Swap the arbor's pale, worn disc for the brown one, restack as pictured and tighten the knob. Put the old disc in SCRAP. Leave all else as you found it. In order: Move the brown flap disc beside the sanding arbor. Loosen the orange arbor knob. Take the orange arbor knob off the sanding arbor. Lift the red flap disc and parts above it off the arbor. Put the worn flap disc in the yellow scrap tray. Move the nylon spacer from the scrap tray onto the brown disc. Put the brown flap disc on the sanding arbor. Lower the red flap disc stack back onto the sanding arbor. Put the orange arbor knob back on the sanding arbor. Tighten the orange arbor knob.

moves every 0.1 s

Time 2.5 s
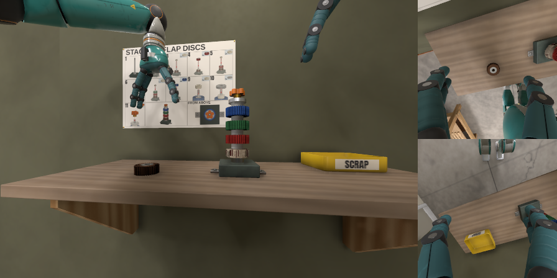C500 R552461296500600500408500540126t500425646i512574647m488574647e605422246 L457469352500600499592500460126t500575645i512426647m488426647e400432310 E524500

hold
R500497500e501503503 L500497500
R500491499e503507509 L500491500e500502504
R500484499e503505512 L500483499e500500507
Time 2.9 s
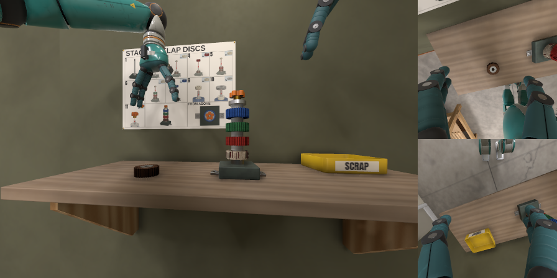C500 R552460296500600500408500540126t500425646i512574647m488574647e605425248 L457468352500600500592500460126t500575645i512426647m488426647e400434311 E524500

R499477499501500500500e500498512 L499477499501500500500e500493506
R499472499e498493510 L500472499e502487504
R500471499e496489507 L500471499e503484503
R500474500500500499500e495487505 L500474500e503483501
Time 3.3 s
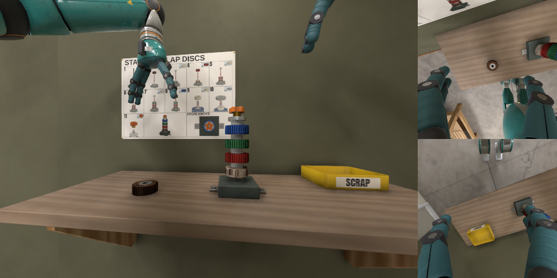C500 R551459294500600501408500540126t500425646i512574647m488574647e604433251 L456466351500600501592500460126t500575645i512426647m488426647e400440312 E524500

R500479500e496486502 L500479500500500499500e501484500
R499480499e497486501 L500479499e501484499
R499480499e497485500 L500479499e502482499
R500480500e496485499 L500479500e502481498
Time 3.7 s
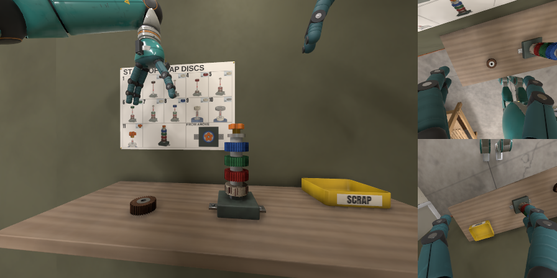C500 R551460293501600501408500540126t500425646i512574647m488574647e602437250 L456467349501600501592500460126t500575645i512426647m488426647e401443310 E524500

R501481501e496485497 L500482500e502482498
R500484501e496484495 L500485501e503484499
R501490501499500500500e496484492 L501491502499500501500e504487498
R501500502 L501500502e505497502
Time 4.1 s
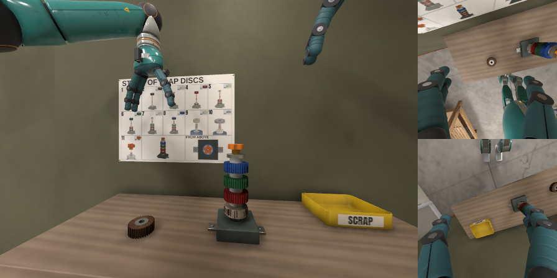C500 R550466292501600500408501540126t500425646i512574647m488574647e599442247 L455473348500600500592500460126t500575645i512426647m488426647e401448308 E524500

R501503503499500501500 L501504502499500500500e503504503
R501505502
R500496500
hold
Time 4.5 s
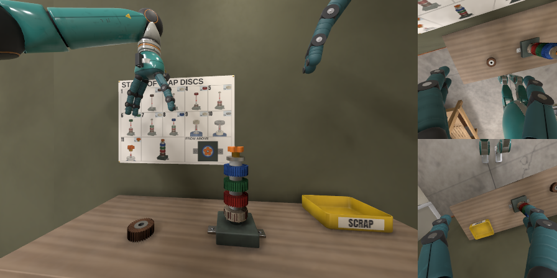C500 R550468292500600499408500540126t500425646i512574647m488574647e599443247 L455475349500600499592500460126t500575645i512426647m488426647e402449309 E524500

hold
B501498505
B503493515
B506486529
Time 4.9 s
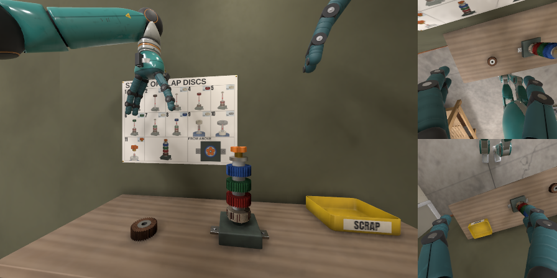C500 R550467292500600499408500540126t500425646i512574647m488574647e599443245 L455475349500600499592499460126t500575645i512426647m488426647e403449310 E524500

B510479543
B513474554
B515470562
B516468568
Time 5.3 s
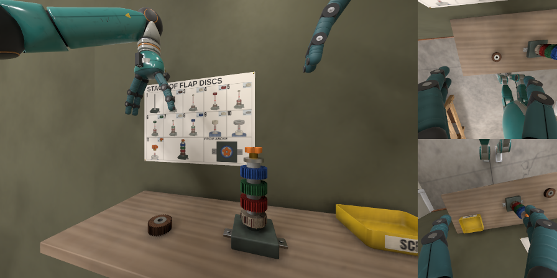C500 R550467292500600499408500540126t500425646i512574647m488574647e598443244 L455475349500600499592500460126t500575645i512426647m488426647e403449311 E524500

B516467571
B516467570
B516468566
B514472560
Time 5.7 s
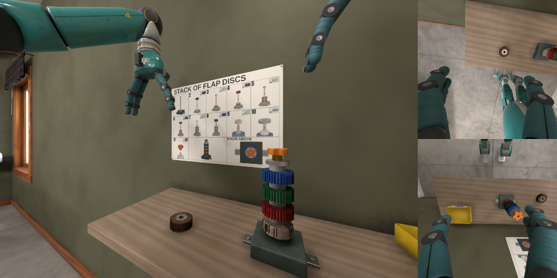C500 R550467292500600499408500540126t500425646i512574647m488574647e598443244 L455475348500600500592500460126t500575645i512426647m488426647e402449311 E524500

B512476551
B509482539
B505488526
B502494512
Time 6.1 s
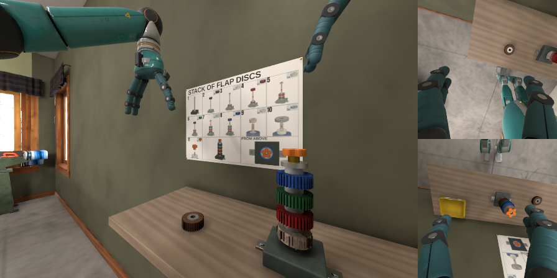C500 R551467292500600499408500540126t500425646i512574647m488574647e599443246 L455475349500600499592500460126t500575645i512426647m488426647e402449309 E524500

hold
hold
hold
hold
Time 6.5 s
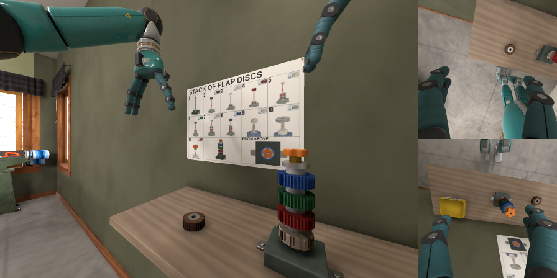C500 R550467292500600499408500540126t500425646i512574647m488574647e599443246 L455475349500600499592500460126t500575645i512426647m488426647e402449309 E524500

hold
E495503
E474513
E442528
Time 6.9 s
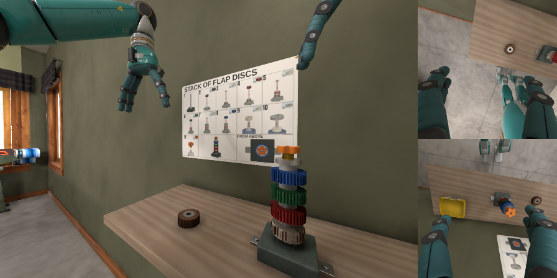C502 R547467295500600499406500535126t500425646i512574647m488574647e598442252 L449474346500600499594500465126t500575645i512426647m488426647e398449303 E521502

E412543
R500500500 L500500500 E397551
E402548
E427536
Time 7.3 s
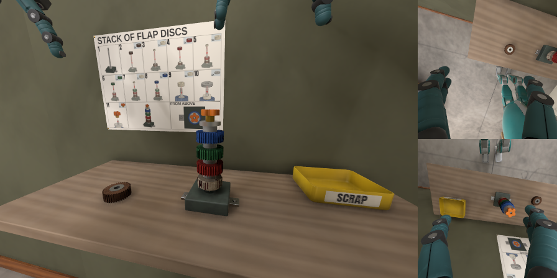C513 R516462309500600499400500494126t500425646i512574647m488574647e580437290 L406470317500600500600500506126t500575645i512426647m488426647e376444257 E497513

hold
hold
hold
hold
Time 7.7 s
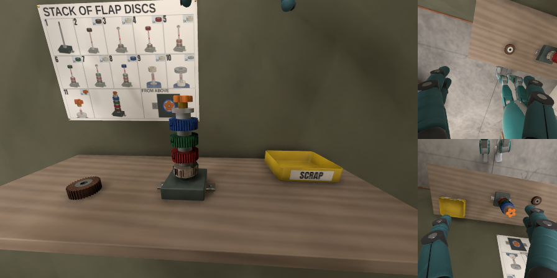C516 R508461311500600499401500485126t500425646i512574647m488574647e573436298 L397469308500600500599500515126t500575645i512426647m488426647e373443245 E491516

hold
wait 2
R498501501500501500500t500508500i500492500m500492500 L501502500499497500500t500492500i500509500m500509500
R497502501500502500500t500512500i500488500m500488500e500495498 L503505501499494500500t500488500i500512500m500512500e501497500
R496502502500502500500t500511500i500489500m500489500e500493497 L506509502498489499500t500489500i500511500m500511500e501495500
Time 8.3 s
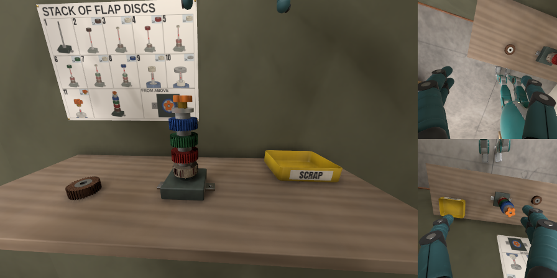C516 R507462311500600499401500486118t500432646i512567647m488567647e573436298 L398470308500600499598500520118t500568646i512434647m488434647e374443245 E491516

R497502502500502500500t500509499i500490499m500490499e500493497 L508511502497484499500t500491499i500511499m500511499e502494501
R495504502500503500500t500507500i500489500m500489500e499495498 L509515503496482499500t500493500i500511500m500511500e503494501
R494503503500504500500t500506500i500489500m500489500e497494498 L509514503497482499500t500494500i500511500m500511500e502494500
R492505504500505500500t500506500i500488500m500488500e495495499 L509514503497481498500t500494500i500512500m500512500e502496501
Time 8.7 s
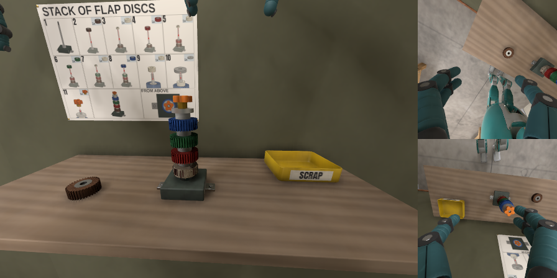C516 R505463312500600499400500490095t500442646i512554647m488554647e572433297 L402476309503600494590500544095t500558646i512447647m488447647e375440246 E491516

R491506504500506500500t500507500i500489500m500489500e494497500 L509515503497481498500t500493500i500512500m500512500
R490505504501507500500t500507500i500489500m500489500e493495499 L509514503497482498500t500493500i500510500m500510500
R490506505501507500500t500508500i500488500m500488500e493495499 L509515502497482497500t500492500i500505500m500505500
R489507505500507501500t500508500i500488500m500488500e493495499 L509515502498481497500t500491500i500503500m500503500
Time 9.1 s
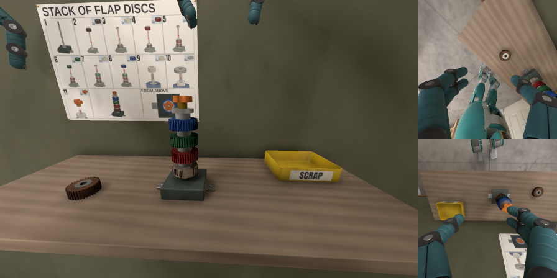C516 R501466314501600500400501500074t500450646i512541647m488541647e569431297 L406482310508599491574500567075t500550646i512458647m488458647e375441247 E491516

R489508505500507501500t500509500i500495500m500495500e493495499 L508515502498481497500t500491500i500502500m500502500
R489506505500506500500t500509500i500495500m500495500 L508513503498481497500t500499500i500505500m500505500
R489506505500506500500t500509500 L508514503498481497500t500488499i500513499m500513499
R489507505500507500500t500502499i500497499m500497499 L509515502498482496500t500498500i500502500m500502500
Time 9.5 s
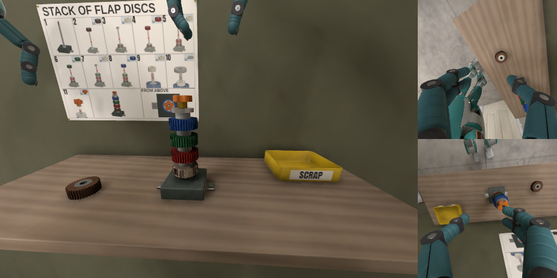C516 R496468316500600499401500510056t500460646i512534647m488534647e565430297 L409488311515599491552500585063t500543646i512463647m488463647e375443248 E491516

R489507505501507500500t500513498i500488498m500488498 L509515502498482496500t500498500i500497500m500497500
R489507505501507500500t500505500i500499500m500499500 L509515502499482496500
R489507505500507500500t500513498i500492499m500492499 L509514502499481496500
R490508505500507500500t500499501i500505501m500505501 L508514502499481496500
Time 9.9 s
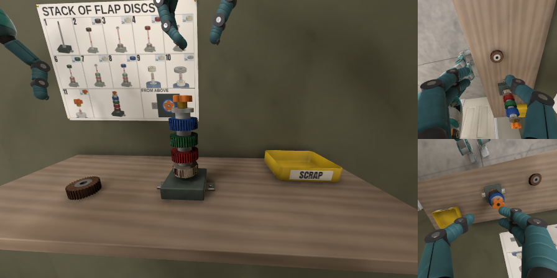C516 R491472318500600500402500521042t500469645i512528646m488528646e561431298 L414495312522597494526500596063t500541646i512461647m488461647e373446246 E491516

R490508505500507500500 L508514502499482496500
R491509504500506501500 L509515502500482496500
R493510503500504501500 L509515502500481496500
R494512503500504500500 L509514502500481496500
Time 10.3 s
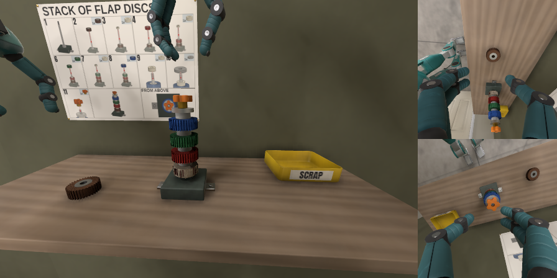C516 R487475320500600499404500529047t500467646i512531647m488531647e557433299 L418501313529596501498500600064t500541646i512460647m488460647e371448244 E491516

R494512503501504500500 L509514502500482496500
R495511503501503500500 L508514502501482496500
R496511502500502500500 L508515501501481497500
R497511501500502500500 L509515501501481497500
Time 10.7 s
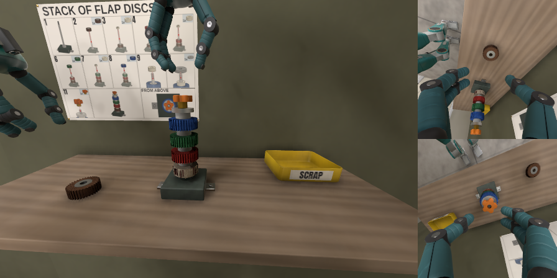C516 R485480321500600500406500534048t500467646i512532647m488532647e556435300 L421507314532594510471500596064t500541646i512460647m488460647e370449241 E491516

R498510500 L509515501502482496500
R499510501500501500500 L508514501502482496500
R499509501 L506514501502482497500
R499508500 L505516501502483497500
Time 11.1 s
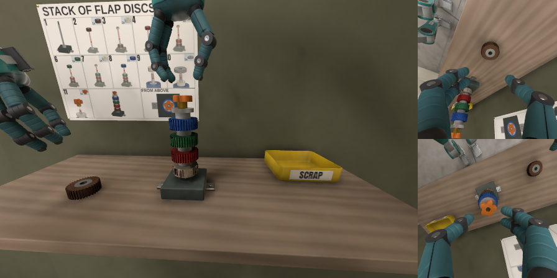C516 R484485322500600500406500535048t500467646i512532647m488532647e555437300 L425514314532592521446500584064t500541646i512460647m488460647e368451239 E491516

R499506500 L503516501502483497500
R500506500e501500500 L502516500502484497500
R500506500e501500500 L502515499502484498500
R500504500e501500500 L501515499502485498500
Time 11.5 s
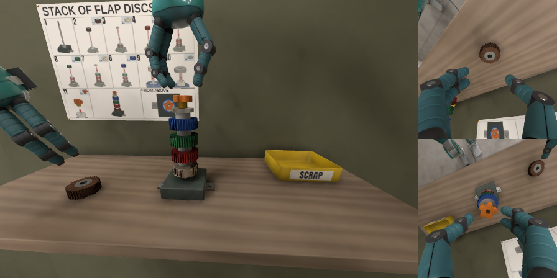C516 R484487322500600500406500535048t500467646i512532647m488532647e556438301 L426520315529590532427500568064t500541646i512460647m488460647e367452237 E491516

R500503500 L500516499503485498500
L500516499503485498500
L500515499502485498500
L501512500502488498500
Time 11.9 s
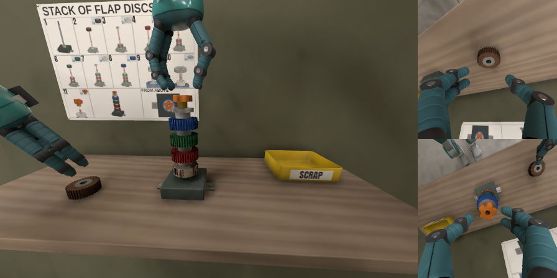C516 R484488322500600500406500535048t500467646i512532647m488532647e556438301 L426527315524588541414500550064t500541646i512460647m488460647e366454236 E491516

L501509500501492499500
L500504500501496500500
hold
hold
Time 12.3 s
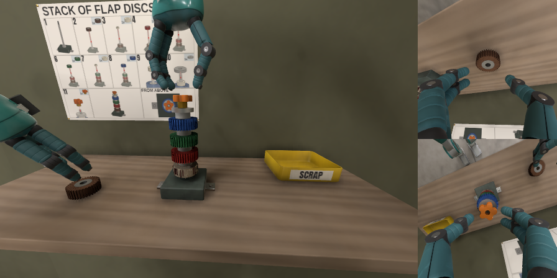C516 R484488322500600500406500535048t500467646i512532647m488532647e556438301 L426529315521587544410500544064t500541646i512460647m488460647e366455236 E491516

hold
R499504501 L501507503
R498508501 L502515505
R497512501500501500500 L503523507
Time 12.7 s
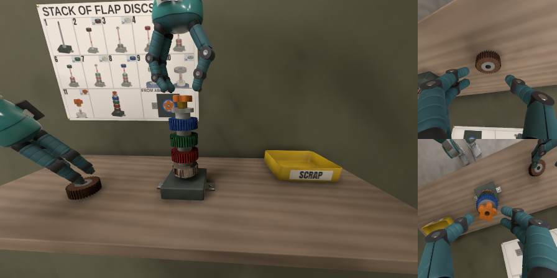C516 R484490322500600500406500535048t500467646i512532647m488532647e555439301 L427532316521587544410500544064t500541646i512460647m488460647e367457238 E491516

R498512501 L502525507t500496500i500504500m500504500e505511513
R499511500 L502523504t500493500i500506500m500506500
R499508500 L501515502t500491498i500507499m500507499
R496505502 L500509500t500497500i500503500m500503500
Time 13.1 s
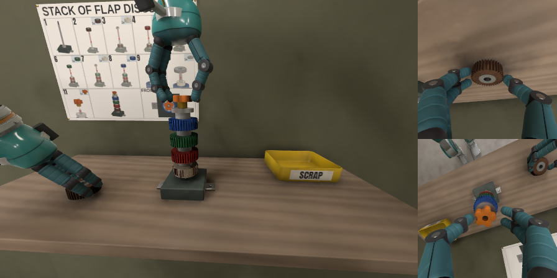C516 R483494322500600500407500536048t500467646i512532647m488532647e555441302 L427542318521587544410500544054t500536646i512465646m488465646e368462242 E491516

R493502505 L500503500i500500501m500505500
R496500510500502500500 Lt500492499i500506500m500506500
R499500515500504500500 Lt500477494i500516497m500516497
R496500519500506500500 Lt500465487i500526493m500524493
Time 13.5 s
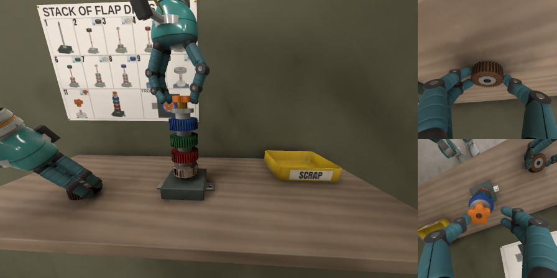C516 R482495326500600500408500539051t500464646i512532647m488532647e552442302 L428542318521587544410500544050t500534645i512466646m488467647e368462242 E491516

R490500520500507500500t500504499 Lt500465486i500527492m500526492
R484499513501507500500 Lt500465486i500528492m500527492
R479499503501508500500t500505499 L498500500t500467487
R479499491500508501500t500505499 L499493500t500468488i500527493m500526493
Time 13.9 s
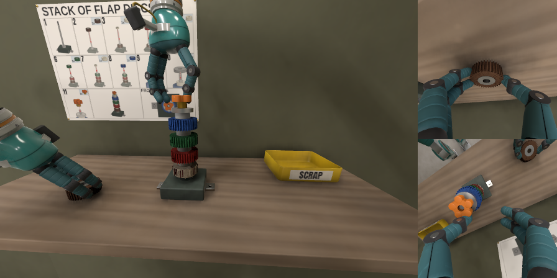C516 R476495332501600500413501549050t500465646i512532647m488532647e544443301 L427542317522587544410500544048t500532645i512466646m488468646e368462242 E491516

R481499480500508501500t500505499 L500485499
R492499475500509500500e503492498 L508480495t500469489i500526493m500525493
R503499476500509500500t500497501 L517480491500501500500
R515500485500509501500t500495501 L531488486500503500500
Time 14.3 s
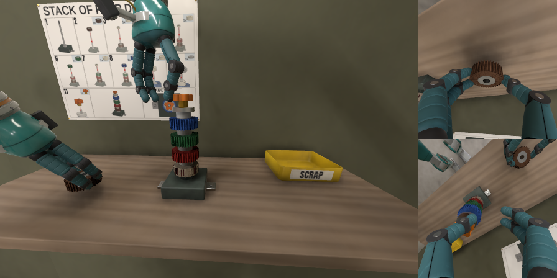C516 R473494323501600500419501559042t500473644i512532647m488532647e544441301 L431535316522587544410500544048t500532645i512466646m488468646e368459242 E491516

R522500495500508501500t500494502 L541497481500504500500e508502515
R526501507500508500500t500493501 L548501478500504500500e512506522
R525500516500508499500t500494501 L548501477500504500500e514509525
R519501524500509499500 L545504478499503500500e516513527
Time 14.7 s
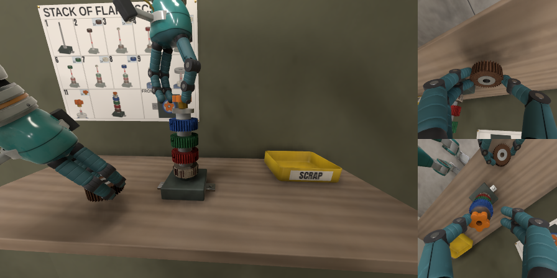C516 R481494324500600500427500568051t500464646i512532647m488532647e553440301 L450534307524587543413500549048t500532645i512466646m488468646e372462250 E491516

R509501526500508500500 L539506483500503500500e516514525
R496499523500508500500t500503500 L526511489e513514518
R486500515500508500500 L513517493
R479500504501508500500t500505499 L505516496499501499500
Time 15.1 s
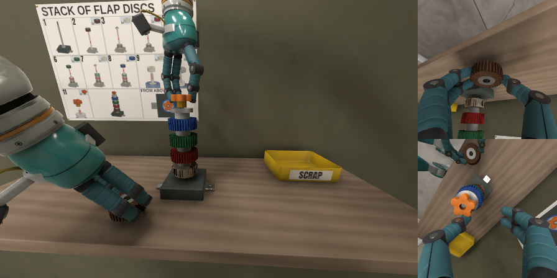C516 R481494334500600499436501577052t500463646i512532647m488532647e548442301 L462539301525587542414499552048t500532645i512466646m488468646e378468258 E491516

R477500494501508500500t500505499 L501513498t500477493i500519496m500519496
R479500483500508501500t500503500 L499507500500500500500t500492498i500507499m500506499
R487500477500508500500 Lt500501500i500499500m500499500
R500501477500508500500t500496501 Lt500502500i500498500m500498500
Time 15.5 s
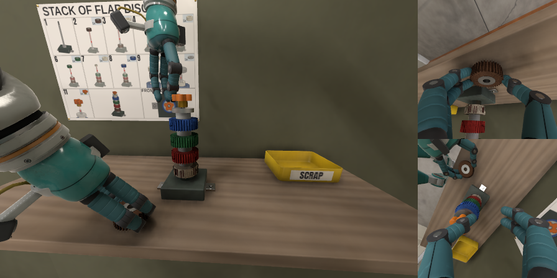C516 R474494329500600500445500584043t500472645i512532647m488532647e543441300 L463542301526587542415500552051t500534645i512465646m488467646e378470258 E491516

R511501482500509500500t500495501 Lt500503500i500497500m500497500
R521500490500509500500t500494501 Lt500503500i500496500m500497500
R527500499500508500500t500493501 L500501499m500497500
R529500510500508500500e524497501 L500496499i500496501
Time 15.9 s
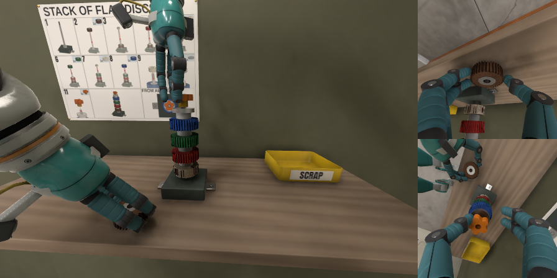C516 R481494324500600500456500590050t500465646i512532647m488532647e552440301 L463542301526587542415500552057t500537645i512464646m488464646e379470259 E491516

R525501518499508500500e516497500 L500490499i500496501
R513500522499508500500e503502501 L499482499i500499500
R501500522500508500500t500503499e492504501 L498477498i500501500
R488500515500508500500t500505499 L498479498t500501500
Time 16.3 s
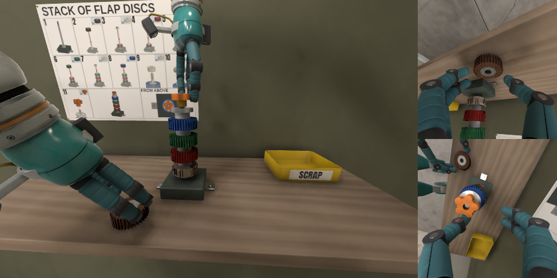C516 R487494333500600499468500595053t500462646i512532647m488532647e554440301 L462535300525587541415500552059t500538645i512461646m488463646e377466257 E491516

R481500509501508500500t500506499 L498485499
R475500498500508500500t500506499 L499493499
R475500488500508500500
R483500481500508500500 Lt500501501
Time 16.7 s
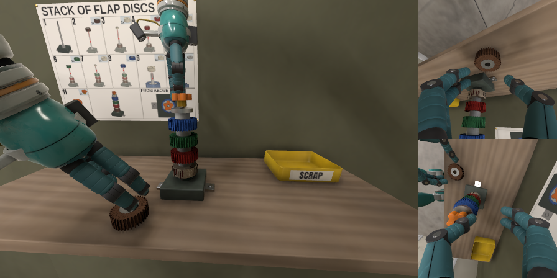C516 R479494333500600499479501598043t500472644i512532647m488532647e546441300 L462531299525587541415500552059t500538645i512462646m488463646e377463256 E491516

R496501478501508500500t500496501
R509500480501509500500t500494502
R519500485500509500500
R527500494499508500500t500494501e529494500
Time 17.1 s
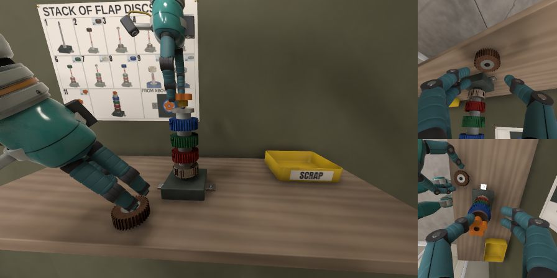C516 R480494326500600500492500600047t500468646i512532647m488532647e551439300 L462531300526587541415500552060t500539646i512462646m488463646e377463256 E491516

R530501503500508500500t500496500e528494499
R526500512500508500500
R517500518500508500500t500502500
R504501520500508500500t500504500
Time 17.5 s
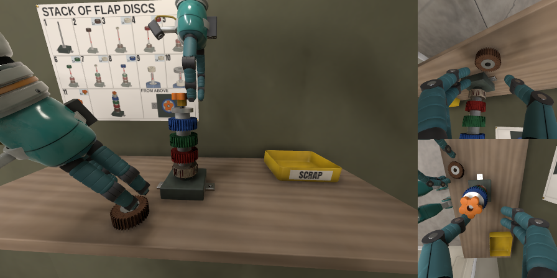C516 R490494329500600500504500600054t500461646i512532647m488532647e559437300 L462531300525587542415500552060t500539646i512462646m488463646e377463257 E491516

R493500519500508500500t500506500
R482500513500508500500t500507500
R473500505500508500500t500506499
R474500493500508500500t500502500
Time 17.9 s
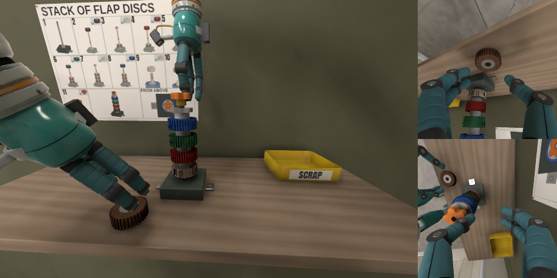C516 R485494335500600500515500599044t500471645i512532647m488532647e551439301 L462531300525587541415500552060t500539646i512462646m488463646e377463256 E491516

R481500484500508500500t500498500
R494500479501508500500t500496500
R504500477500508500500
R513500480500507500500t500494501e520491498
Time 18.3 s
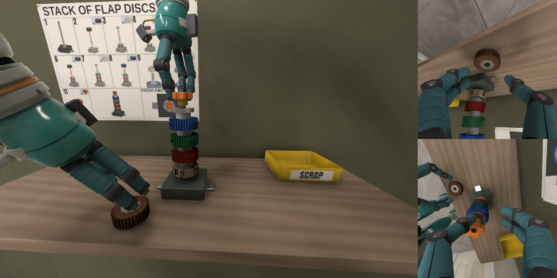C516 R481493328500600500527500596044t500471645i512532647m488532647e551437300 L462531300525587541415500552060t500539646i512462646m488463646e377463256 E491516

R518500485500506500500t500494501
R515500492
R507501498499501500500
Rt500501500
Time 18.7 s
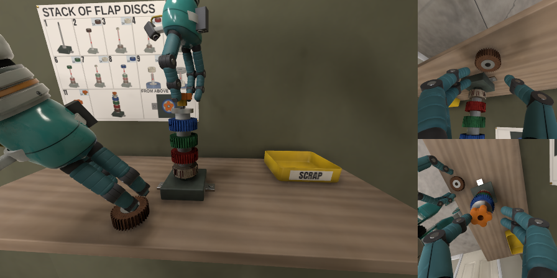C516 R486494324500600500533500594051t500464646i512532647m488532647e557436300 L462531300525587541415500552060t500539646i512462646m488463646e377463256 E491516

Rt500502500
R500500499500501500500t500503500 Lt500504500i500496500m500495500
R498500496500505500500t500504500 L502497502502502499500t500506500i500494500m500493500
R495500494500510500500t500504499 L504495504504504498500m500494500
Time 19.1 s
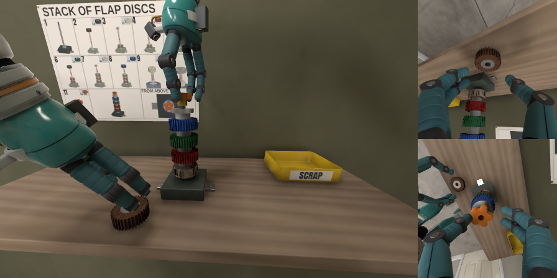C516 R486494324500600500536500593050t500465646i512532647m488532647e557435300 L462531300526587542415500553066t500542646i512459646m488459646e377463256 E491516

R495500494500515500500 L506492506505505497500
R496500496500519500500t500501500 L508490507505506496500
R498500498500524500500t500499500 L509489507506507496500
R500500499500528500500t500504500i500496500m500496500e499493497 L510489507506508495500e498496497
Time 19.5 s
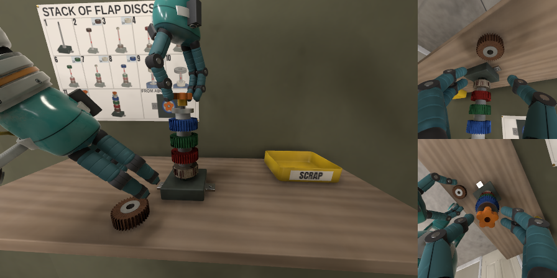C516 R484494322500600500561500580047t500467645i512532647m488532647e555434299 L465527303535582546420500560072t500545646i512456646m488456646e376463255 E491516

R500500500500530500500t500511500i500489500m500489500 L509490507506508495500
R500499500500528500500t500509499i500493499m500493499 L507491507505506496500
R500500500500517500500t500502500i500498500m500498500 L505497505504504497500
R500500500500506500500t500503499i500498499m500498499 L503503503502503498500
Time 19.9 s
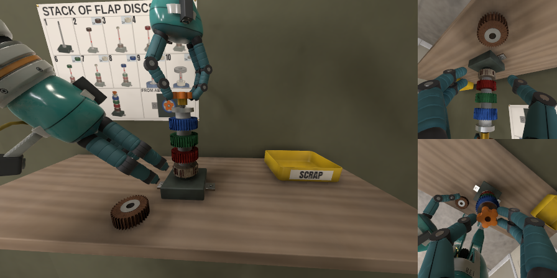C516 R484493322500600500585500552035t500473645i512525646m488525646e555432298 L469523306544576548426500567072t500545646i512456646m488456646e375462254 E491516

Rt500517495i500487497m500487497 L502504502
Rt500529488i500477492m500478492
Rt500535483i500473490m500473490
R500500501500496500500m500475490
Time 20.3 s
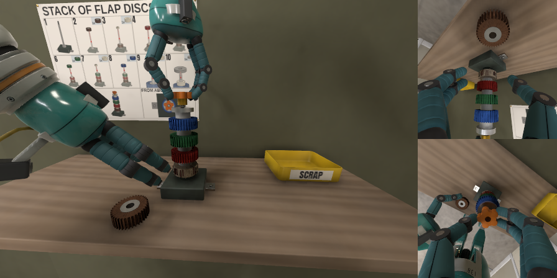C516 R484493322500600500586500551030t500476645i512523646m488523646e555432298 L469524306545575548427500568072t500545646i512456646m488456646e375463254 E491516

R500500501500478500500m500474490
R501499501500458500500t500533484m500475490e502505502
R501499501500448500500
R500499501500447500500
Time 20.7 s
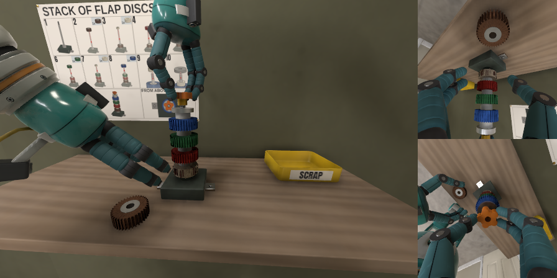C516 R484494322500600500549500587030t500476645i512523646m488522646e555434299 L469524306545575548427500568072t500545646i512456646m488456646e375463254 E491516

R500499501500447500500
R500499501500446500500e501506502
R500499501500446500500
R500499501500446500500
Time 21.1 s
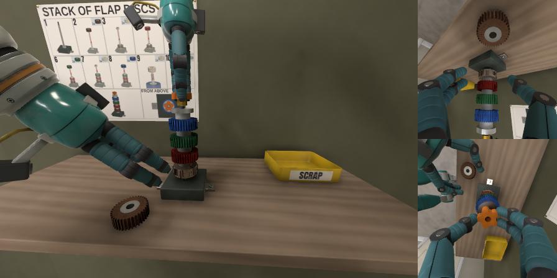C516 R484494321500600500473500596030t500476645i512523646m488522646e556438300 L469524306545575548427500568072t500545646i512456646m488456646e375463254 E491516

R499499501500446500500
R499499501500446500500e499506502
R499499501500446500500
R499499501500446500500
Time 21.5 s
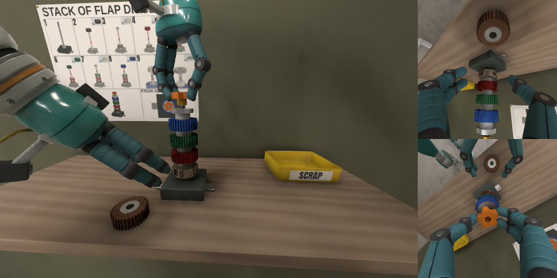C516 R484493322500600500412500547030t500476645i512523646m488522646e556441301 L469524306545575548427500568072t500545646i512456646m488456646e375463254 E491516

R499500500500446499500
R499500500500447500500e499504502
R499500500500446500500
R499500500500446500500
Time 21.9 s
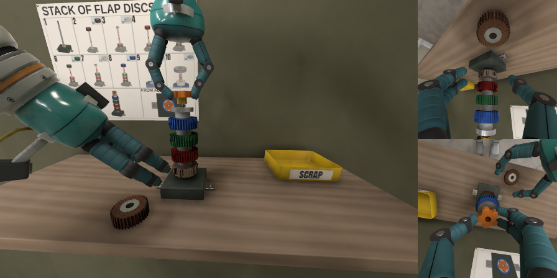C516 R484493322500600500405500470030t500476645i512523646m488522646e556443303 L469524306545575548427500568072t500545646i512456646m488456646e375463254 E491516

R499499500500446500500 L500499500
R499500500500447500500e500503500
R499500499500447499500
R500500499500446499500
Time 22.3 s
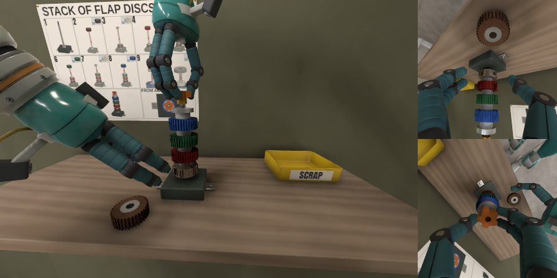C516 R484493322500600500455500411030t500476645i512523646m488522646e556446303 L469524306545575548427500568072t500545646i512456646m488456646e375463254 E491516

R500501500500446500500
R500499500500450500500
R500495500500469500500
R500491501500489500500e497493499
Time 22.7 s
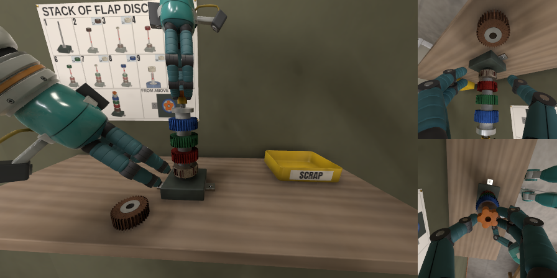C516 R484492322500600500520500402030t500476645i512523646m488522646e555449303 L469524306545575548427500568072t500545646i512456646m488456646e375463254 E491516

R500488501
R500489501
R500493501
hold
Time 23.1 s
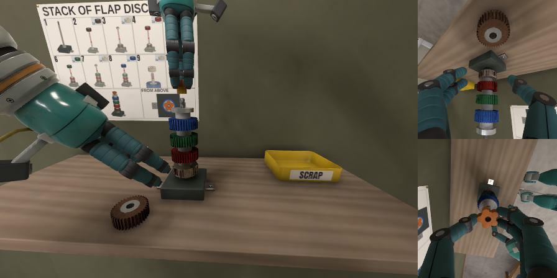C516 R484488322500600500521500402030t500476645i512523646m488522646e555446303 L469524306545575548427500568072t500545646i512456646m488456646e375463254 E491516

hold
R506501494500502500500
R514502487500505500500
R525504478500510500500
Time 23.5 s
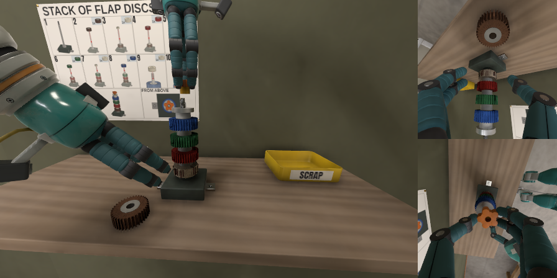C516 R487488320500600500518500402030t500476645i512523646m488522646e558446303 L469524306545575548427500568072t500545646i512456646m488456646e375463254 E491516

R534507471500514500500 L501500501
R538514467500517500500e543502495 L504500505
R536522469499518500500e541504493 L509501511
R530533474499519500500t500532485 L516501520
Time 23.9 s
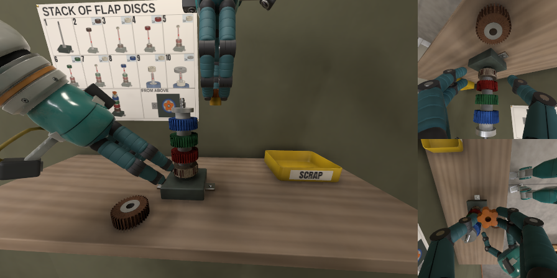C516 R502495307500600501494501400030t500476645i512523646m488522646e576447301 L471524308545575548427500568072t500545646i512456646m488456646e377464256 E491516

R522542481499519500500 L522502526
R513551489499517500500 L523502525
R506554495499515500500 L519500522t500496500i500504500m500504500e519502520
R502555498500515500500 L514500516t500488500i500512500m500512500e514500514
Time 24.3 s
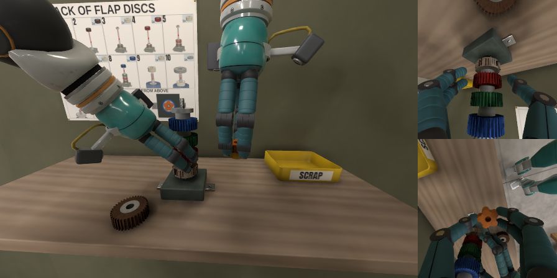C516 R508515301500600500469500405030t500476645i512523646m488522646e583457300 L480525319545575548427500569071t500545646i512457646m488457646e385466266 E491516

R500554499500514500500 L510500510i500512500m500512500e510501509
R500549500500512500500 L505500505t500488500i500512500m500512500e505501504
R500543500500509500500 L501500502t500497499i500502500m500502500e501500501
R500530500500505500500 Lt500485496i500510498m500511498
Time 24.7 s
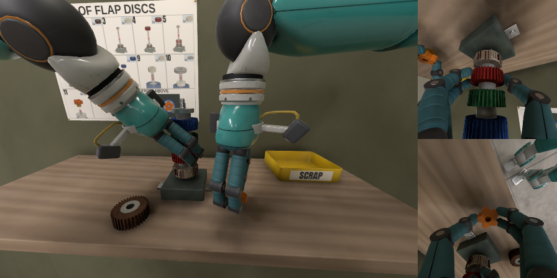C516 R508537301500600500452500412030t500476645i512523646m488522646e583469301 L483525321545575548427500568053t500535646i512466647m488466647e388466268 E491516

R500517500t500525490i500480493m500481494 Lt500472490i500520494m500522494
R500507501t500509497i500493498m500493498 Lt500465487i500526492m500527492
Rt500499500i500501500m500501500 Lt500467487
Rt500498500i500502500m500502500 Lt500465487i500528492m500529492
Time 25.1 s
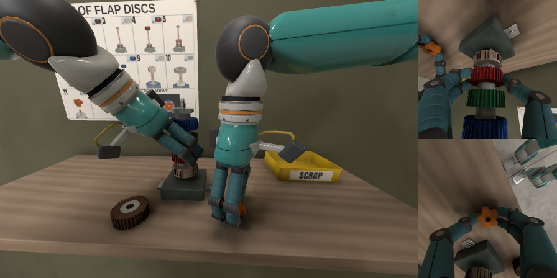C516 R508541301500600500451500413032t500475645i512524646m488523646e582471301 L483525322545575548427500568049t500533645i512467646m488466646e388466268 E491516

Rt500497500i500503500m500503500
Rt500497500i500504500m500504500
Rt500494500i500506500m500506500
hold
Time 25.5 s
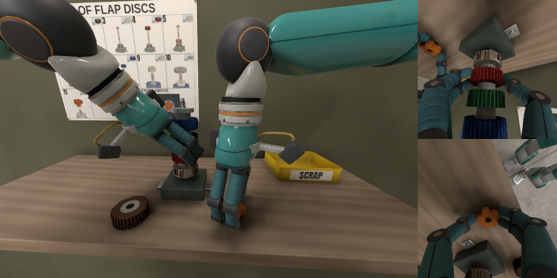C516 R508541301500600500451500413040t500471645i512528646m488528646e582472301 L483525322545575548427500568049t500533645i512467646m488467646e388466268 E491516

Rt500497500
hold
L500499500
L500495500
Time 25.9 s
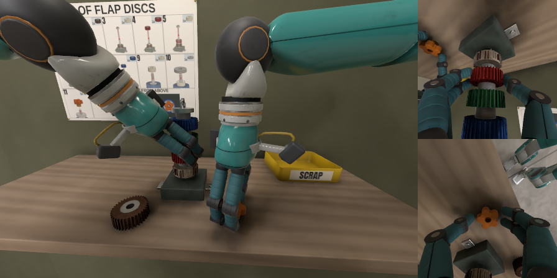C516 R508541301500600500451500413047t500468645i512532646m488531646e582472301 L483525322545575548427500568049t500533645i512467646m488467646e388466268 E491516

R500498500t500495500i500505500m500505500 L500490500
R500492500t500491500i500508500m500509500 L500482500
R500486500i500508500 L500475499
R499481501501501502500 L500465499e499477497
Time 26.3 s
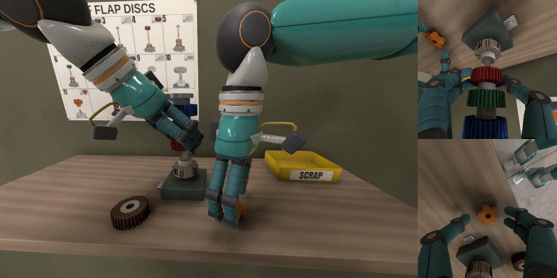C516 R508537301500600500451500413061t500460645i512538646m488538646e583470301 L483517321545575548427500568049t500533645i512467646m488467646e388462268 E491516

R498480503502501504500 L500459500e499472496
R496486506504500507500 L500455500e500472495
R495494509506499510500 L500455500e500474495
R494498510507500512500e518500493 L500456499e501476495
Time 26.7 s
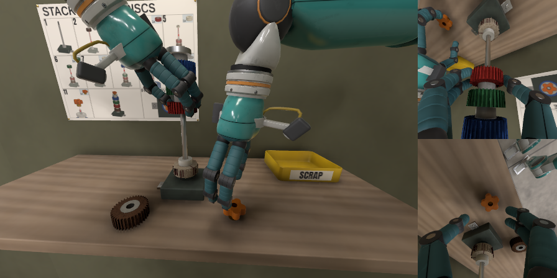C516 R506532304488599507450500413064t500459645i512540646m488540646e587467300 L483498322545575548427500568049t500533645i512467646m488467646e388450266 E491516

R494498510507500513500 L499458499e501479494
R493497511508500513500 L495465500e498482492
R494499510507500513500 L490477500
R494498510507500513500 L480487501
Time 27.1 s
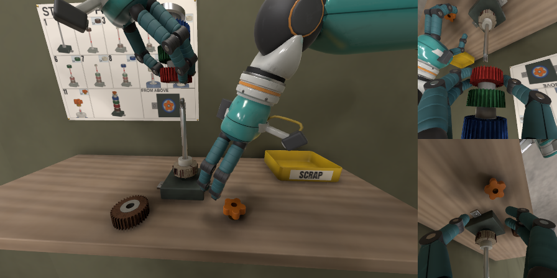C516 R503531309469594517450500413064t500459645i512540646m488540646e594469296 L480485321545575548427500568049t500533645i512467646m488467646e387443263 E491516

R493497511508500512500 L471492501
R494499508506500509500 L463499501
R497500505504500506500 L459500501
R499500502 L457501501
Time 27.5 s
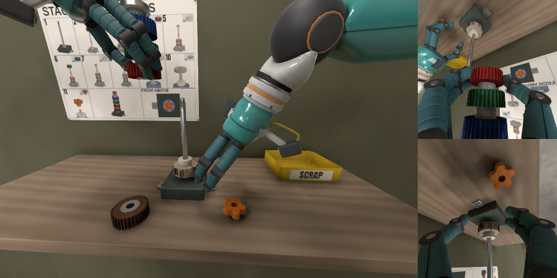C516 R501530312459588524450500413064t500459645i512540646m488540646e599472294 L464484322545575548427500568049t500533645i512467646m488467646e378445253 E491516

L457501501
R499500500500500501500 L457501501e482500469
L458501501
L458501501
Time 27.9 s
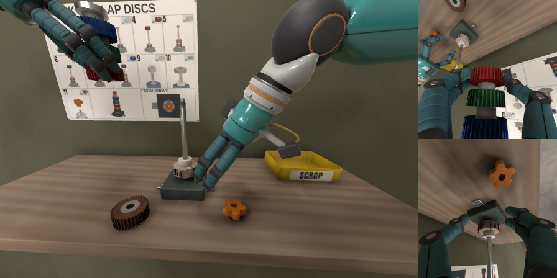C516 R500530312458587524450500413064t500459645i512540646m488540646e600472293 L445485322545575548427500568049t500533645i512467646m488467646e370446240 E491516

L458501501
L460500501
L463500501
L473500500
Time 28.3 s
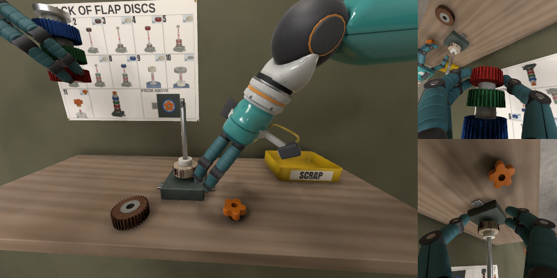C516 R500530312458587524450500413064t500459645i512540646m488540646e600472293 L428485323545575548427500568049t500533645i512467646m488467646e366447231 E491516

L483500500
L493500500
L498500500500499500500
hold
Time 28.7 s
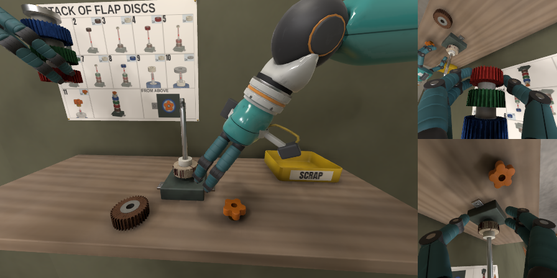C516 R500531312458587524450500413064t500459645i512540646m488540646e600472293 L426486323545575548427500568049t500533645i512467646m488467646e365447229 E491516

hold
R495500503
R489501506
R480502511
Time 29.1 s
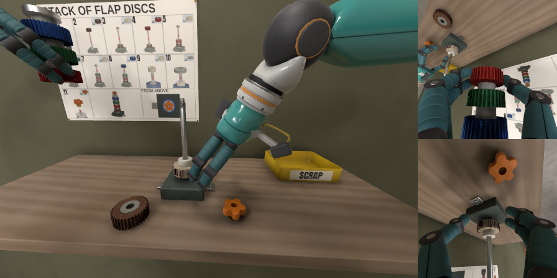C516 R497531314458587524450500413064t500459645i512540646m488540646e597473295 L426486323545575549427500568049t500533645i512467646m488467646e365447228 E491516

R473503515
R474502514 Li500529492m500529491
R479501512t500504500i500496500m500496500
R484500509t500507501i500494501m500494501
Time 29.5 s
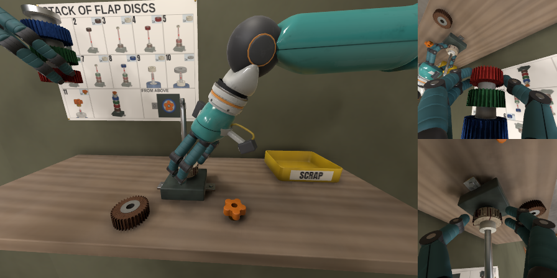C516 R487532320458587524450500413061t500460645i512539646m488538646e587475299 L426486323545575548427500568049t500533645i512467646m488467646e365447229 E491516

R489500506t500509500i500493500m500493500
Rt500502500i500497500m500498500
R499501500i500495500m500495500
Rt500510498i500493499m500492499
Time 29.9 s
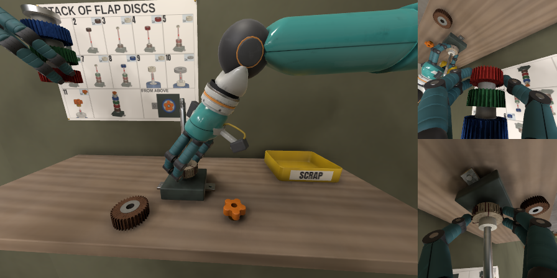C516 R485532321458587524450500413053t500463645i512533647m488534647e584475300 L426486323545575548427500568049t500533645i512467646m488467646e365447229 E491516

R500500500t500525493i500483496m500482496
Rt500537487i500475493m500474493
Rt500536486i500474492m500473492
Rt500536486i500473492m500472491
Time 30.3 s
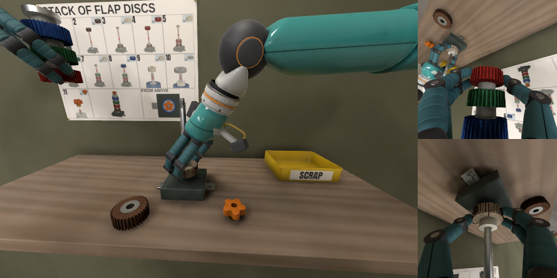C516 R485532321458587524450500413048t500467645i512532646m488533646e584475300 L426486323545575548427500568049t500533645i512467646m488467646e365447228 E491516

R499499499t500534487i500474492m500473492
R499494499t500532488i500475493m500474492
R499488499t500531489i500476493m500475493
R499478499
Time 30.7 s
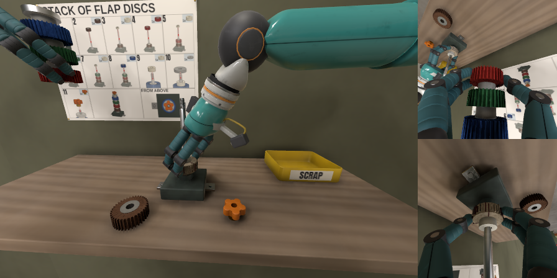C516 R485529321458587524450500413049t500467645i512532646m488533646e584474300 L426486323545575548427500568049t500533645i512467646m488467646e365447228 E491516

R499469500
R499459500i500477494
R499452499
R499449499
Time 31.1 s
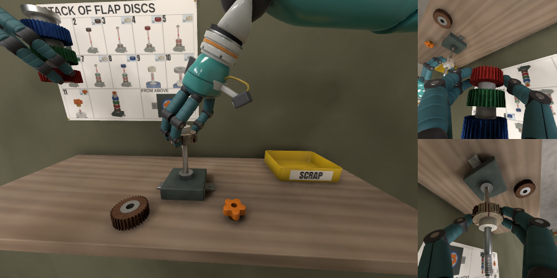C516 R485511321458587525450500413049t500467645i512532646m488533646e584465301 L426486323545575549427500568049t500533645i512467646m488467646e365447228 E491516

R499449500t500530490m500476493e498470499
R499450500
R500452500
R504462501500501500500
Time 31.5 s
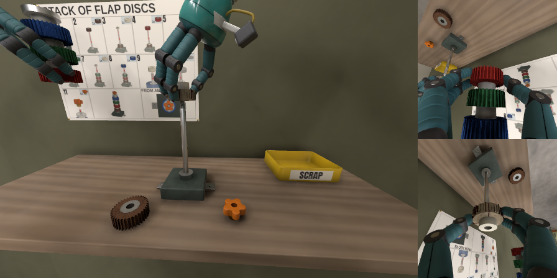C516 R485490321458587525450500413049t500467645i512532646m488533646e583454300 L426486323545575548427500568049t500533645i512467646m488467646e365447229 E491516

R512475503500504500500
R524488506500509500500
R535497509500513500500 L500499500
R543504512500516500500
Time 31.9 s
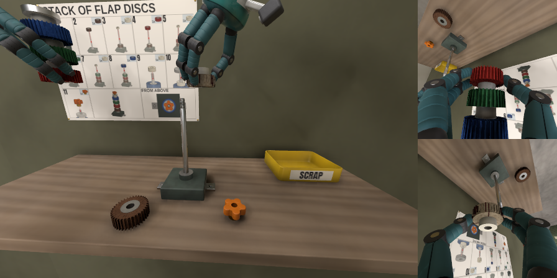C516 R497486324462587531438500422049t500467645i512532646m488533646e590450297 L426486323545575548427500568049t500533645i512467646m488467646e365447229 E491516

R549509513500517500500e536499481
R550514514500517500500e536500479
R549518513500516500500
R547522513500515500500
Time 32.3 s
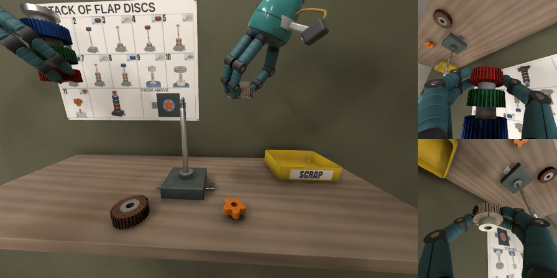C516 R518493331470587539420500440049t500467645i512532646m488533646e605451288 L426485323545575548427500568049t500533645i512467646m488467646e365447229 E491516

R546525513500515500500
R546526513500514499500
R546526513500514499500
R546525512500514500500 Lt500466488i500529491
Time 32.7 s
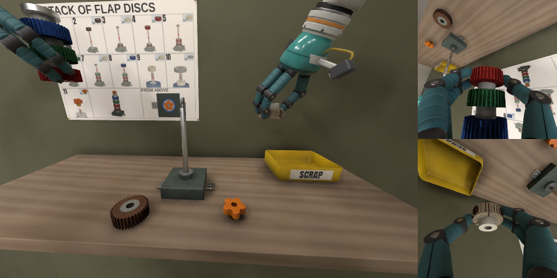C516 R538504336480587544409500458049t500467645i512532646m488533646e616454279 L426485323545575549427500568049t500533645i512467646m488467646e365447229 E491516

R546525512500514500500
R546526512500515500500
R543527512500515500500e512500484
R534529510500514499500
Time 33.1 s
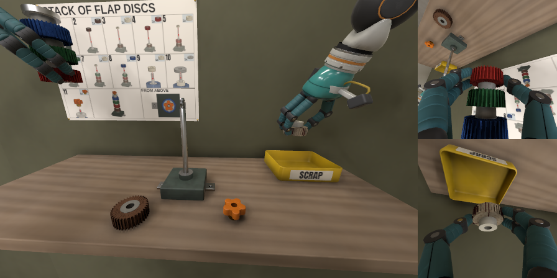C516 R557516342489587547402500479049t500467645i512532646m488533646e623456271 L426485323545575549427500568049t500533645i512467646m488467646e365447228 E491516

R524531507500513499500
R512529503500510500500
R504518501501507500500
R501508500
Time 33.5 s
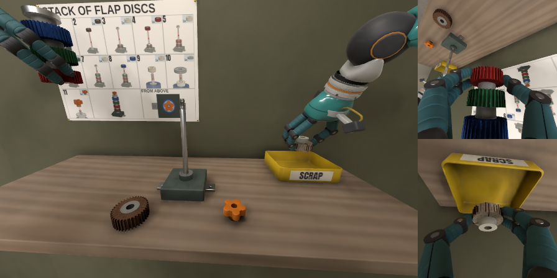C516 R562526343496587549400500492049t500467645i512532646m488533646e623460271 L426486323545575548427500568049t500533645i512467646m488467646e365447228 E491516

R500503499
hold
hold
R498507498
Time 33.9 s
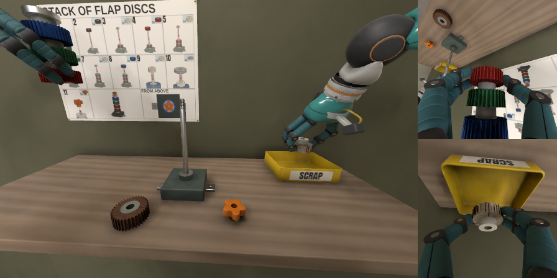C516 R562527343497587549400500492049t500467645i512532646m488533646e623460271 L426486323545575548427500568049t500533645i512467646m488467646e365447228 E491516

R496515496
R496525496
R497529497500501500500
R498524498
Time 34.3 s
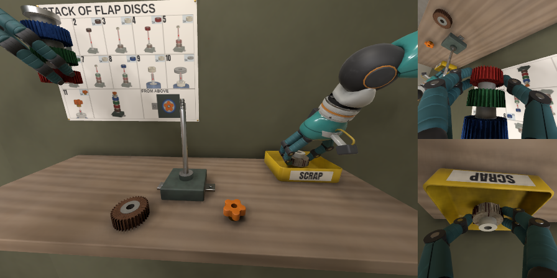C516 R560538342497587548400500493049t500467645i512532646m488533646e622465273 L426486323545575548427500568049t500533645i512467646m488467646e365447228 E491516

R499516499t500523494i500483496m500482496
R500507499t500508499i500494499m500494499
Rt500499500i500501500m500501500
R500500500t500498500i500502500m500502500
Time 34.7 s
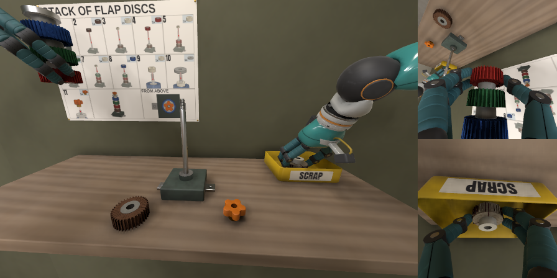C516 R560541341497587549400500493052t500465645i512534646m488534647e622467274 L426486323545575549427500568049t500533645i512467646m488467646e365447228 E491516

Rt500497500i500503500m500503500
Ri500503500m500503500
Rt500498500i500503500
Ri500503500
R500498500
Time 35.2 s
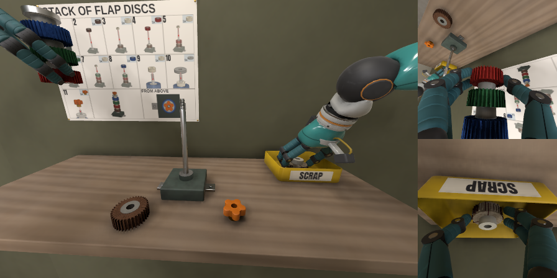C516 R560541341497587549400500493057t500462645i512536646m488537647e622467274 L426486323545575548427500568049t500533645i512467646m488467646e365447228 E491516

R500491500i500502500
R500484500t500504500i500496500m500496500
R500482500497500500500t500511500i500488500m500488500
R500484501494500500500t500509499i500493499m500493499
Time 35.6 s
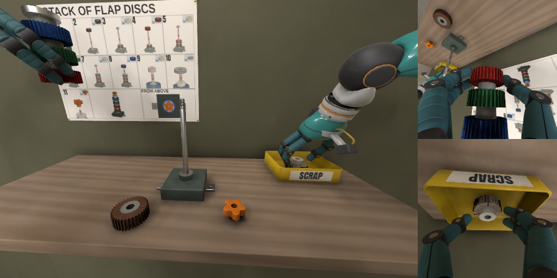C516 R560535341497588547400500493052t500465645i512534646m488534647e622465273 L426486323545575548427500568049t500533645i512467646m488467646e365447229 E491516

R500489502490500499500t500502500i500498500m500498500
R500494502485500499500t500502500i500499500m500499500
R500496503482500499500t500514497i500489498m500489498
R499496503481500499500t500502500i500498500m500497500
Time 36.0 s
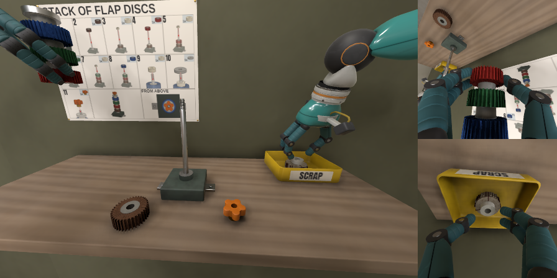C516 R560532342498596529400500493039t500473645i512528646m488528646e618463278 L426486323545575548427500568049t500533645i512467646m488467646e365447228 E491516

R499496502481500499500t500503500i500498500m500497500e481499520
R500496502482500498500t500496502i500501501
R500497502486500499500t500498501
R500498501491500499500
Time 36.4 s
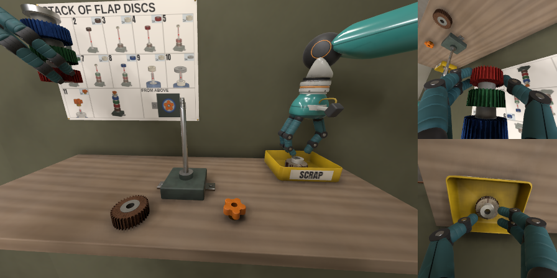C516 R560530342499600503400500492035t500474645i512526646m488525646e611463285 L426485323545575548427500568049t500533645i512467646m488467646e365447228 E491516

R500499500 Lm500530490
hold
hold
hold
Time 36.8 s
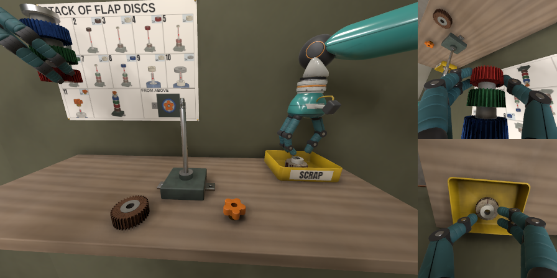C516 R560530342500600500400500492035t500473645i512525646m488525646e609463287 L426485323545575549427500568049t500533645i512467646m488467646e365447229 E491516

R501505500
R501510501
R501513501
R500512500t500504500i500497500m500497500
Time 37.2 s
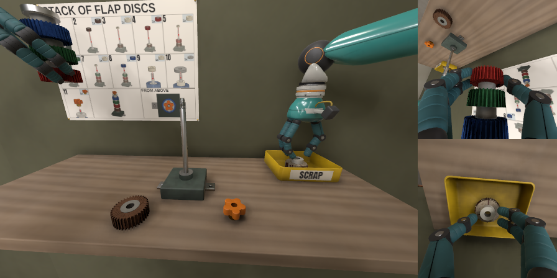C516 R560533343500600500400500492035t500473645i512525646m488525646e609465287 L426485323545575548427500568049t500533645i512467646m488467646e365447229 E491516

R500510500t500505500i500496500m500496500
R500507500
R501504500t500505500i500496500m500496500
Rt500505500i500496500m500496500
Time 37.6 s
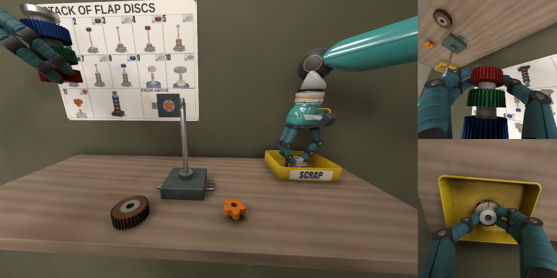C516 R560536343500600500400500492026t500479645i512522646m488521646e609466287 L426485323545575548427500568049t500533645i512467646m488467646e365447229 E491516

Rm500496500
R500501500t500501500i500501500m500499500
Rt500512495i500491497m500492497
Rt500524489i500482494m500483494
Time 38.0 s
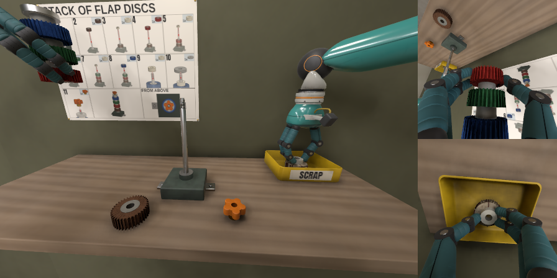C516 R560536343500600500400500492022t500481645i512521646m488519646e609466287 L426485323545575548427500568049t500533645i512467646m488467646e365447229 E491516

Rt500529485i500477491m500478491
R500499500t500524488i500479492m500481493
R500492500t500522489i500480493m500483493
R499484499t500516493i500484495m500487496
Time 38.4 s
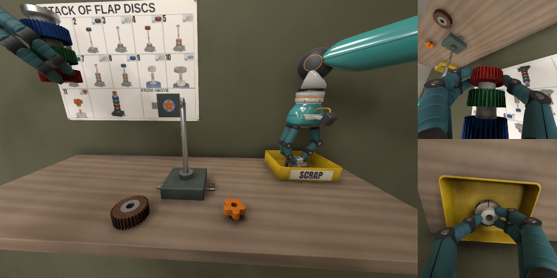C516 R560535343500600500400500492019t500483644i512520646m488518646e609466287 L426485323545575548427500568049t500533645i512467646m488467646e365447229 E491516

R495477496
R489475491i500485495m500488496
R478482482500499500500t500516493m500487495
R468492473e496494503
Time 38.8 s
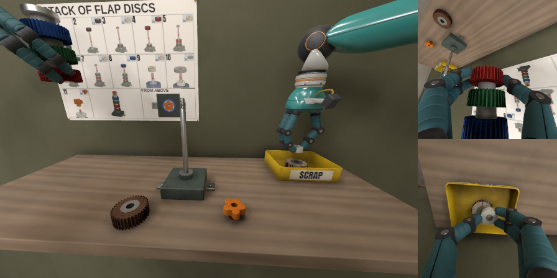C516 R555526338500600501400500492019t500483644i512521646m488518646e609462287 L426485323545575549427500568049t500533645i512467646m488467646e365447229 E491516

R461498468499498500500e492496506
R458499466499498501500
R457499465500498501500
R457499464500497500500
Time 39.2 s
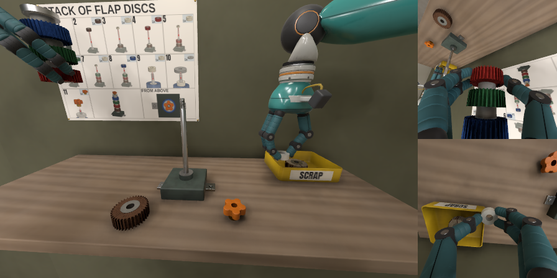C516 R538525324500600500401500489019t500483644i512521646m488518646e605462290 L426486323545575548427500568049t500533645i512467646m488467646e365447229 E491516

R457499464t500515494m500488496
R457499465499498501500
R457499465499498501500e470501516
R457499466500498500500
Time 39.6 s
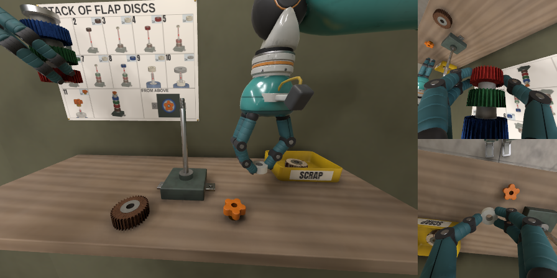C516 R519525308500600500401500486019t500483645i512520646m488518646e593463297 L426486323545575548427500568049t500533645i512467646m488467646e365447229 E491516

R454500470500497500500
R451501475t500515494
R448502482499497501500i500486495 Lt500467489i500529490
R447503489499497501500t500514494
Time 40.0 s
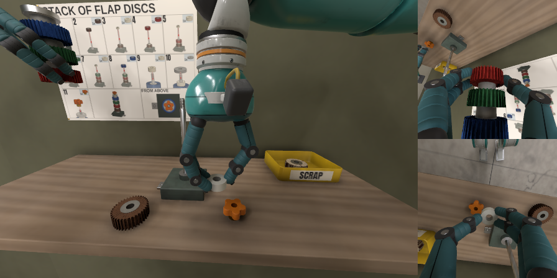C516 R498525297500600500402500482020t500483645i512520646m488518646e573466304 L426486323545575548427500568049t500533645i512467646m488467646e365447229 E491516

R446504496500497500500
R446504502500497500500t500516493i500485494m500488495e447501502
R448505507500497501500e450500498
R452505510501497501500t500518492i500483494m500486495
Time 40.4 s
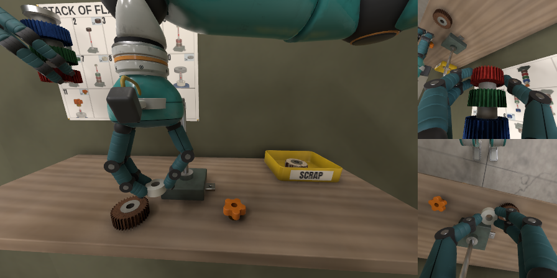C516 R475527298501600499403500478019t500483645i512520646m488518646e549467305 L426486323545575548427500568049t500534645i512468646m488468646e365447229 E491516

R463504509t500521490i500481493m500484494
R476503506500499501500t500523488i500479492m500482493
R489501503500499501500t500521490i500481493m500484494
Rt500515494i500485495m500488496
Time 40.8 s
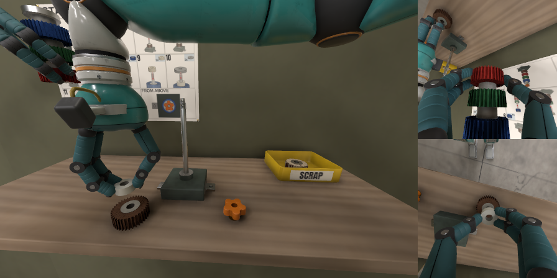C516 R463529300500600499403500476019t500483644i512520646m488518646e538468303 L426486323545575548427500568049t500534645i512468646m488468646e365447229 E491516

R500499500
hold
R500501500t500516493
R500506500
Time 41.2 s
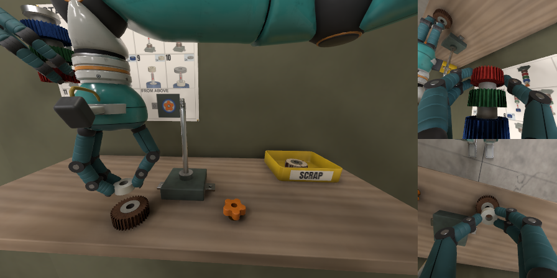C516 R463529300500600500403500475019t500483645i512520646m488518646e538468303 L426486323545575548427500568049t500534645i512468646m488468646e365447229 E491516

R501512501
R501515501
R501516501501500500500
R501514500
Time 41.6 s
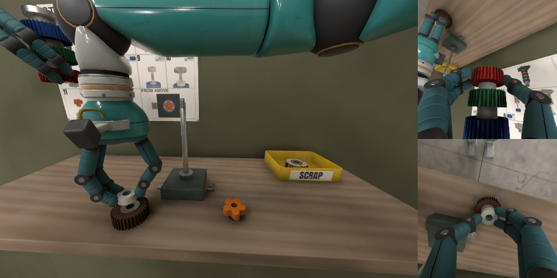C516 R464534301500600500403500475019t500483645i512520646m488518646e538471303 L426486323545575548427500568049t500534645i512468646m488468646e365447228 E491516

R501509500500500500500t500512495i500489496m500491497
R500505500t500504499i500496499m500497499
R500502500t500499500i500501500m500501500
Rt500498500i500502500m500502500
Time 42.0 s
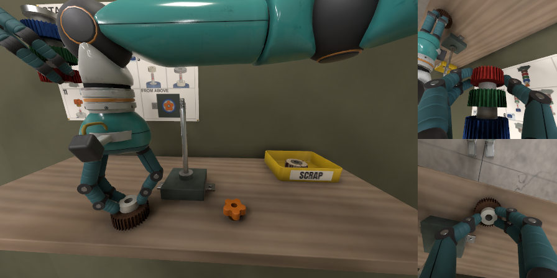C516 R464537301500600500403500475021t500481645i512521646m488519646e538473303 L426486323545575548427500568049t500534645i512468646m488468646e365447229 E491516

Rt500497500i500503500m500503500
hold
hold
Rt500498500i500499500m500501500
R500499500t500497500i500499500m500502500
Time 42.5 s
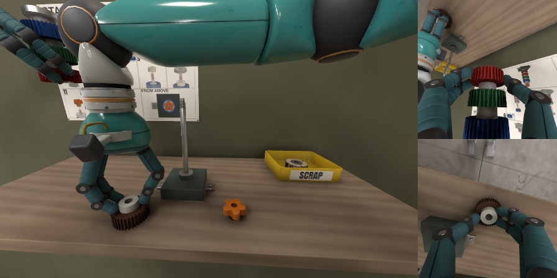C516 R464537301500600500403500475027t500478645i512524646m488521646e539473303 L426486323545575548427500568049t500534645i512468646m488468646e365447229 E491516

R500497500503500501500
R500495499506500502500t500495500i500504500m500505500
R500496498508500502500t500487500i500512500m500513500
R500498498509500502500t500482500i500518500m500518500
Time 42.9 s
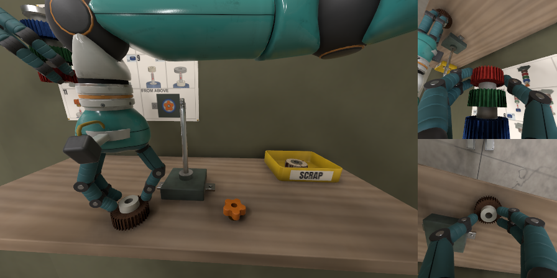C516 R464536301498600508403500475037t500472645i512526646m488526646e539471303 L426486323545575548427500568049t500534645i512468646m488468646e365447229 E491516

R500499498512500503500
R499499498515500504500m500509500
R499498497517500504500i500504500e497490500
R500498497517500504500
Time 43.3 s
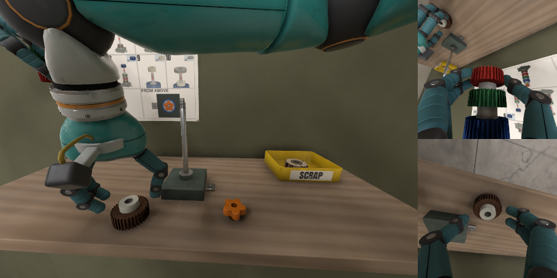C516 R463535300493596528403500475066t500458645i512540646m488541646e539468303 L426486323545575548427500568049t500534645i512468646m488468646e365447229 E491516

R500499497516500504500
R500501497513500504500
R499508498509500502500
R500514499505500501500t500504500i500496500m500496500
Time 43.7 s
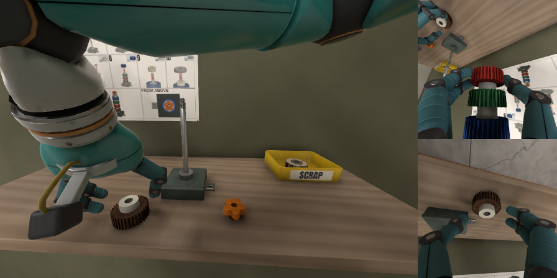C516 R463536300488588546403500475066t500458645i512541646m488541646e537468303 L426485323545575548427500568049t500534645i512468646m488468646e365447229 E491516

R500516500t500512500i500489500m500489500
R500514500t500509499i500493500m500493500
R501508500t500502500i500498500m500498500
R501503499t500501500i500499500m500499500
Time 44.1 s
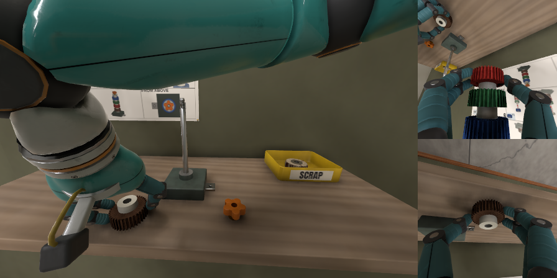C516 R463541300488587548403500475053t500465645i512535646m488534646e536471302 L426485323545575548427500568049t500534645i512468646m488468646e365447229 E491516

Rt500515497i500488498m500488498
Rt500529491i500478495m500478495
Rt500536486i500471492m500472492
hold
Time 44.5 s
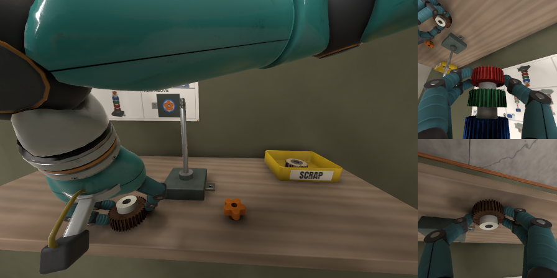C516 R463541300487587548403499476049t500468645i512534646m488533646e536471302 L426485323545575548427500568049t500534645i512468646m488468646e365447229 E491516

Ri500470492m500472492
R500499500t500533487i500471492
R500494500t500532488
R500486500500499499500
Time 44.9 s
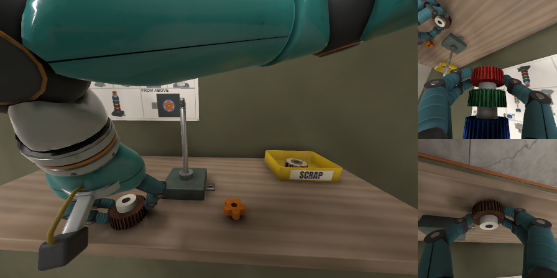C516 R463540300488587547403500475048t500468644i512534646m488533646e536471302 L426486323545575548427500568049t500534645i512468646m488468646e365447229 E491516

R500473501500496500500i500472493m500474493
R500462501500493500500
R501454501500488500500t500531489i500473493e515467502
R502450501500484500500e520464502
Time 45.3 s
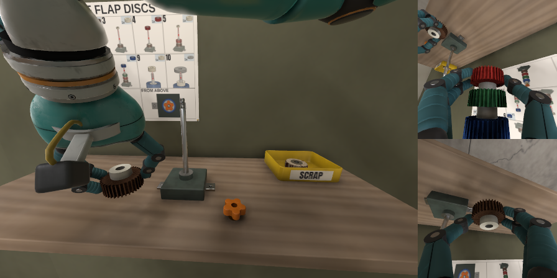C516 R463523300481587545407500462048t500468644i512534646m488533646e541461303 L426485323545575549427500568049t500534645i512468646m488468646e365447228 E491516

R502447501500482500500
R502448501500482499500t500530489
R501446501500482500500
R502448502500482500500m500475493
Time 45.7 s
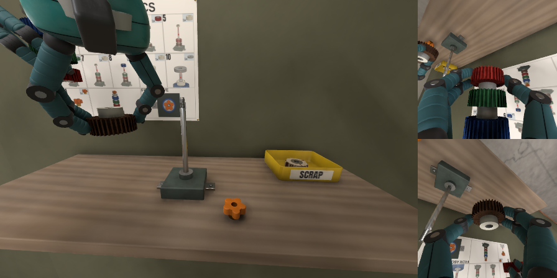C516 R464500300470587539421500438048t500468644i512534646m488533646e551447303 L426485323545575549427500568049t500534645i512468646m488468646e365447229 E491516

R504453504500482500500
R507460507500484500500
R512472512500486500500
R518484518500489500500
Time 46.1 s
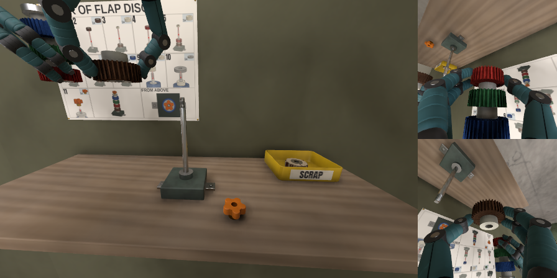C516 R468485304462587531437500422048t500468644i512534646m488533646e562441302 L426485323545575548427500568049t500534645i512468646m488468646e365447229 E491516

R525496525500491500500
R529504529500492500500
R531508530500493499500e536510495
R529508527500494499500
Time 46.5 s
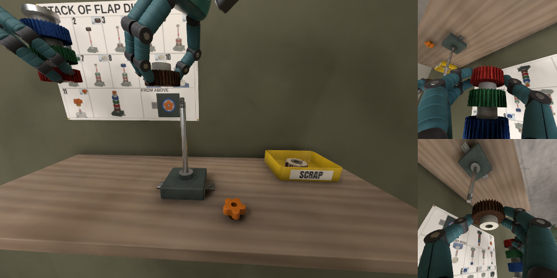C516 R480486316459587526447500415048t500468644i512534646m488533646e576446300 L426485323545575549427500568049t500534645i512468646m488468646e365447228 E491516

R521506520500495500500
R513505513500497500500
R506502507
hold
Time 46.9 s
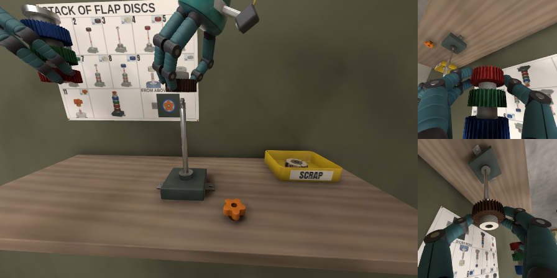C516 R485488321458587524450500413048t500468644i512534646m488533646e583449299 L426486323545575548427500568049t500534645i512468646m488468646e365447229 E491516

hold
hold
R500504501
R500509502
R500512502
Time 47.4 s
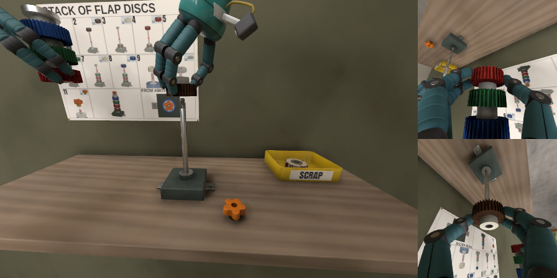C516 R485491322458587524450500413048t500468644i512534646m488533646e583450299 L426486323545575548427500568049t500534645i512468646m488468646e365447229 E491516

R500512501
R500514500
R499517499
R500522500
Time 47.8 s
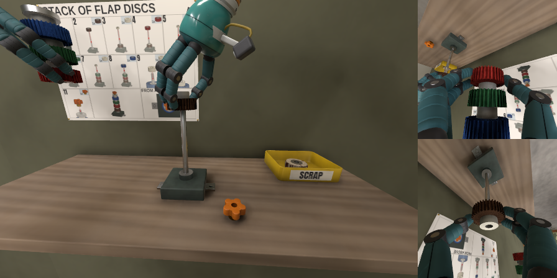C516 R484497322458587524450500413048t500468644i512534646m488533646e583453300 L426485323545575548427500568049t500534645i512468646m488468646e365447229 E491516

R500529500
R500537500
R500542499
R500545499e501521501
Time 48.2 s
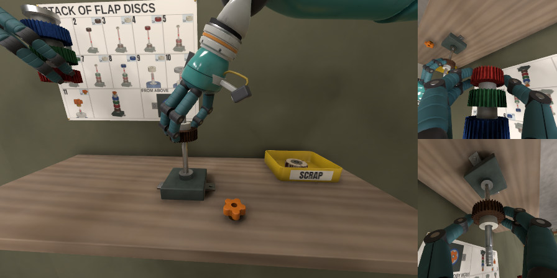C516 R484514322458587524450500413048t500468644i512534646m488533646e584462301 L426486323545575548427500568049t500534645i512468646m488468646e365447229 E491516

R500544500
R500537500
R501529499
R501520499
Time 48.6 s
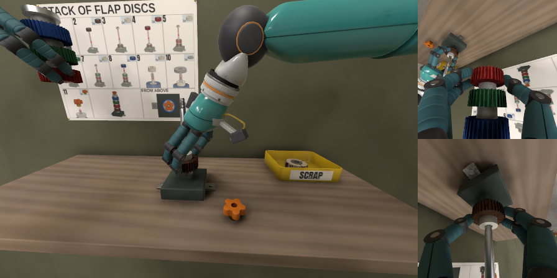C516 R485529322458587524450500413048t500468644i512534646m488533646e584470301 L426486323545575548427500568049t500534645i512468646m488468646e365447228 E491516

R500513500t500523493i500479495m500480495
R500506500t500508499i500493499m500493499
Rt500499500i500501500m500501500
R500500500t500498500i500502500m500502500
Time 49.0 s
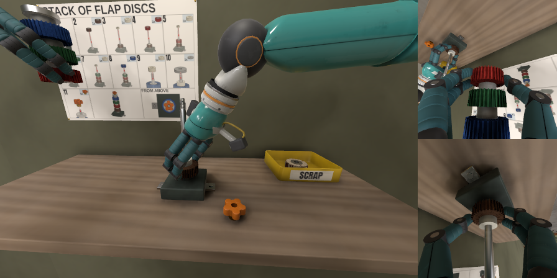C516 R485531322457587524450500413052t500466645i512535646m488534646e584472301 L426486323545575548427500568049t500534645i512468646m488468646e365447229 E491516

Rt500498500i500503500m500503500
Rt500497500i500504500m500504500
hold
Rt500497500i500501500m500502500
R501500499
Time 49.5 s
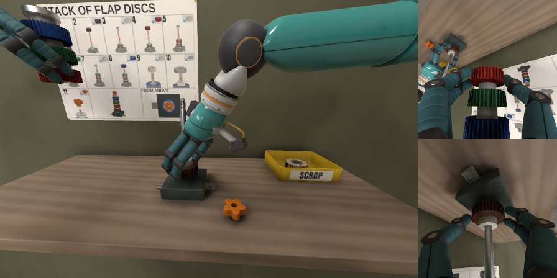C516 R484531322457587524450500413059t500462645i512539646m488538646e584472301 L426486323545575548427500568049t500534645i512468646m488468646e365447229 E491516

R507499496 L504499499
R515498491500499499500t500499500m500501500 L511500499
R525497485500498498500 L521500499
R531497481498497497500t500504500i500496500m500496500 L529500499
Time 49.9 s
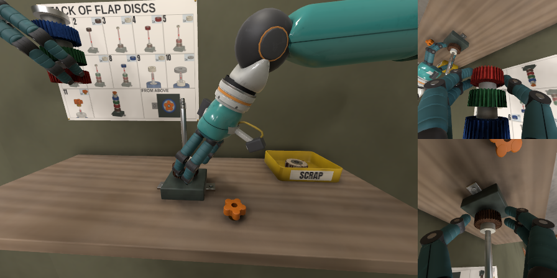C516 R492530317459588523452501412060t500461645i512538646m488538646e589471299 L432486323545575548427500568049t500534645i512468646m488468646e366447231 E491516

R527498482496495494500i500495500m500495500 L535500499
R519500484495493490500t500505500 L538501499e509496521
R513502485494491487500i500498500m500498500 L538502499
R511502486494490486500t500513498i500490499m500490499 L539501499t500465488i500527491m500528491
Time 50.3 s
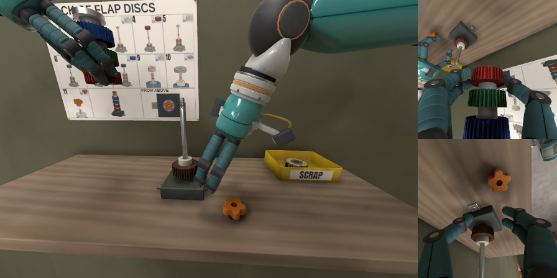C516 R501531310471595513462500408051t500466645i512534646m488534646e593466297 L448487322545575548427500568049t500534645i512468646m488468646e370446239 E491516

R511502486494490485500t500504500i500496500m500496500 L539500499
R511502485494489485500t500513497i500489498m500489498 L539500498
R511502486495489485500t500494502i500503501m500503501 L539501498
R510502486496491486500 L539501499
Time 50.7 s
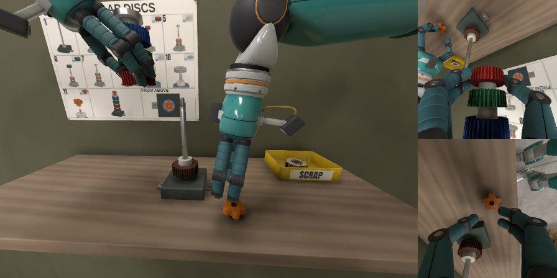C516 R506532303491600502477500403037t500473644i512528646m488527646e587463300 L465487322545575548426500568049t500534645i512468646m488468646e376446251 E491516

R507501490498493489500t500491502i500506501 L539501499e522495527
R505501493499495493500e489494503 L537501498500501500500
R502501496499498496500 L531501498
R500500499 L524501499500500500500
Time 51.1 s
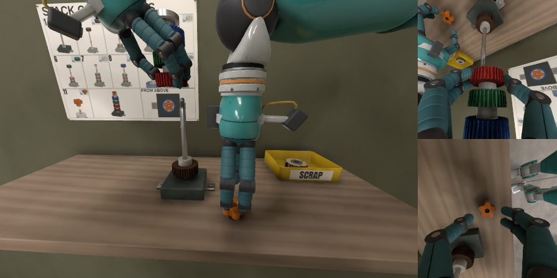C516 R508532300500600500483500401048t500467646i512532647m488531647e582461301 L480488321545575548427500568049t500534645i512468646m488468646e385444262 E491516

L514505500
L506506500
hold
L500501499
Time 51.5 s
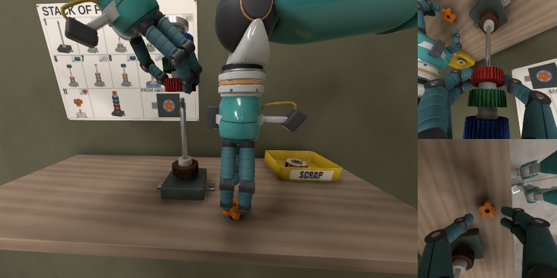C516 R508532301500600500483500402048t500467646i512532647m488531647e582461301 L483490321545575548427500568049t500534645i512468646m488468646e388445265 E491516

hold
hold
L501504500
R500500500500499500500 L501508500499500501500
R500501500500497500500 L501510500
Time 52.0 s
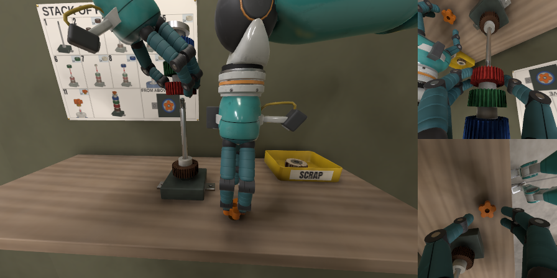C516 R508532301500600500483500401048t500467646i512532647m488531647e582461301 L483492321544576547427500568049t500534645i512468646m488468646e388446265 E491516

R501502500500495500500 L500510500
R500504500500493500500 L500512500
R500504501500491500500 L500514499
R500505501500490500500 L500518500
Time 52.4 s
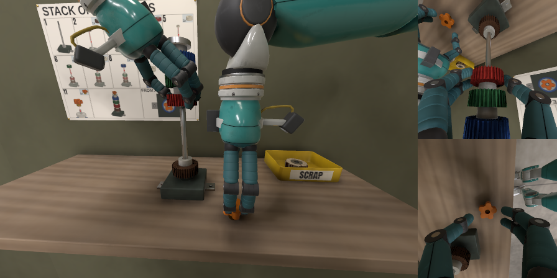C516 R508533301500600500493500400048t500467646i512532647m488531647e582462301 L483497321544576547427500568049t500534645i512468646m488468646e388449266 E491516

R501505500500490500500 L500522500
R500509500500493500500 L500524500e499511502
R500512500500496500500t500504500i500496500m500495500 L500524499e500511502
R500513500t500512500i500488500m500488500 L500524500e500513502
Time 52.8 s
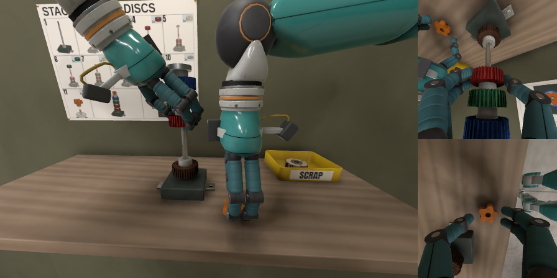C516 R508537301500600500504500400047t500467646i512532647m488531647e582464301 L483508321544576547427500568049t500534645i512468646m488468646e388454267 E491516

R500512500t500512500m500488500 L500525500e500515503
R500507500t500512500i500488500m500489500 L500523500e500515502
R500503500t500506500i500495500m500494500 L500524499e500516502
Rt500502499i500499499m500499499 L500519500e500512501
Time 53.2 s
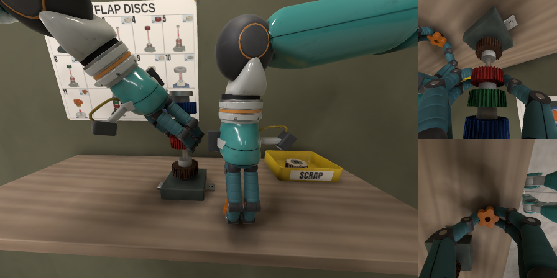C516 R508541301500600500505500400025t500478646i512521647m488520647e582466302 L483518321544576547427500568049t500534645i512468646m488468646e389461268 E491516

Rt500513495i500491497m500490496 L499518500e500511501
Rt500524489i500483493m500482492 L500512500e500508501
Rt500529485i500477491m500477490 L500510500t500473492i500521494m500522494e500506501
Rt500528485m500476490 Lt500491499i500507499m500508499
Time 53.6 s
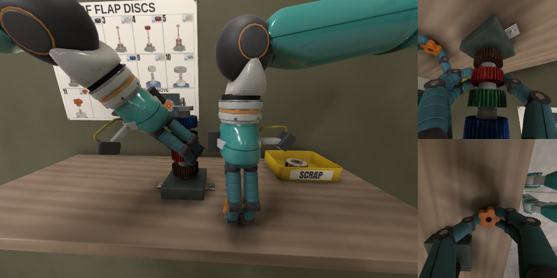C516 R508541301500600500504500400020t500482645i512519646m488519646e581466302 L483525321544576547427500568049t500534645i512468646m488468646e389465269 E491516

Ri500478491 L500500500t500501500i500499500m500499500
Rt500527486i500477491m500475490 Lt500502500i500498500m500498500
Ri500477490m500475489 Lt500503500i500497500m500497500
Lt500503500i500496500m500496500
Lt500507500i500493500m500493500
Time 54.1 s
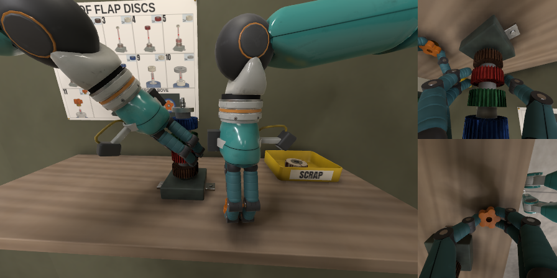C516 R508540301500600500504500400019t500482644i512519646m488518646e582466302 L483525321544576547427500568058t500538646i512464646m488463646e389465269 E491516

Lt500505500
Li500495501
hold
R500498500
R500492500
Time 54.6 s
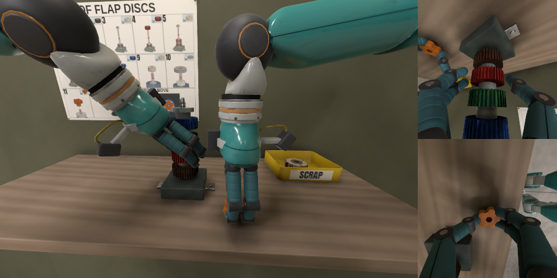C516 R508540301500600500504500400019t500482644i512519646m488518646e582466302 L483525321544576547427500568068t500543645i512458647m488458646e389465269 E491516

R500483500500499500500
R500470500500498500500
R499458500500497500500 L499500499
R499451500500494500500 L494499494
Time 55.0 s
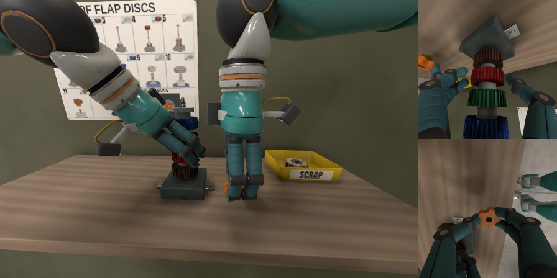C516 R508528301500600500507500400019t500482644i512519646m488518646e582460301 L483525321544576547427500568068t500543645i512458647m488458646e389465269 E491516

R499448500500491500500e501470495 L488499487
R499447501500489500500e500468494 L479498479
R498446502500489500500 L470497473
R494450504499489499500 L461498474
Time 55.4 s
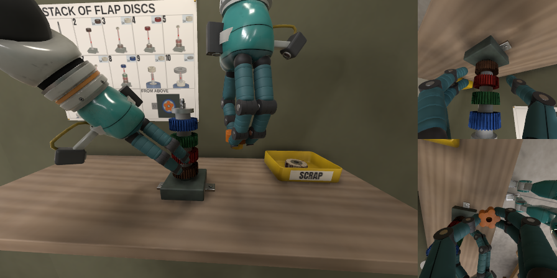C516 R508506301500600500522500402019t500482644i512519646m488518646e583447299 L474524313544576547427500568068t500543646i512458647m488458646e380464260 E491516

R489453509500489500500 L456496479e468484456
R482463515500490500500 L453495485e472479453
R476474521500491500500 L454494490e476480453
R472486524500493499500 L463496494500500500500e484485463
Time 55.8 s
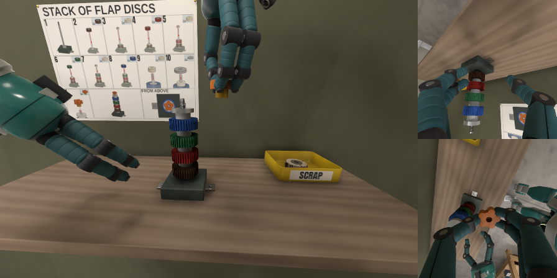C516 R501489308500600500537500407019t500482644i512519646m488518646e575441299 L455522306544576548427500568068t500543645i512458647m488458646e368456241 E491516

R471495525500494499500 L476498496
R471499525501495500500 L489498499
R473501524501496501500
R478502520501496500500
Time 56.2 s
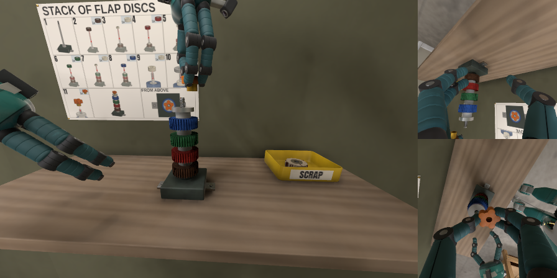C516 R488488318500600500544500410019t500482644i512519646m488518646e560442302 L448521305544576548427500568068t500543645i512458647m488458646e366453234 E491516

R484502514 L500500500
R492501507
hold
Rt500526487
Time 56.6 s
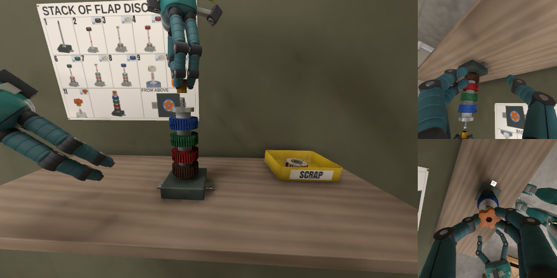C516 R484488322500600500546500411019t500482644i512519646m488518646e555442302 L448521305544576548427500568068t500543645i512458647m488458646e366453234 E491516

R500500500
hold
R500502501
R500505501
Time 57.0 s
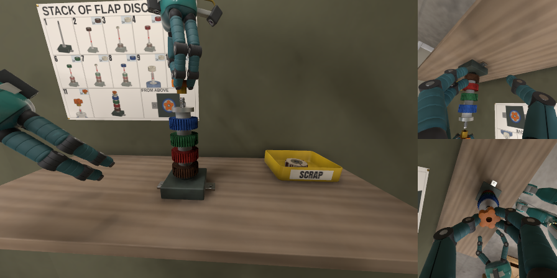C516 R484489322500600501546500411019t500482644i512519646m488518646e555442302 L448521305544576548427500568068t500543645i512458647m488458646e366453235 E491516

R500506500500499500500
R500506500
R500506500e501500500
R500506500e501500500
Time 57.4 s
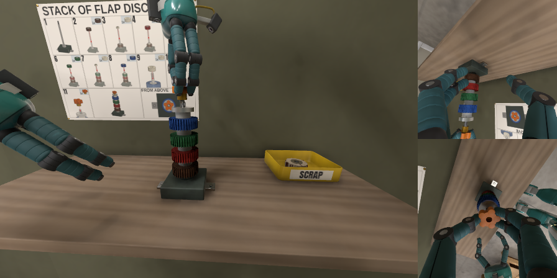C516 R484491322500600501547500412019t500482644i512519646m488518646e555444302 L448521305544576548427500568068t500543645i512458647m488458646e366453234 E491516

R500505500e501501500
R500506500
R500505500500504501500
R500503500499522501500
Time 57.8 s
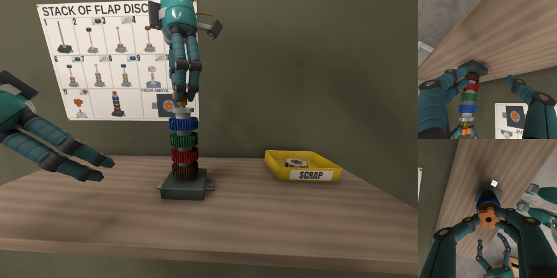C516 R484494322500600500541500409019t500482644i512518645m488518646e556445303 L448521305544576547427500568068t500543645i512458647m488458646e366453235 E491516

R501501500500542500500
R501501500500552500500e501492498
R501501500500554500500
R501501500500554500500t500528486m500475489
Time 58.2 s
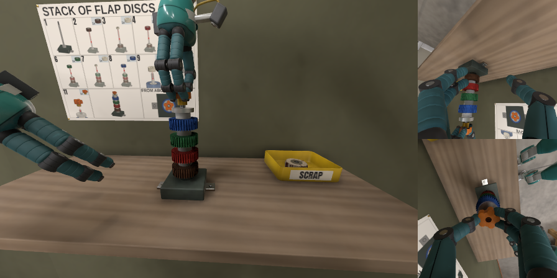C516 R484494322500600500467500406019t500482644i512518645m488518646e556442302 L448521305544576547427500568068t500543645i512458647m488458646e366453235 E491516

R501501500500550500500e501493498
R500500500501531500500
R500500500501512500500
hold
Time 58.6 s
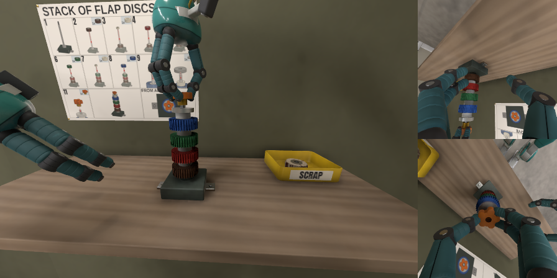C516 R484494322500600500434500425019t500482644i512518645m488518646e556440301 L448521305544576547427500568068t500543645i512458647m488458646e366453235 E491516

hold
R500501500t500522491i500483494m500481493
Rt500508497i500494498m500493498
Rt500499500i500501500m500501500
Rt500498500i500502500m500502500
Rt500497500i500503500m500503500
Rt500497500i500504500m500504500
Rt500488500i500513501m500513501
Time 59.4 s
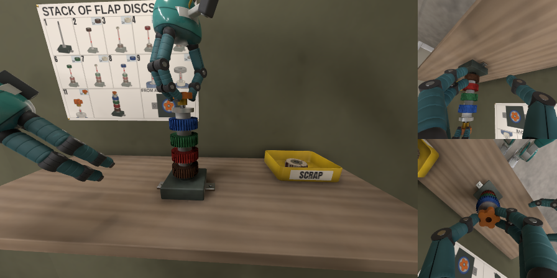C516 R484494322500600500434500425027t500477645i512521645m488521646e556440301 L448521305544576547427500568068t500543645i512458647m488458646e366453235 E491516

Ri500515501m500515501
Rt500492500i500515501m500515500
Ri500505500m500505500
R499499499i500499500m500499500
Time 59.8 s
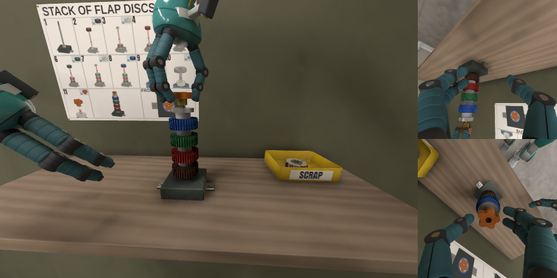C516 R484494322500600500434500425051t500467645i512535646m488535646e556440301 L448521305544576548427500568068t500543645i512458647m488458646e366453235 E491516

R495498494
R492498489
R497499488500498500500
R503499489500497500500
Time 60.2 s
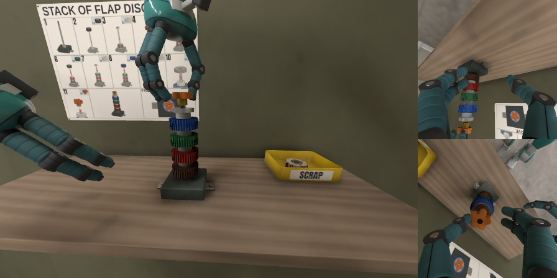C516 R483493318500600501435501424051t500464645i512533646m488532646e556440301 L448521305544576547427500568068t500543645i512458647m488458646e366453234 E491516

R506500485499495500500 L500500500
R504500481499494500500
R497500480500492500500t500504500
R489500483500492500500t500505500
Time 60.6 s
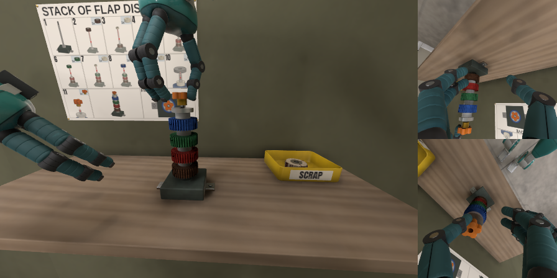C516 R483493311500600501443501418051t500464646i512532646m488532646e558440301 L448521305544576548427500568068t500543645i512458647m488458646e366453234 E491516

R482500491500491500500
R477501500500491501500t500506499
R479501511500491500500t500503500
R485501518500491500500e483502499
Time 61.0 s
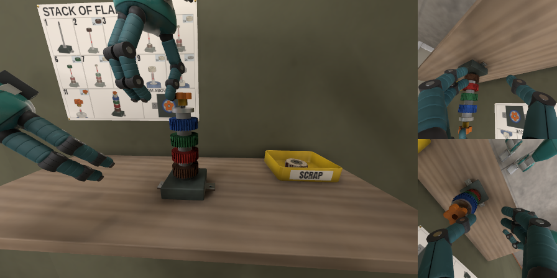C516 R475494312500600500454500411043t500472645i512532646m488532646e551441301 L448521305544576548427500568068t500543645i512458647m488458646e366453235 E491516

R496501521500491500500t500497501e493500499
R507501519500491500500t500495501e503502501
R518501514500492500500t500493501
R526501508500492500500t500492501
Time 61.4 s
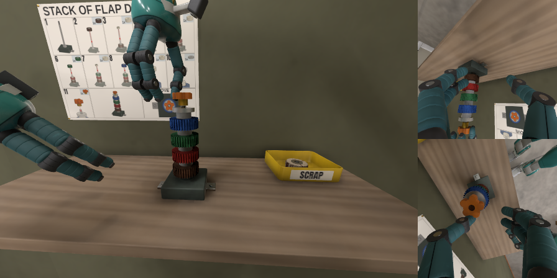C516 R478493319500600500466500406046t500469646i512532646m488532646e551441301 L448521305544576547427500568068t500543645i512458647m488458646e366453234 E491516

R529501497500492500500t500494500
R528501488499492499500t500497500
R519501481499492499500
R508500478500492500500t500503500
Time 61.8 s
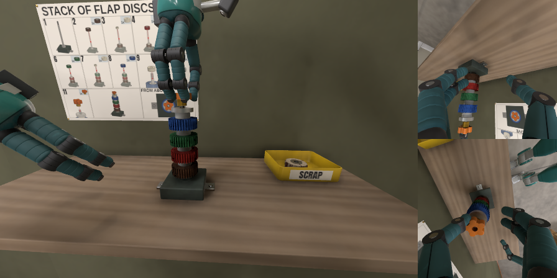C516 R487494314500600500478500402054t500462646i512532646m488532646e561442302 L448521305544576548427500568068t500543645i512458647m488458646e366453234 E491516

R496500480500492500500
R487500485499492500500t500506499
R478500492499491500500t500507499
R471500501500490501500t500507499e475499500
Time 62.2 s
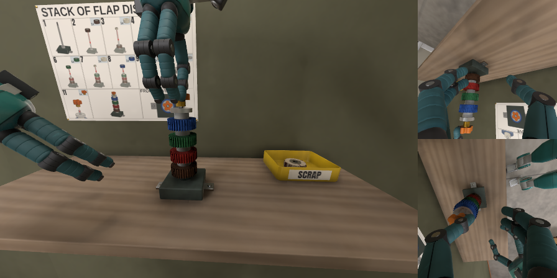C516 R482494308500600500489500401045t500470645i512532646m488532646e558442302 L448521305544576548427500568068t500543645i512458647m488458646e365453235 E491516

R476501512500490500500e479500499
R487501518500490500500t500498501
R502501520500491500500t500496501
R513502520500492500500t500495501
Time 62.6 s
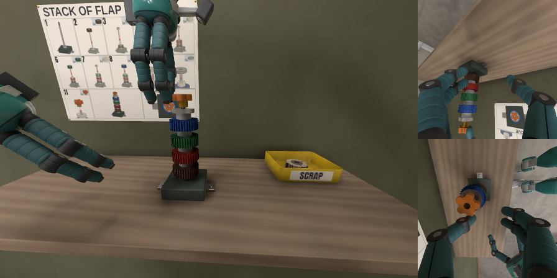C516 R478494315499600500504500400044t500471645i512532646m488532646e552443302 L448522305544576547427500568068t500543645i512458647m488458646e366454235 E491516

R521501516500492500500t500495501
R531501510500493499500t500495501
R532501498500493500500
R526501488500492500500t500503500
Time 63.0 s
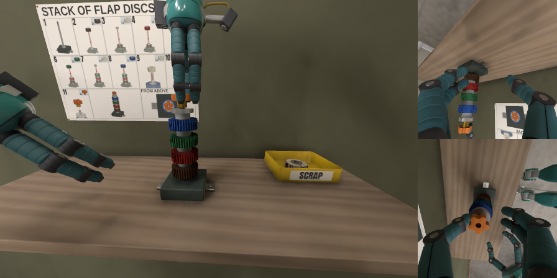C516 R489494317499600500516500401053t500462646i512532646m488532646e561444302 L448521305544576547427500568068t500543645i512458647m488458646e366454234 E491516

R514501482500492499500t500504499
R502500480500492499500t500505499e506496499
R491500482499492500500t500506499e495496500
R481500484499491500500t500506499
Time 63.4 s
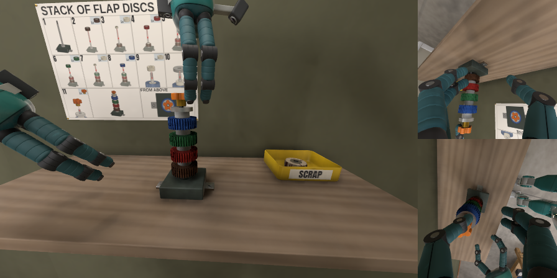C516 R490494310500600500526500404047t500468645i512532646m488532646e565443302 L448521305544576547427500568068t500543645i512458647m488458646e365453235 E491516

R474499492500490501500t500504499
R474500503500490500500t500499500
R483501513500491500500t500497501
R493501519500491500500t500496501
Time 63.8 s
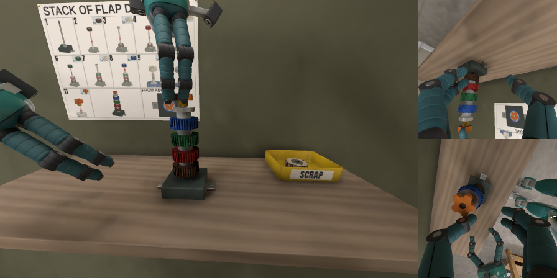C516 R482494312500600500540500408043t500472644i512532646m488532646e557444303 L448521305544576548427500568068t500543645i512458647m488458646e366453235 E491516

R505501523500491500500t500494502
R514501522500492500500
R523501517500493500500t500495501
R528501510500492500500t500498500e525500499
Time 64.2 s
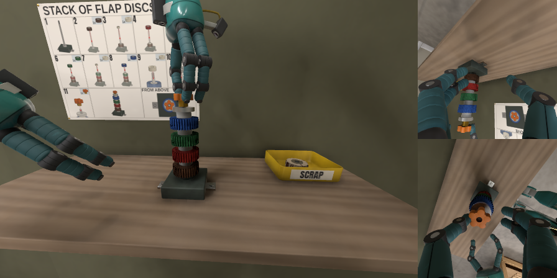C516 R488494319500600500551500414052t500463646i512532646m488532646e560446303 L448521305544576547427500568068t500543645i512458647m488458646e366453234 E491516

R526501499500492500500t500501500
R520500490500492500500t500503500
R510500483500492499500t500504499
R499500480500492499500t500506499
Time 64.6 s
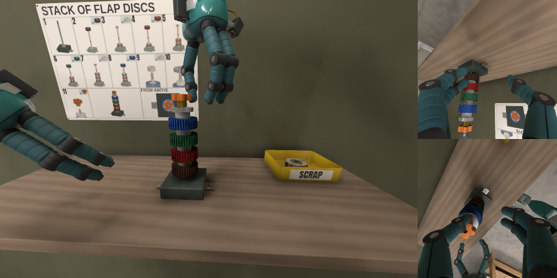C516 R495494315500600501561500421052t500463646i512532646m488532646e568445302 L448521305544576547427500568068t500543645i512458647m488458646e366453234 E491516

R487500480499491500500t500507499
R478500483499490501500
R475500494500490500500
R478501505500491500500t500496501
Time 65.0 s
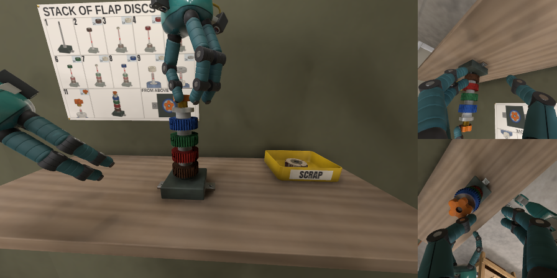C516 R487494311500600500571500430043t500472645i512532646m488532646e563446303 L448521305544576548427500568068t500543645i512458647m488458646e366453235 E491516

R487501516500491500500t500495501
R496501522500491500500t500494501
R503500523500493500500t500494501
R508500521500494500500e504499499
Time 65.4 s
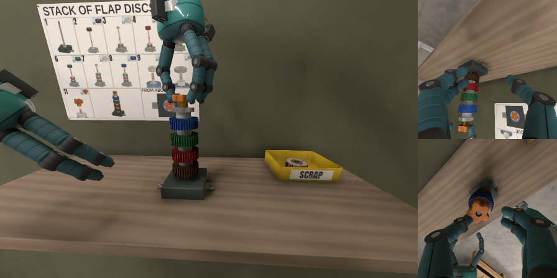C516 R486494319500600500579500439050t500466646i512532646m488532646e558447303 L448521305544576548427500568068t500543645i512458647m488458646e366453235 E491516

R508501514t500498500
hold
Rt500502499
hold
Rt500500499i500496500m500496500
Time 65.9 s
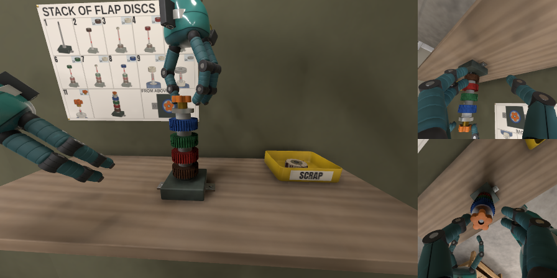C516 R487495321500600500580500440052t500463646i512532646m488532646e559447303 L448521305544576547427500568068t500543645i512458647m488458646e366454234 E491516

R498499501500502500500i500488500m500488500
R494499502500503500500
R491499502500504500500i500488500m500488500
R492500502501504500500t500504500i500499499m500499499
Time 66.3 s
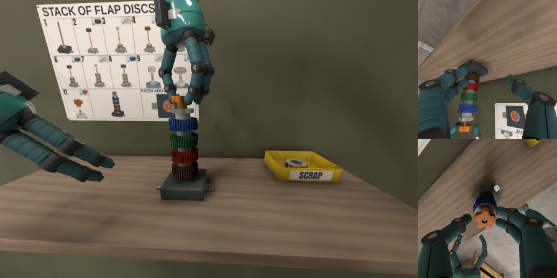C516 R485495322500600500578500437041t500463645i512521646m488521646e557447303 L448521305544576548427500568068t500543645i512458647m488458646e366454234 E491516

R495500502t500517497i500492497m500492497
R498500501500501500500t500507501i500499500m500500501
Rt500511501i500501501m500501501
R498499500500504500500t500509502i500502501
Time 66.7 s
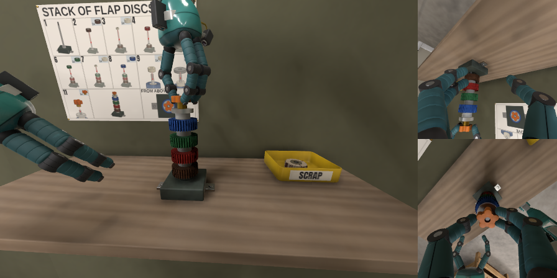C516 R484495322500600500576500435031t500473645i512522647m488521647e555447303 L448521305544576548427500568068t500543645i512458647m488458646e366454234 E491516

R499500500500522500500t500510497i500491497m500491497
R500500500500542501500t500520491i500480492m500480492
R501500500500551501500t500528484i500471488m500471487e502494499
R500500500500554501500i500474489m500473488
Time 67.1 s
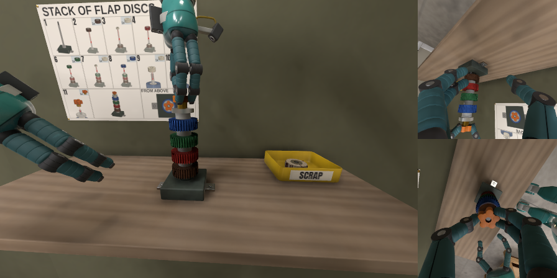C516 R484495322500600500535500406022t500479644i512517645m488519646e556446303 L448521305544576547427500568068t500543645i512458647m488458646e366453234 E491516

R500499500500554500500t500527487i500480493m500473489
R501498501500554500500t500520492i500484495m500481493e501492498
R501499501501554500500t500519492
R501499501501554500500t500521491i500482494m500479492e502491497
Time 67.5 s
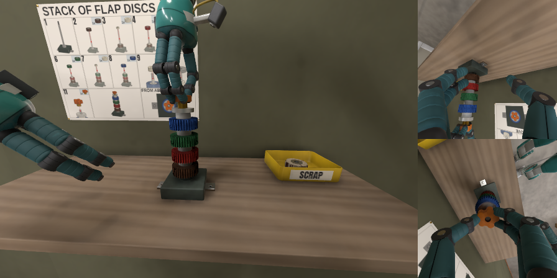C516 R484495322500600500457500410020t500480644i512517645m488517646e556443302 L448521305544576548427500568068t500543645i512458647m488458646e366453234 E491516

R502499501500554501500t500525488i500480492m500476490
R502499500500553501500t500528486i500478491m500474488
R502499500500546500500e501490497
R502499500500539500500
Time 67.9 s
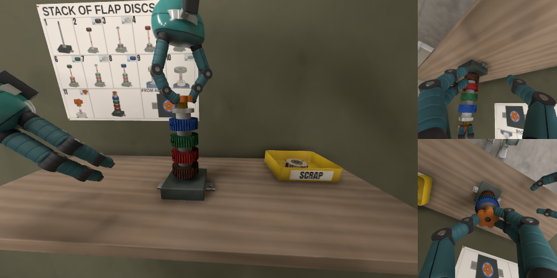C516 R484495322499600500407499463019t500480644i512516645m488517646e557440301 L448521305544576547427500568068t500543645i512458647m488458646e366453234 E491516

R502499500500535500500
R502499500500533500500
R502499500500526499500
R502499500500517499500
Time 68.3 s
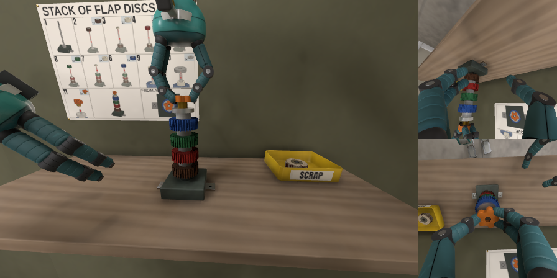C516 R484495322500600500400500507019t500480644i512516645m488517646e557438301 L448521305544576547427500568068t500543645i512458647m488458646e366453234 E491516

R502499500500513500500
R502499500500512500500
R502499500500512499500
R501499500500513499500
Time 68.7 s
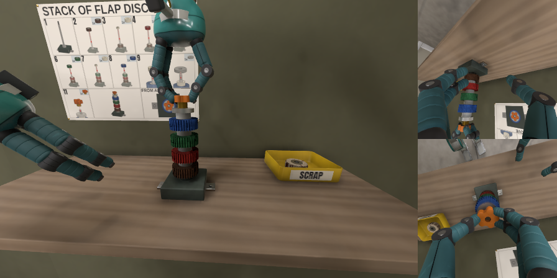C516 R484495322500600500403500523019t500480644i512516645m488517646e557438301 L448521305544576548427500568068t500543645i512458647m488458646e366453234 E491516

R501499500500513500500e500494498
R502499499500512500500
R502499499500512500500
R501499499500513499500
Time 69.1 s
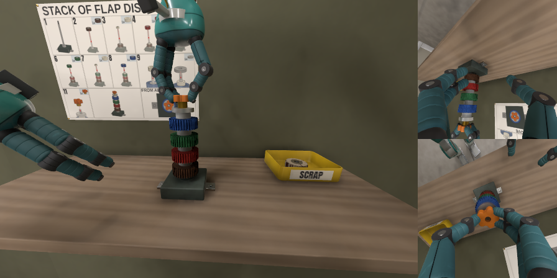C516 R484495321499600500408499539019t500480644i512516645m488517646e557436300 L448521305544576547427500568068t500543645i512458647m488458646e366453234 E491516

R501499499500513499500
R501499499500513500500m500473487
R500500500500496500500
hold
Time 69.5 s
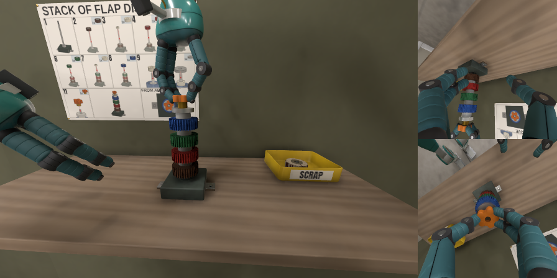C516 R484495322499600500411499546019t500480644i512516645m488516646e557436300 L448521305544576548427500568068t500543645i512458647m488458646e366453234 E491516

hold
hold
hold
R501499499t500516494i500487496m500485494
Rt500502500i500499500m500498500
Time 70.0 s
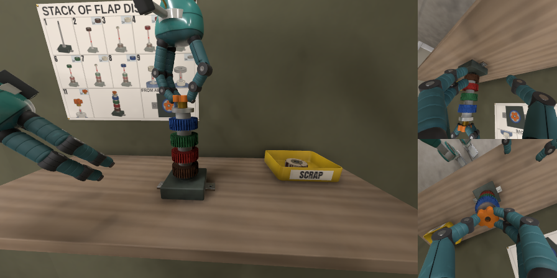C516 R484495322500600500410500544020t500480644i512517646m488516646e556436300 L448521305544576547427500568068t500543645i512458647m488458646e366453234 E491516

R500498499t500499500i500501500m500501500
R500497499t500498500i500502500m500502500
R500491499t500497499i500503499m500503499
R500482499t500492500i500509500m500510499
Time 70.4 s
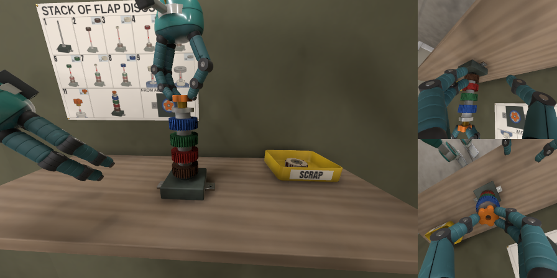C516 R484492321500600500410500544027t500477644i512520646m488521647e556436300 L448521305544576547427500568068t500543645i512458647m488458646e366453234 E491516

R504472496500498500500t500491501i500511500m500512499
R509469491500495500500t500494502m500510500e508483493
R515474484500490500500t500497501i500505500m500504500
R520481477500486500500i500501500
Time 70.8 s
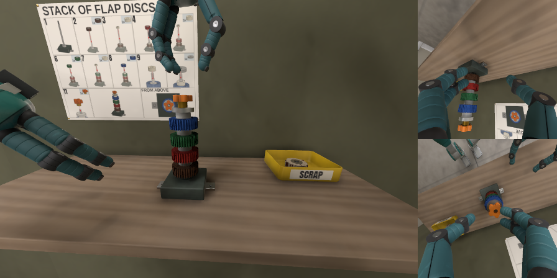C516 R489481316500600500406500534044t500469645i512530646m488530646e560430297 L448521305544576547427500568068t500543645i512458647m488458646e366453235 E491516

R524486473500484500500
R527488471499483500500
R527488471499482499500
R526488471500482499500e528493490
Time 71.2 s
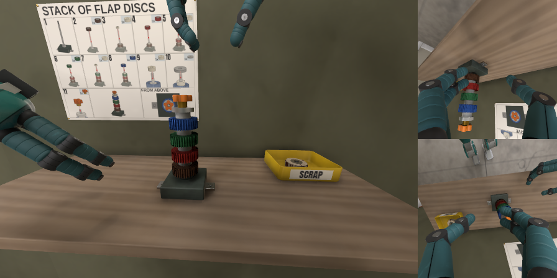C516 R500475304500600500400500508044t500469645i512530646m488530646e573427295 L448521305544576547427500568068t500543645i512458647m488458646e366453234 E491516

R525489471500483499500e526492489
R524490473499484500500
R518493480499488500500
R512495488499492499500
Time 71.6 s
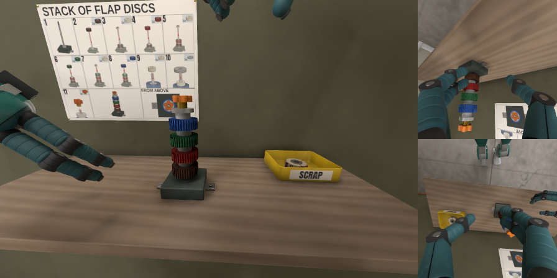C516 R509472294500600501401500487044t500469645i512530646m488530646e583426290 L448521305544576547427500568068t500543645i512458647m488458646e366453235 E491516

R506497495
R501499498
hold
R500500500500500500500
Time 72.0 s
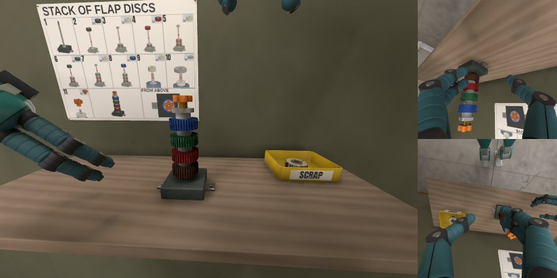C516 R510471293500600500401500485044t500469645i512530646m488530646e584425290 L448521305544576547427500568068t500543645i512458647m488458646e366453234 E491516

hold
hold
hold
hold
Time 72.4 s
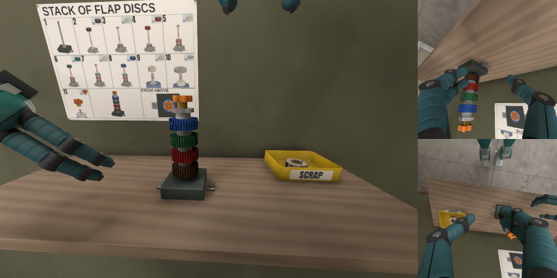C516 R511471293500600500401500485044t500469645i512530646m488530646e584425290 L448521305544576548427500568068t500543645i512458647m488458646e366453234 E491516

hold
hold
hold
hold
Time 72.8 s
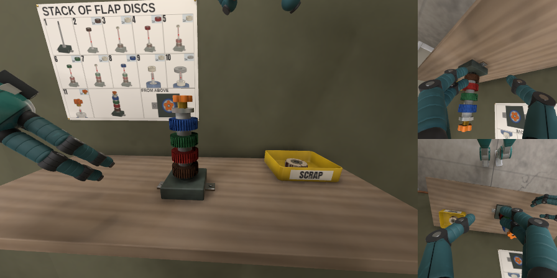C516 R511471293500600500401500485044t500469645i512530646m488530646e584425290 L448521305544576548427500568068t500543645i512458647m488458646e366453234 E491516

done
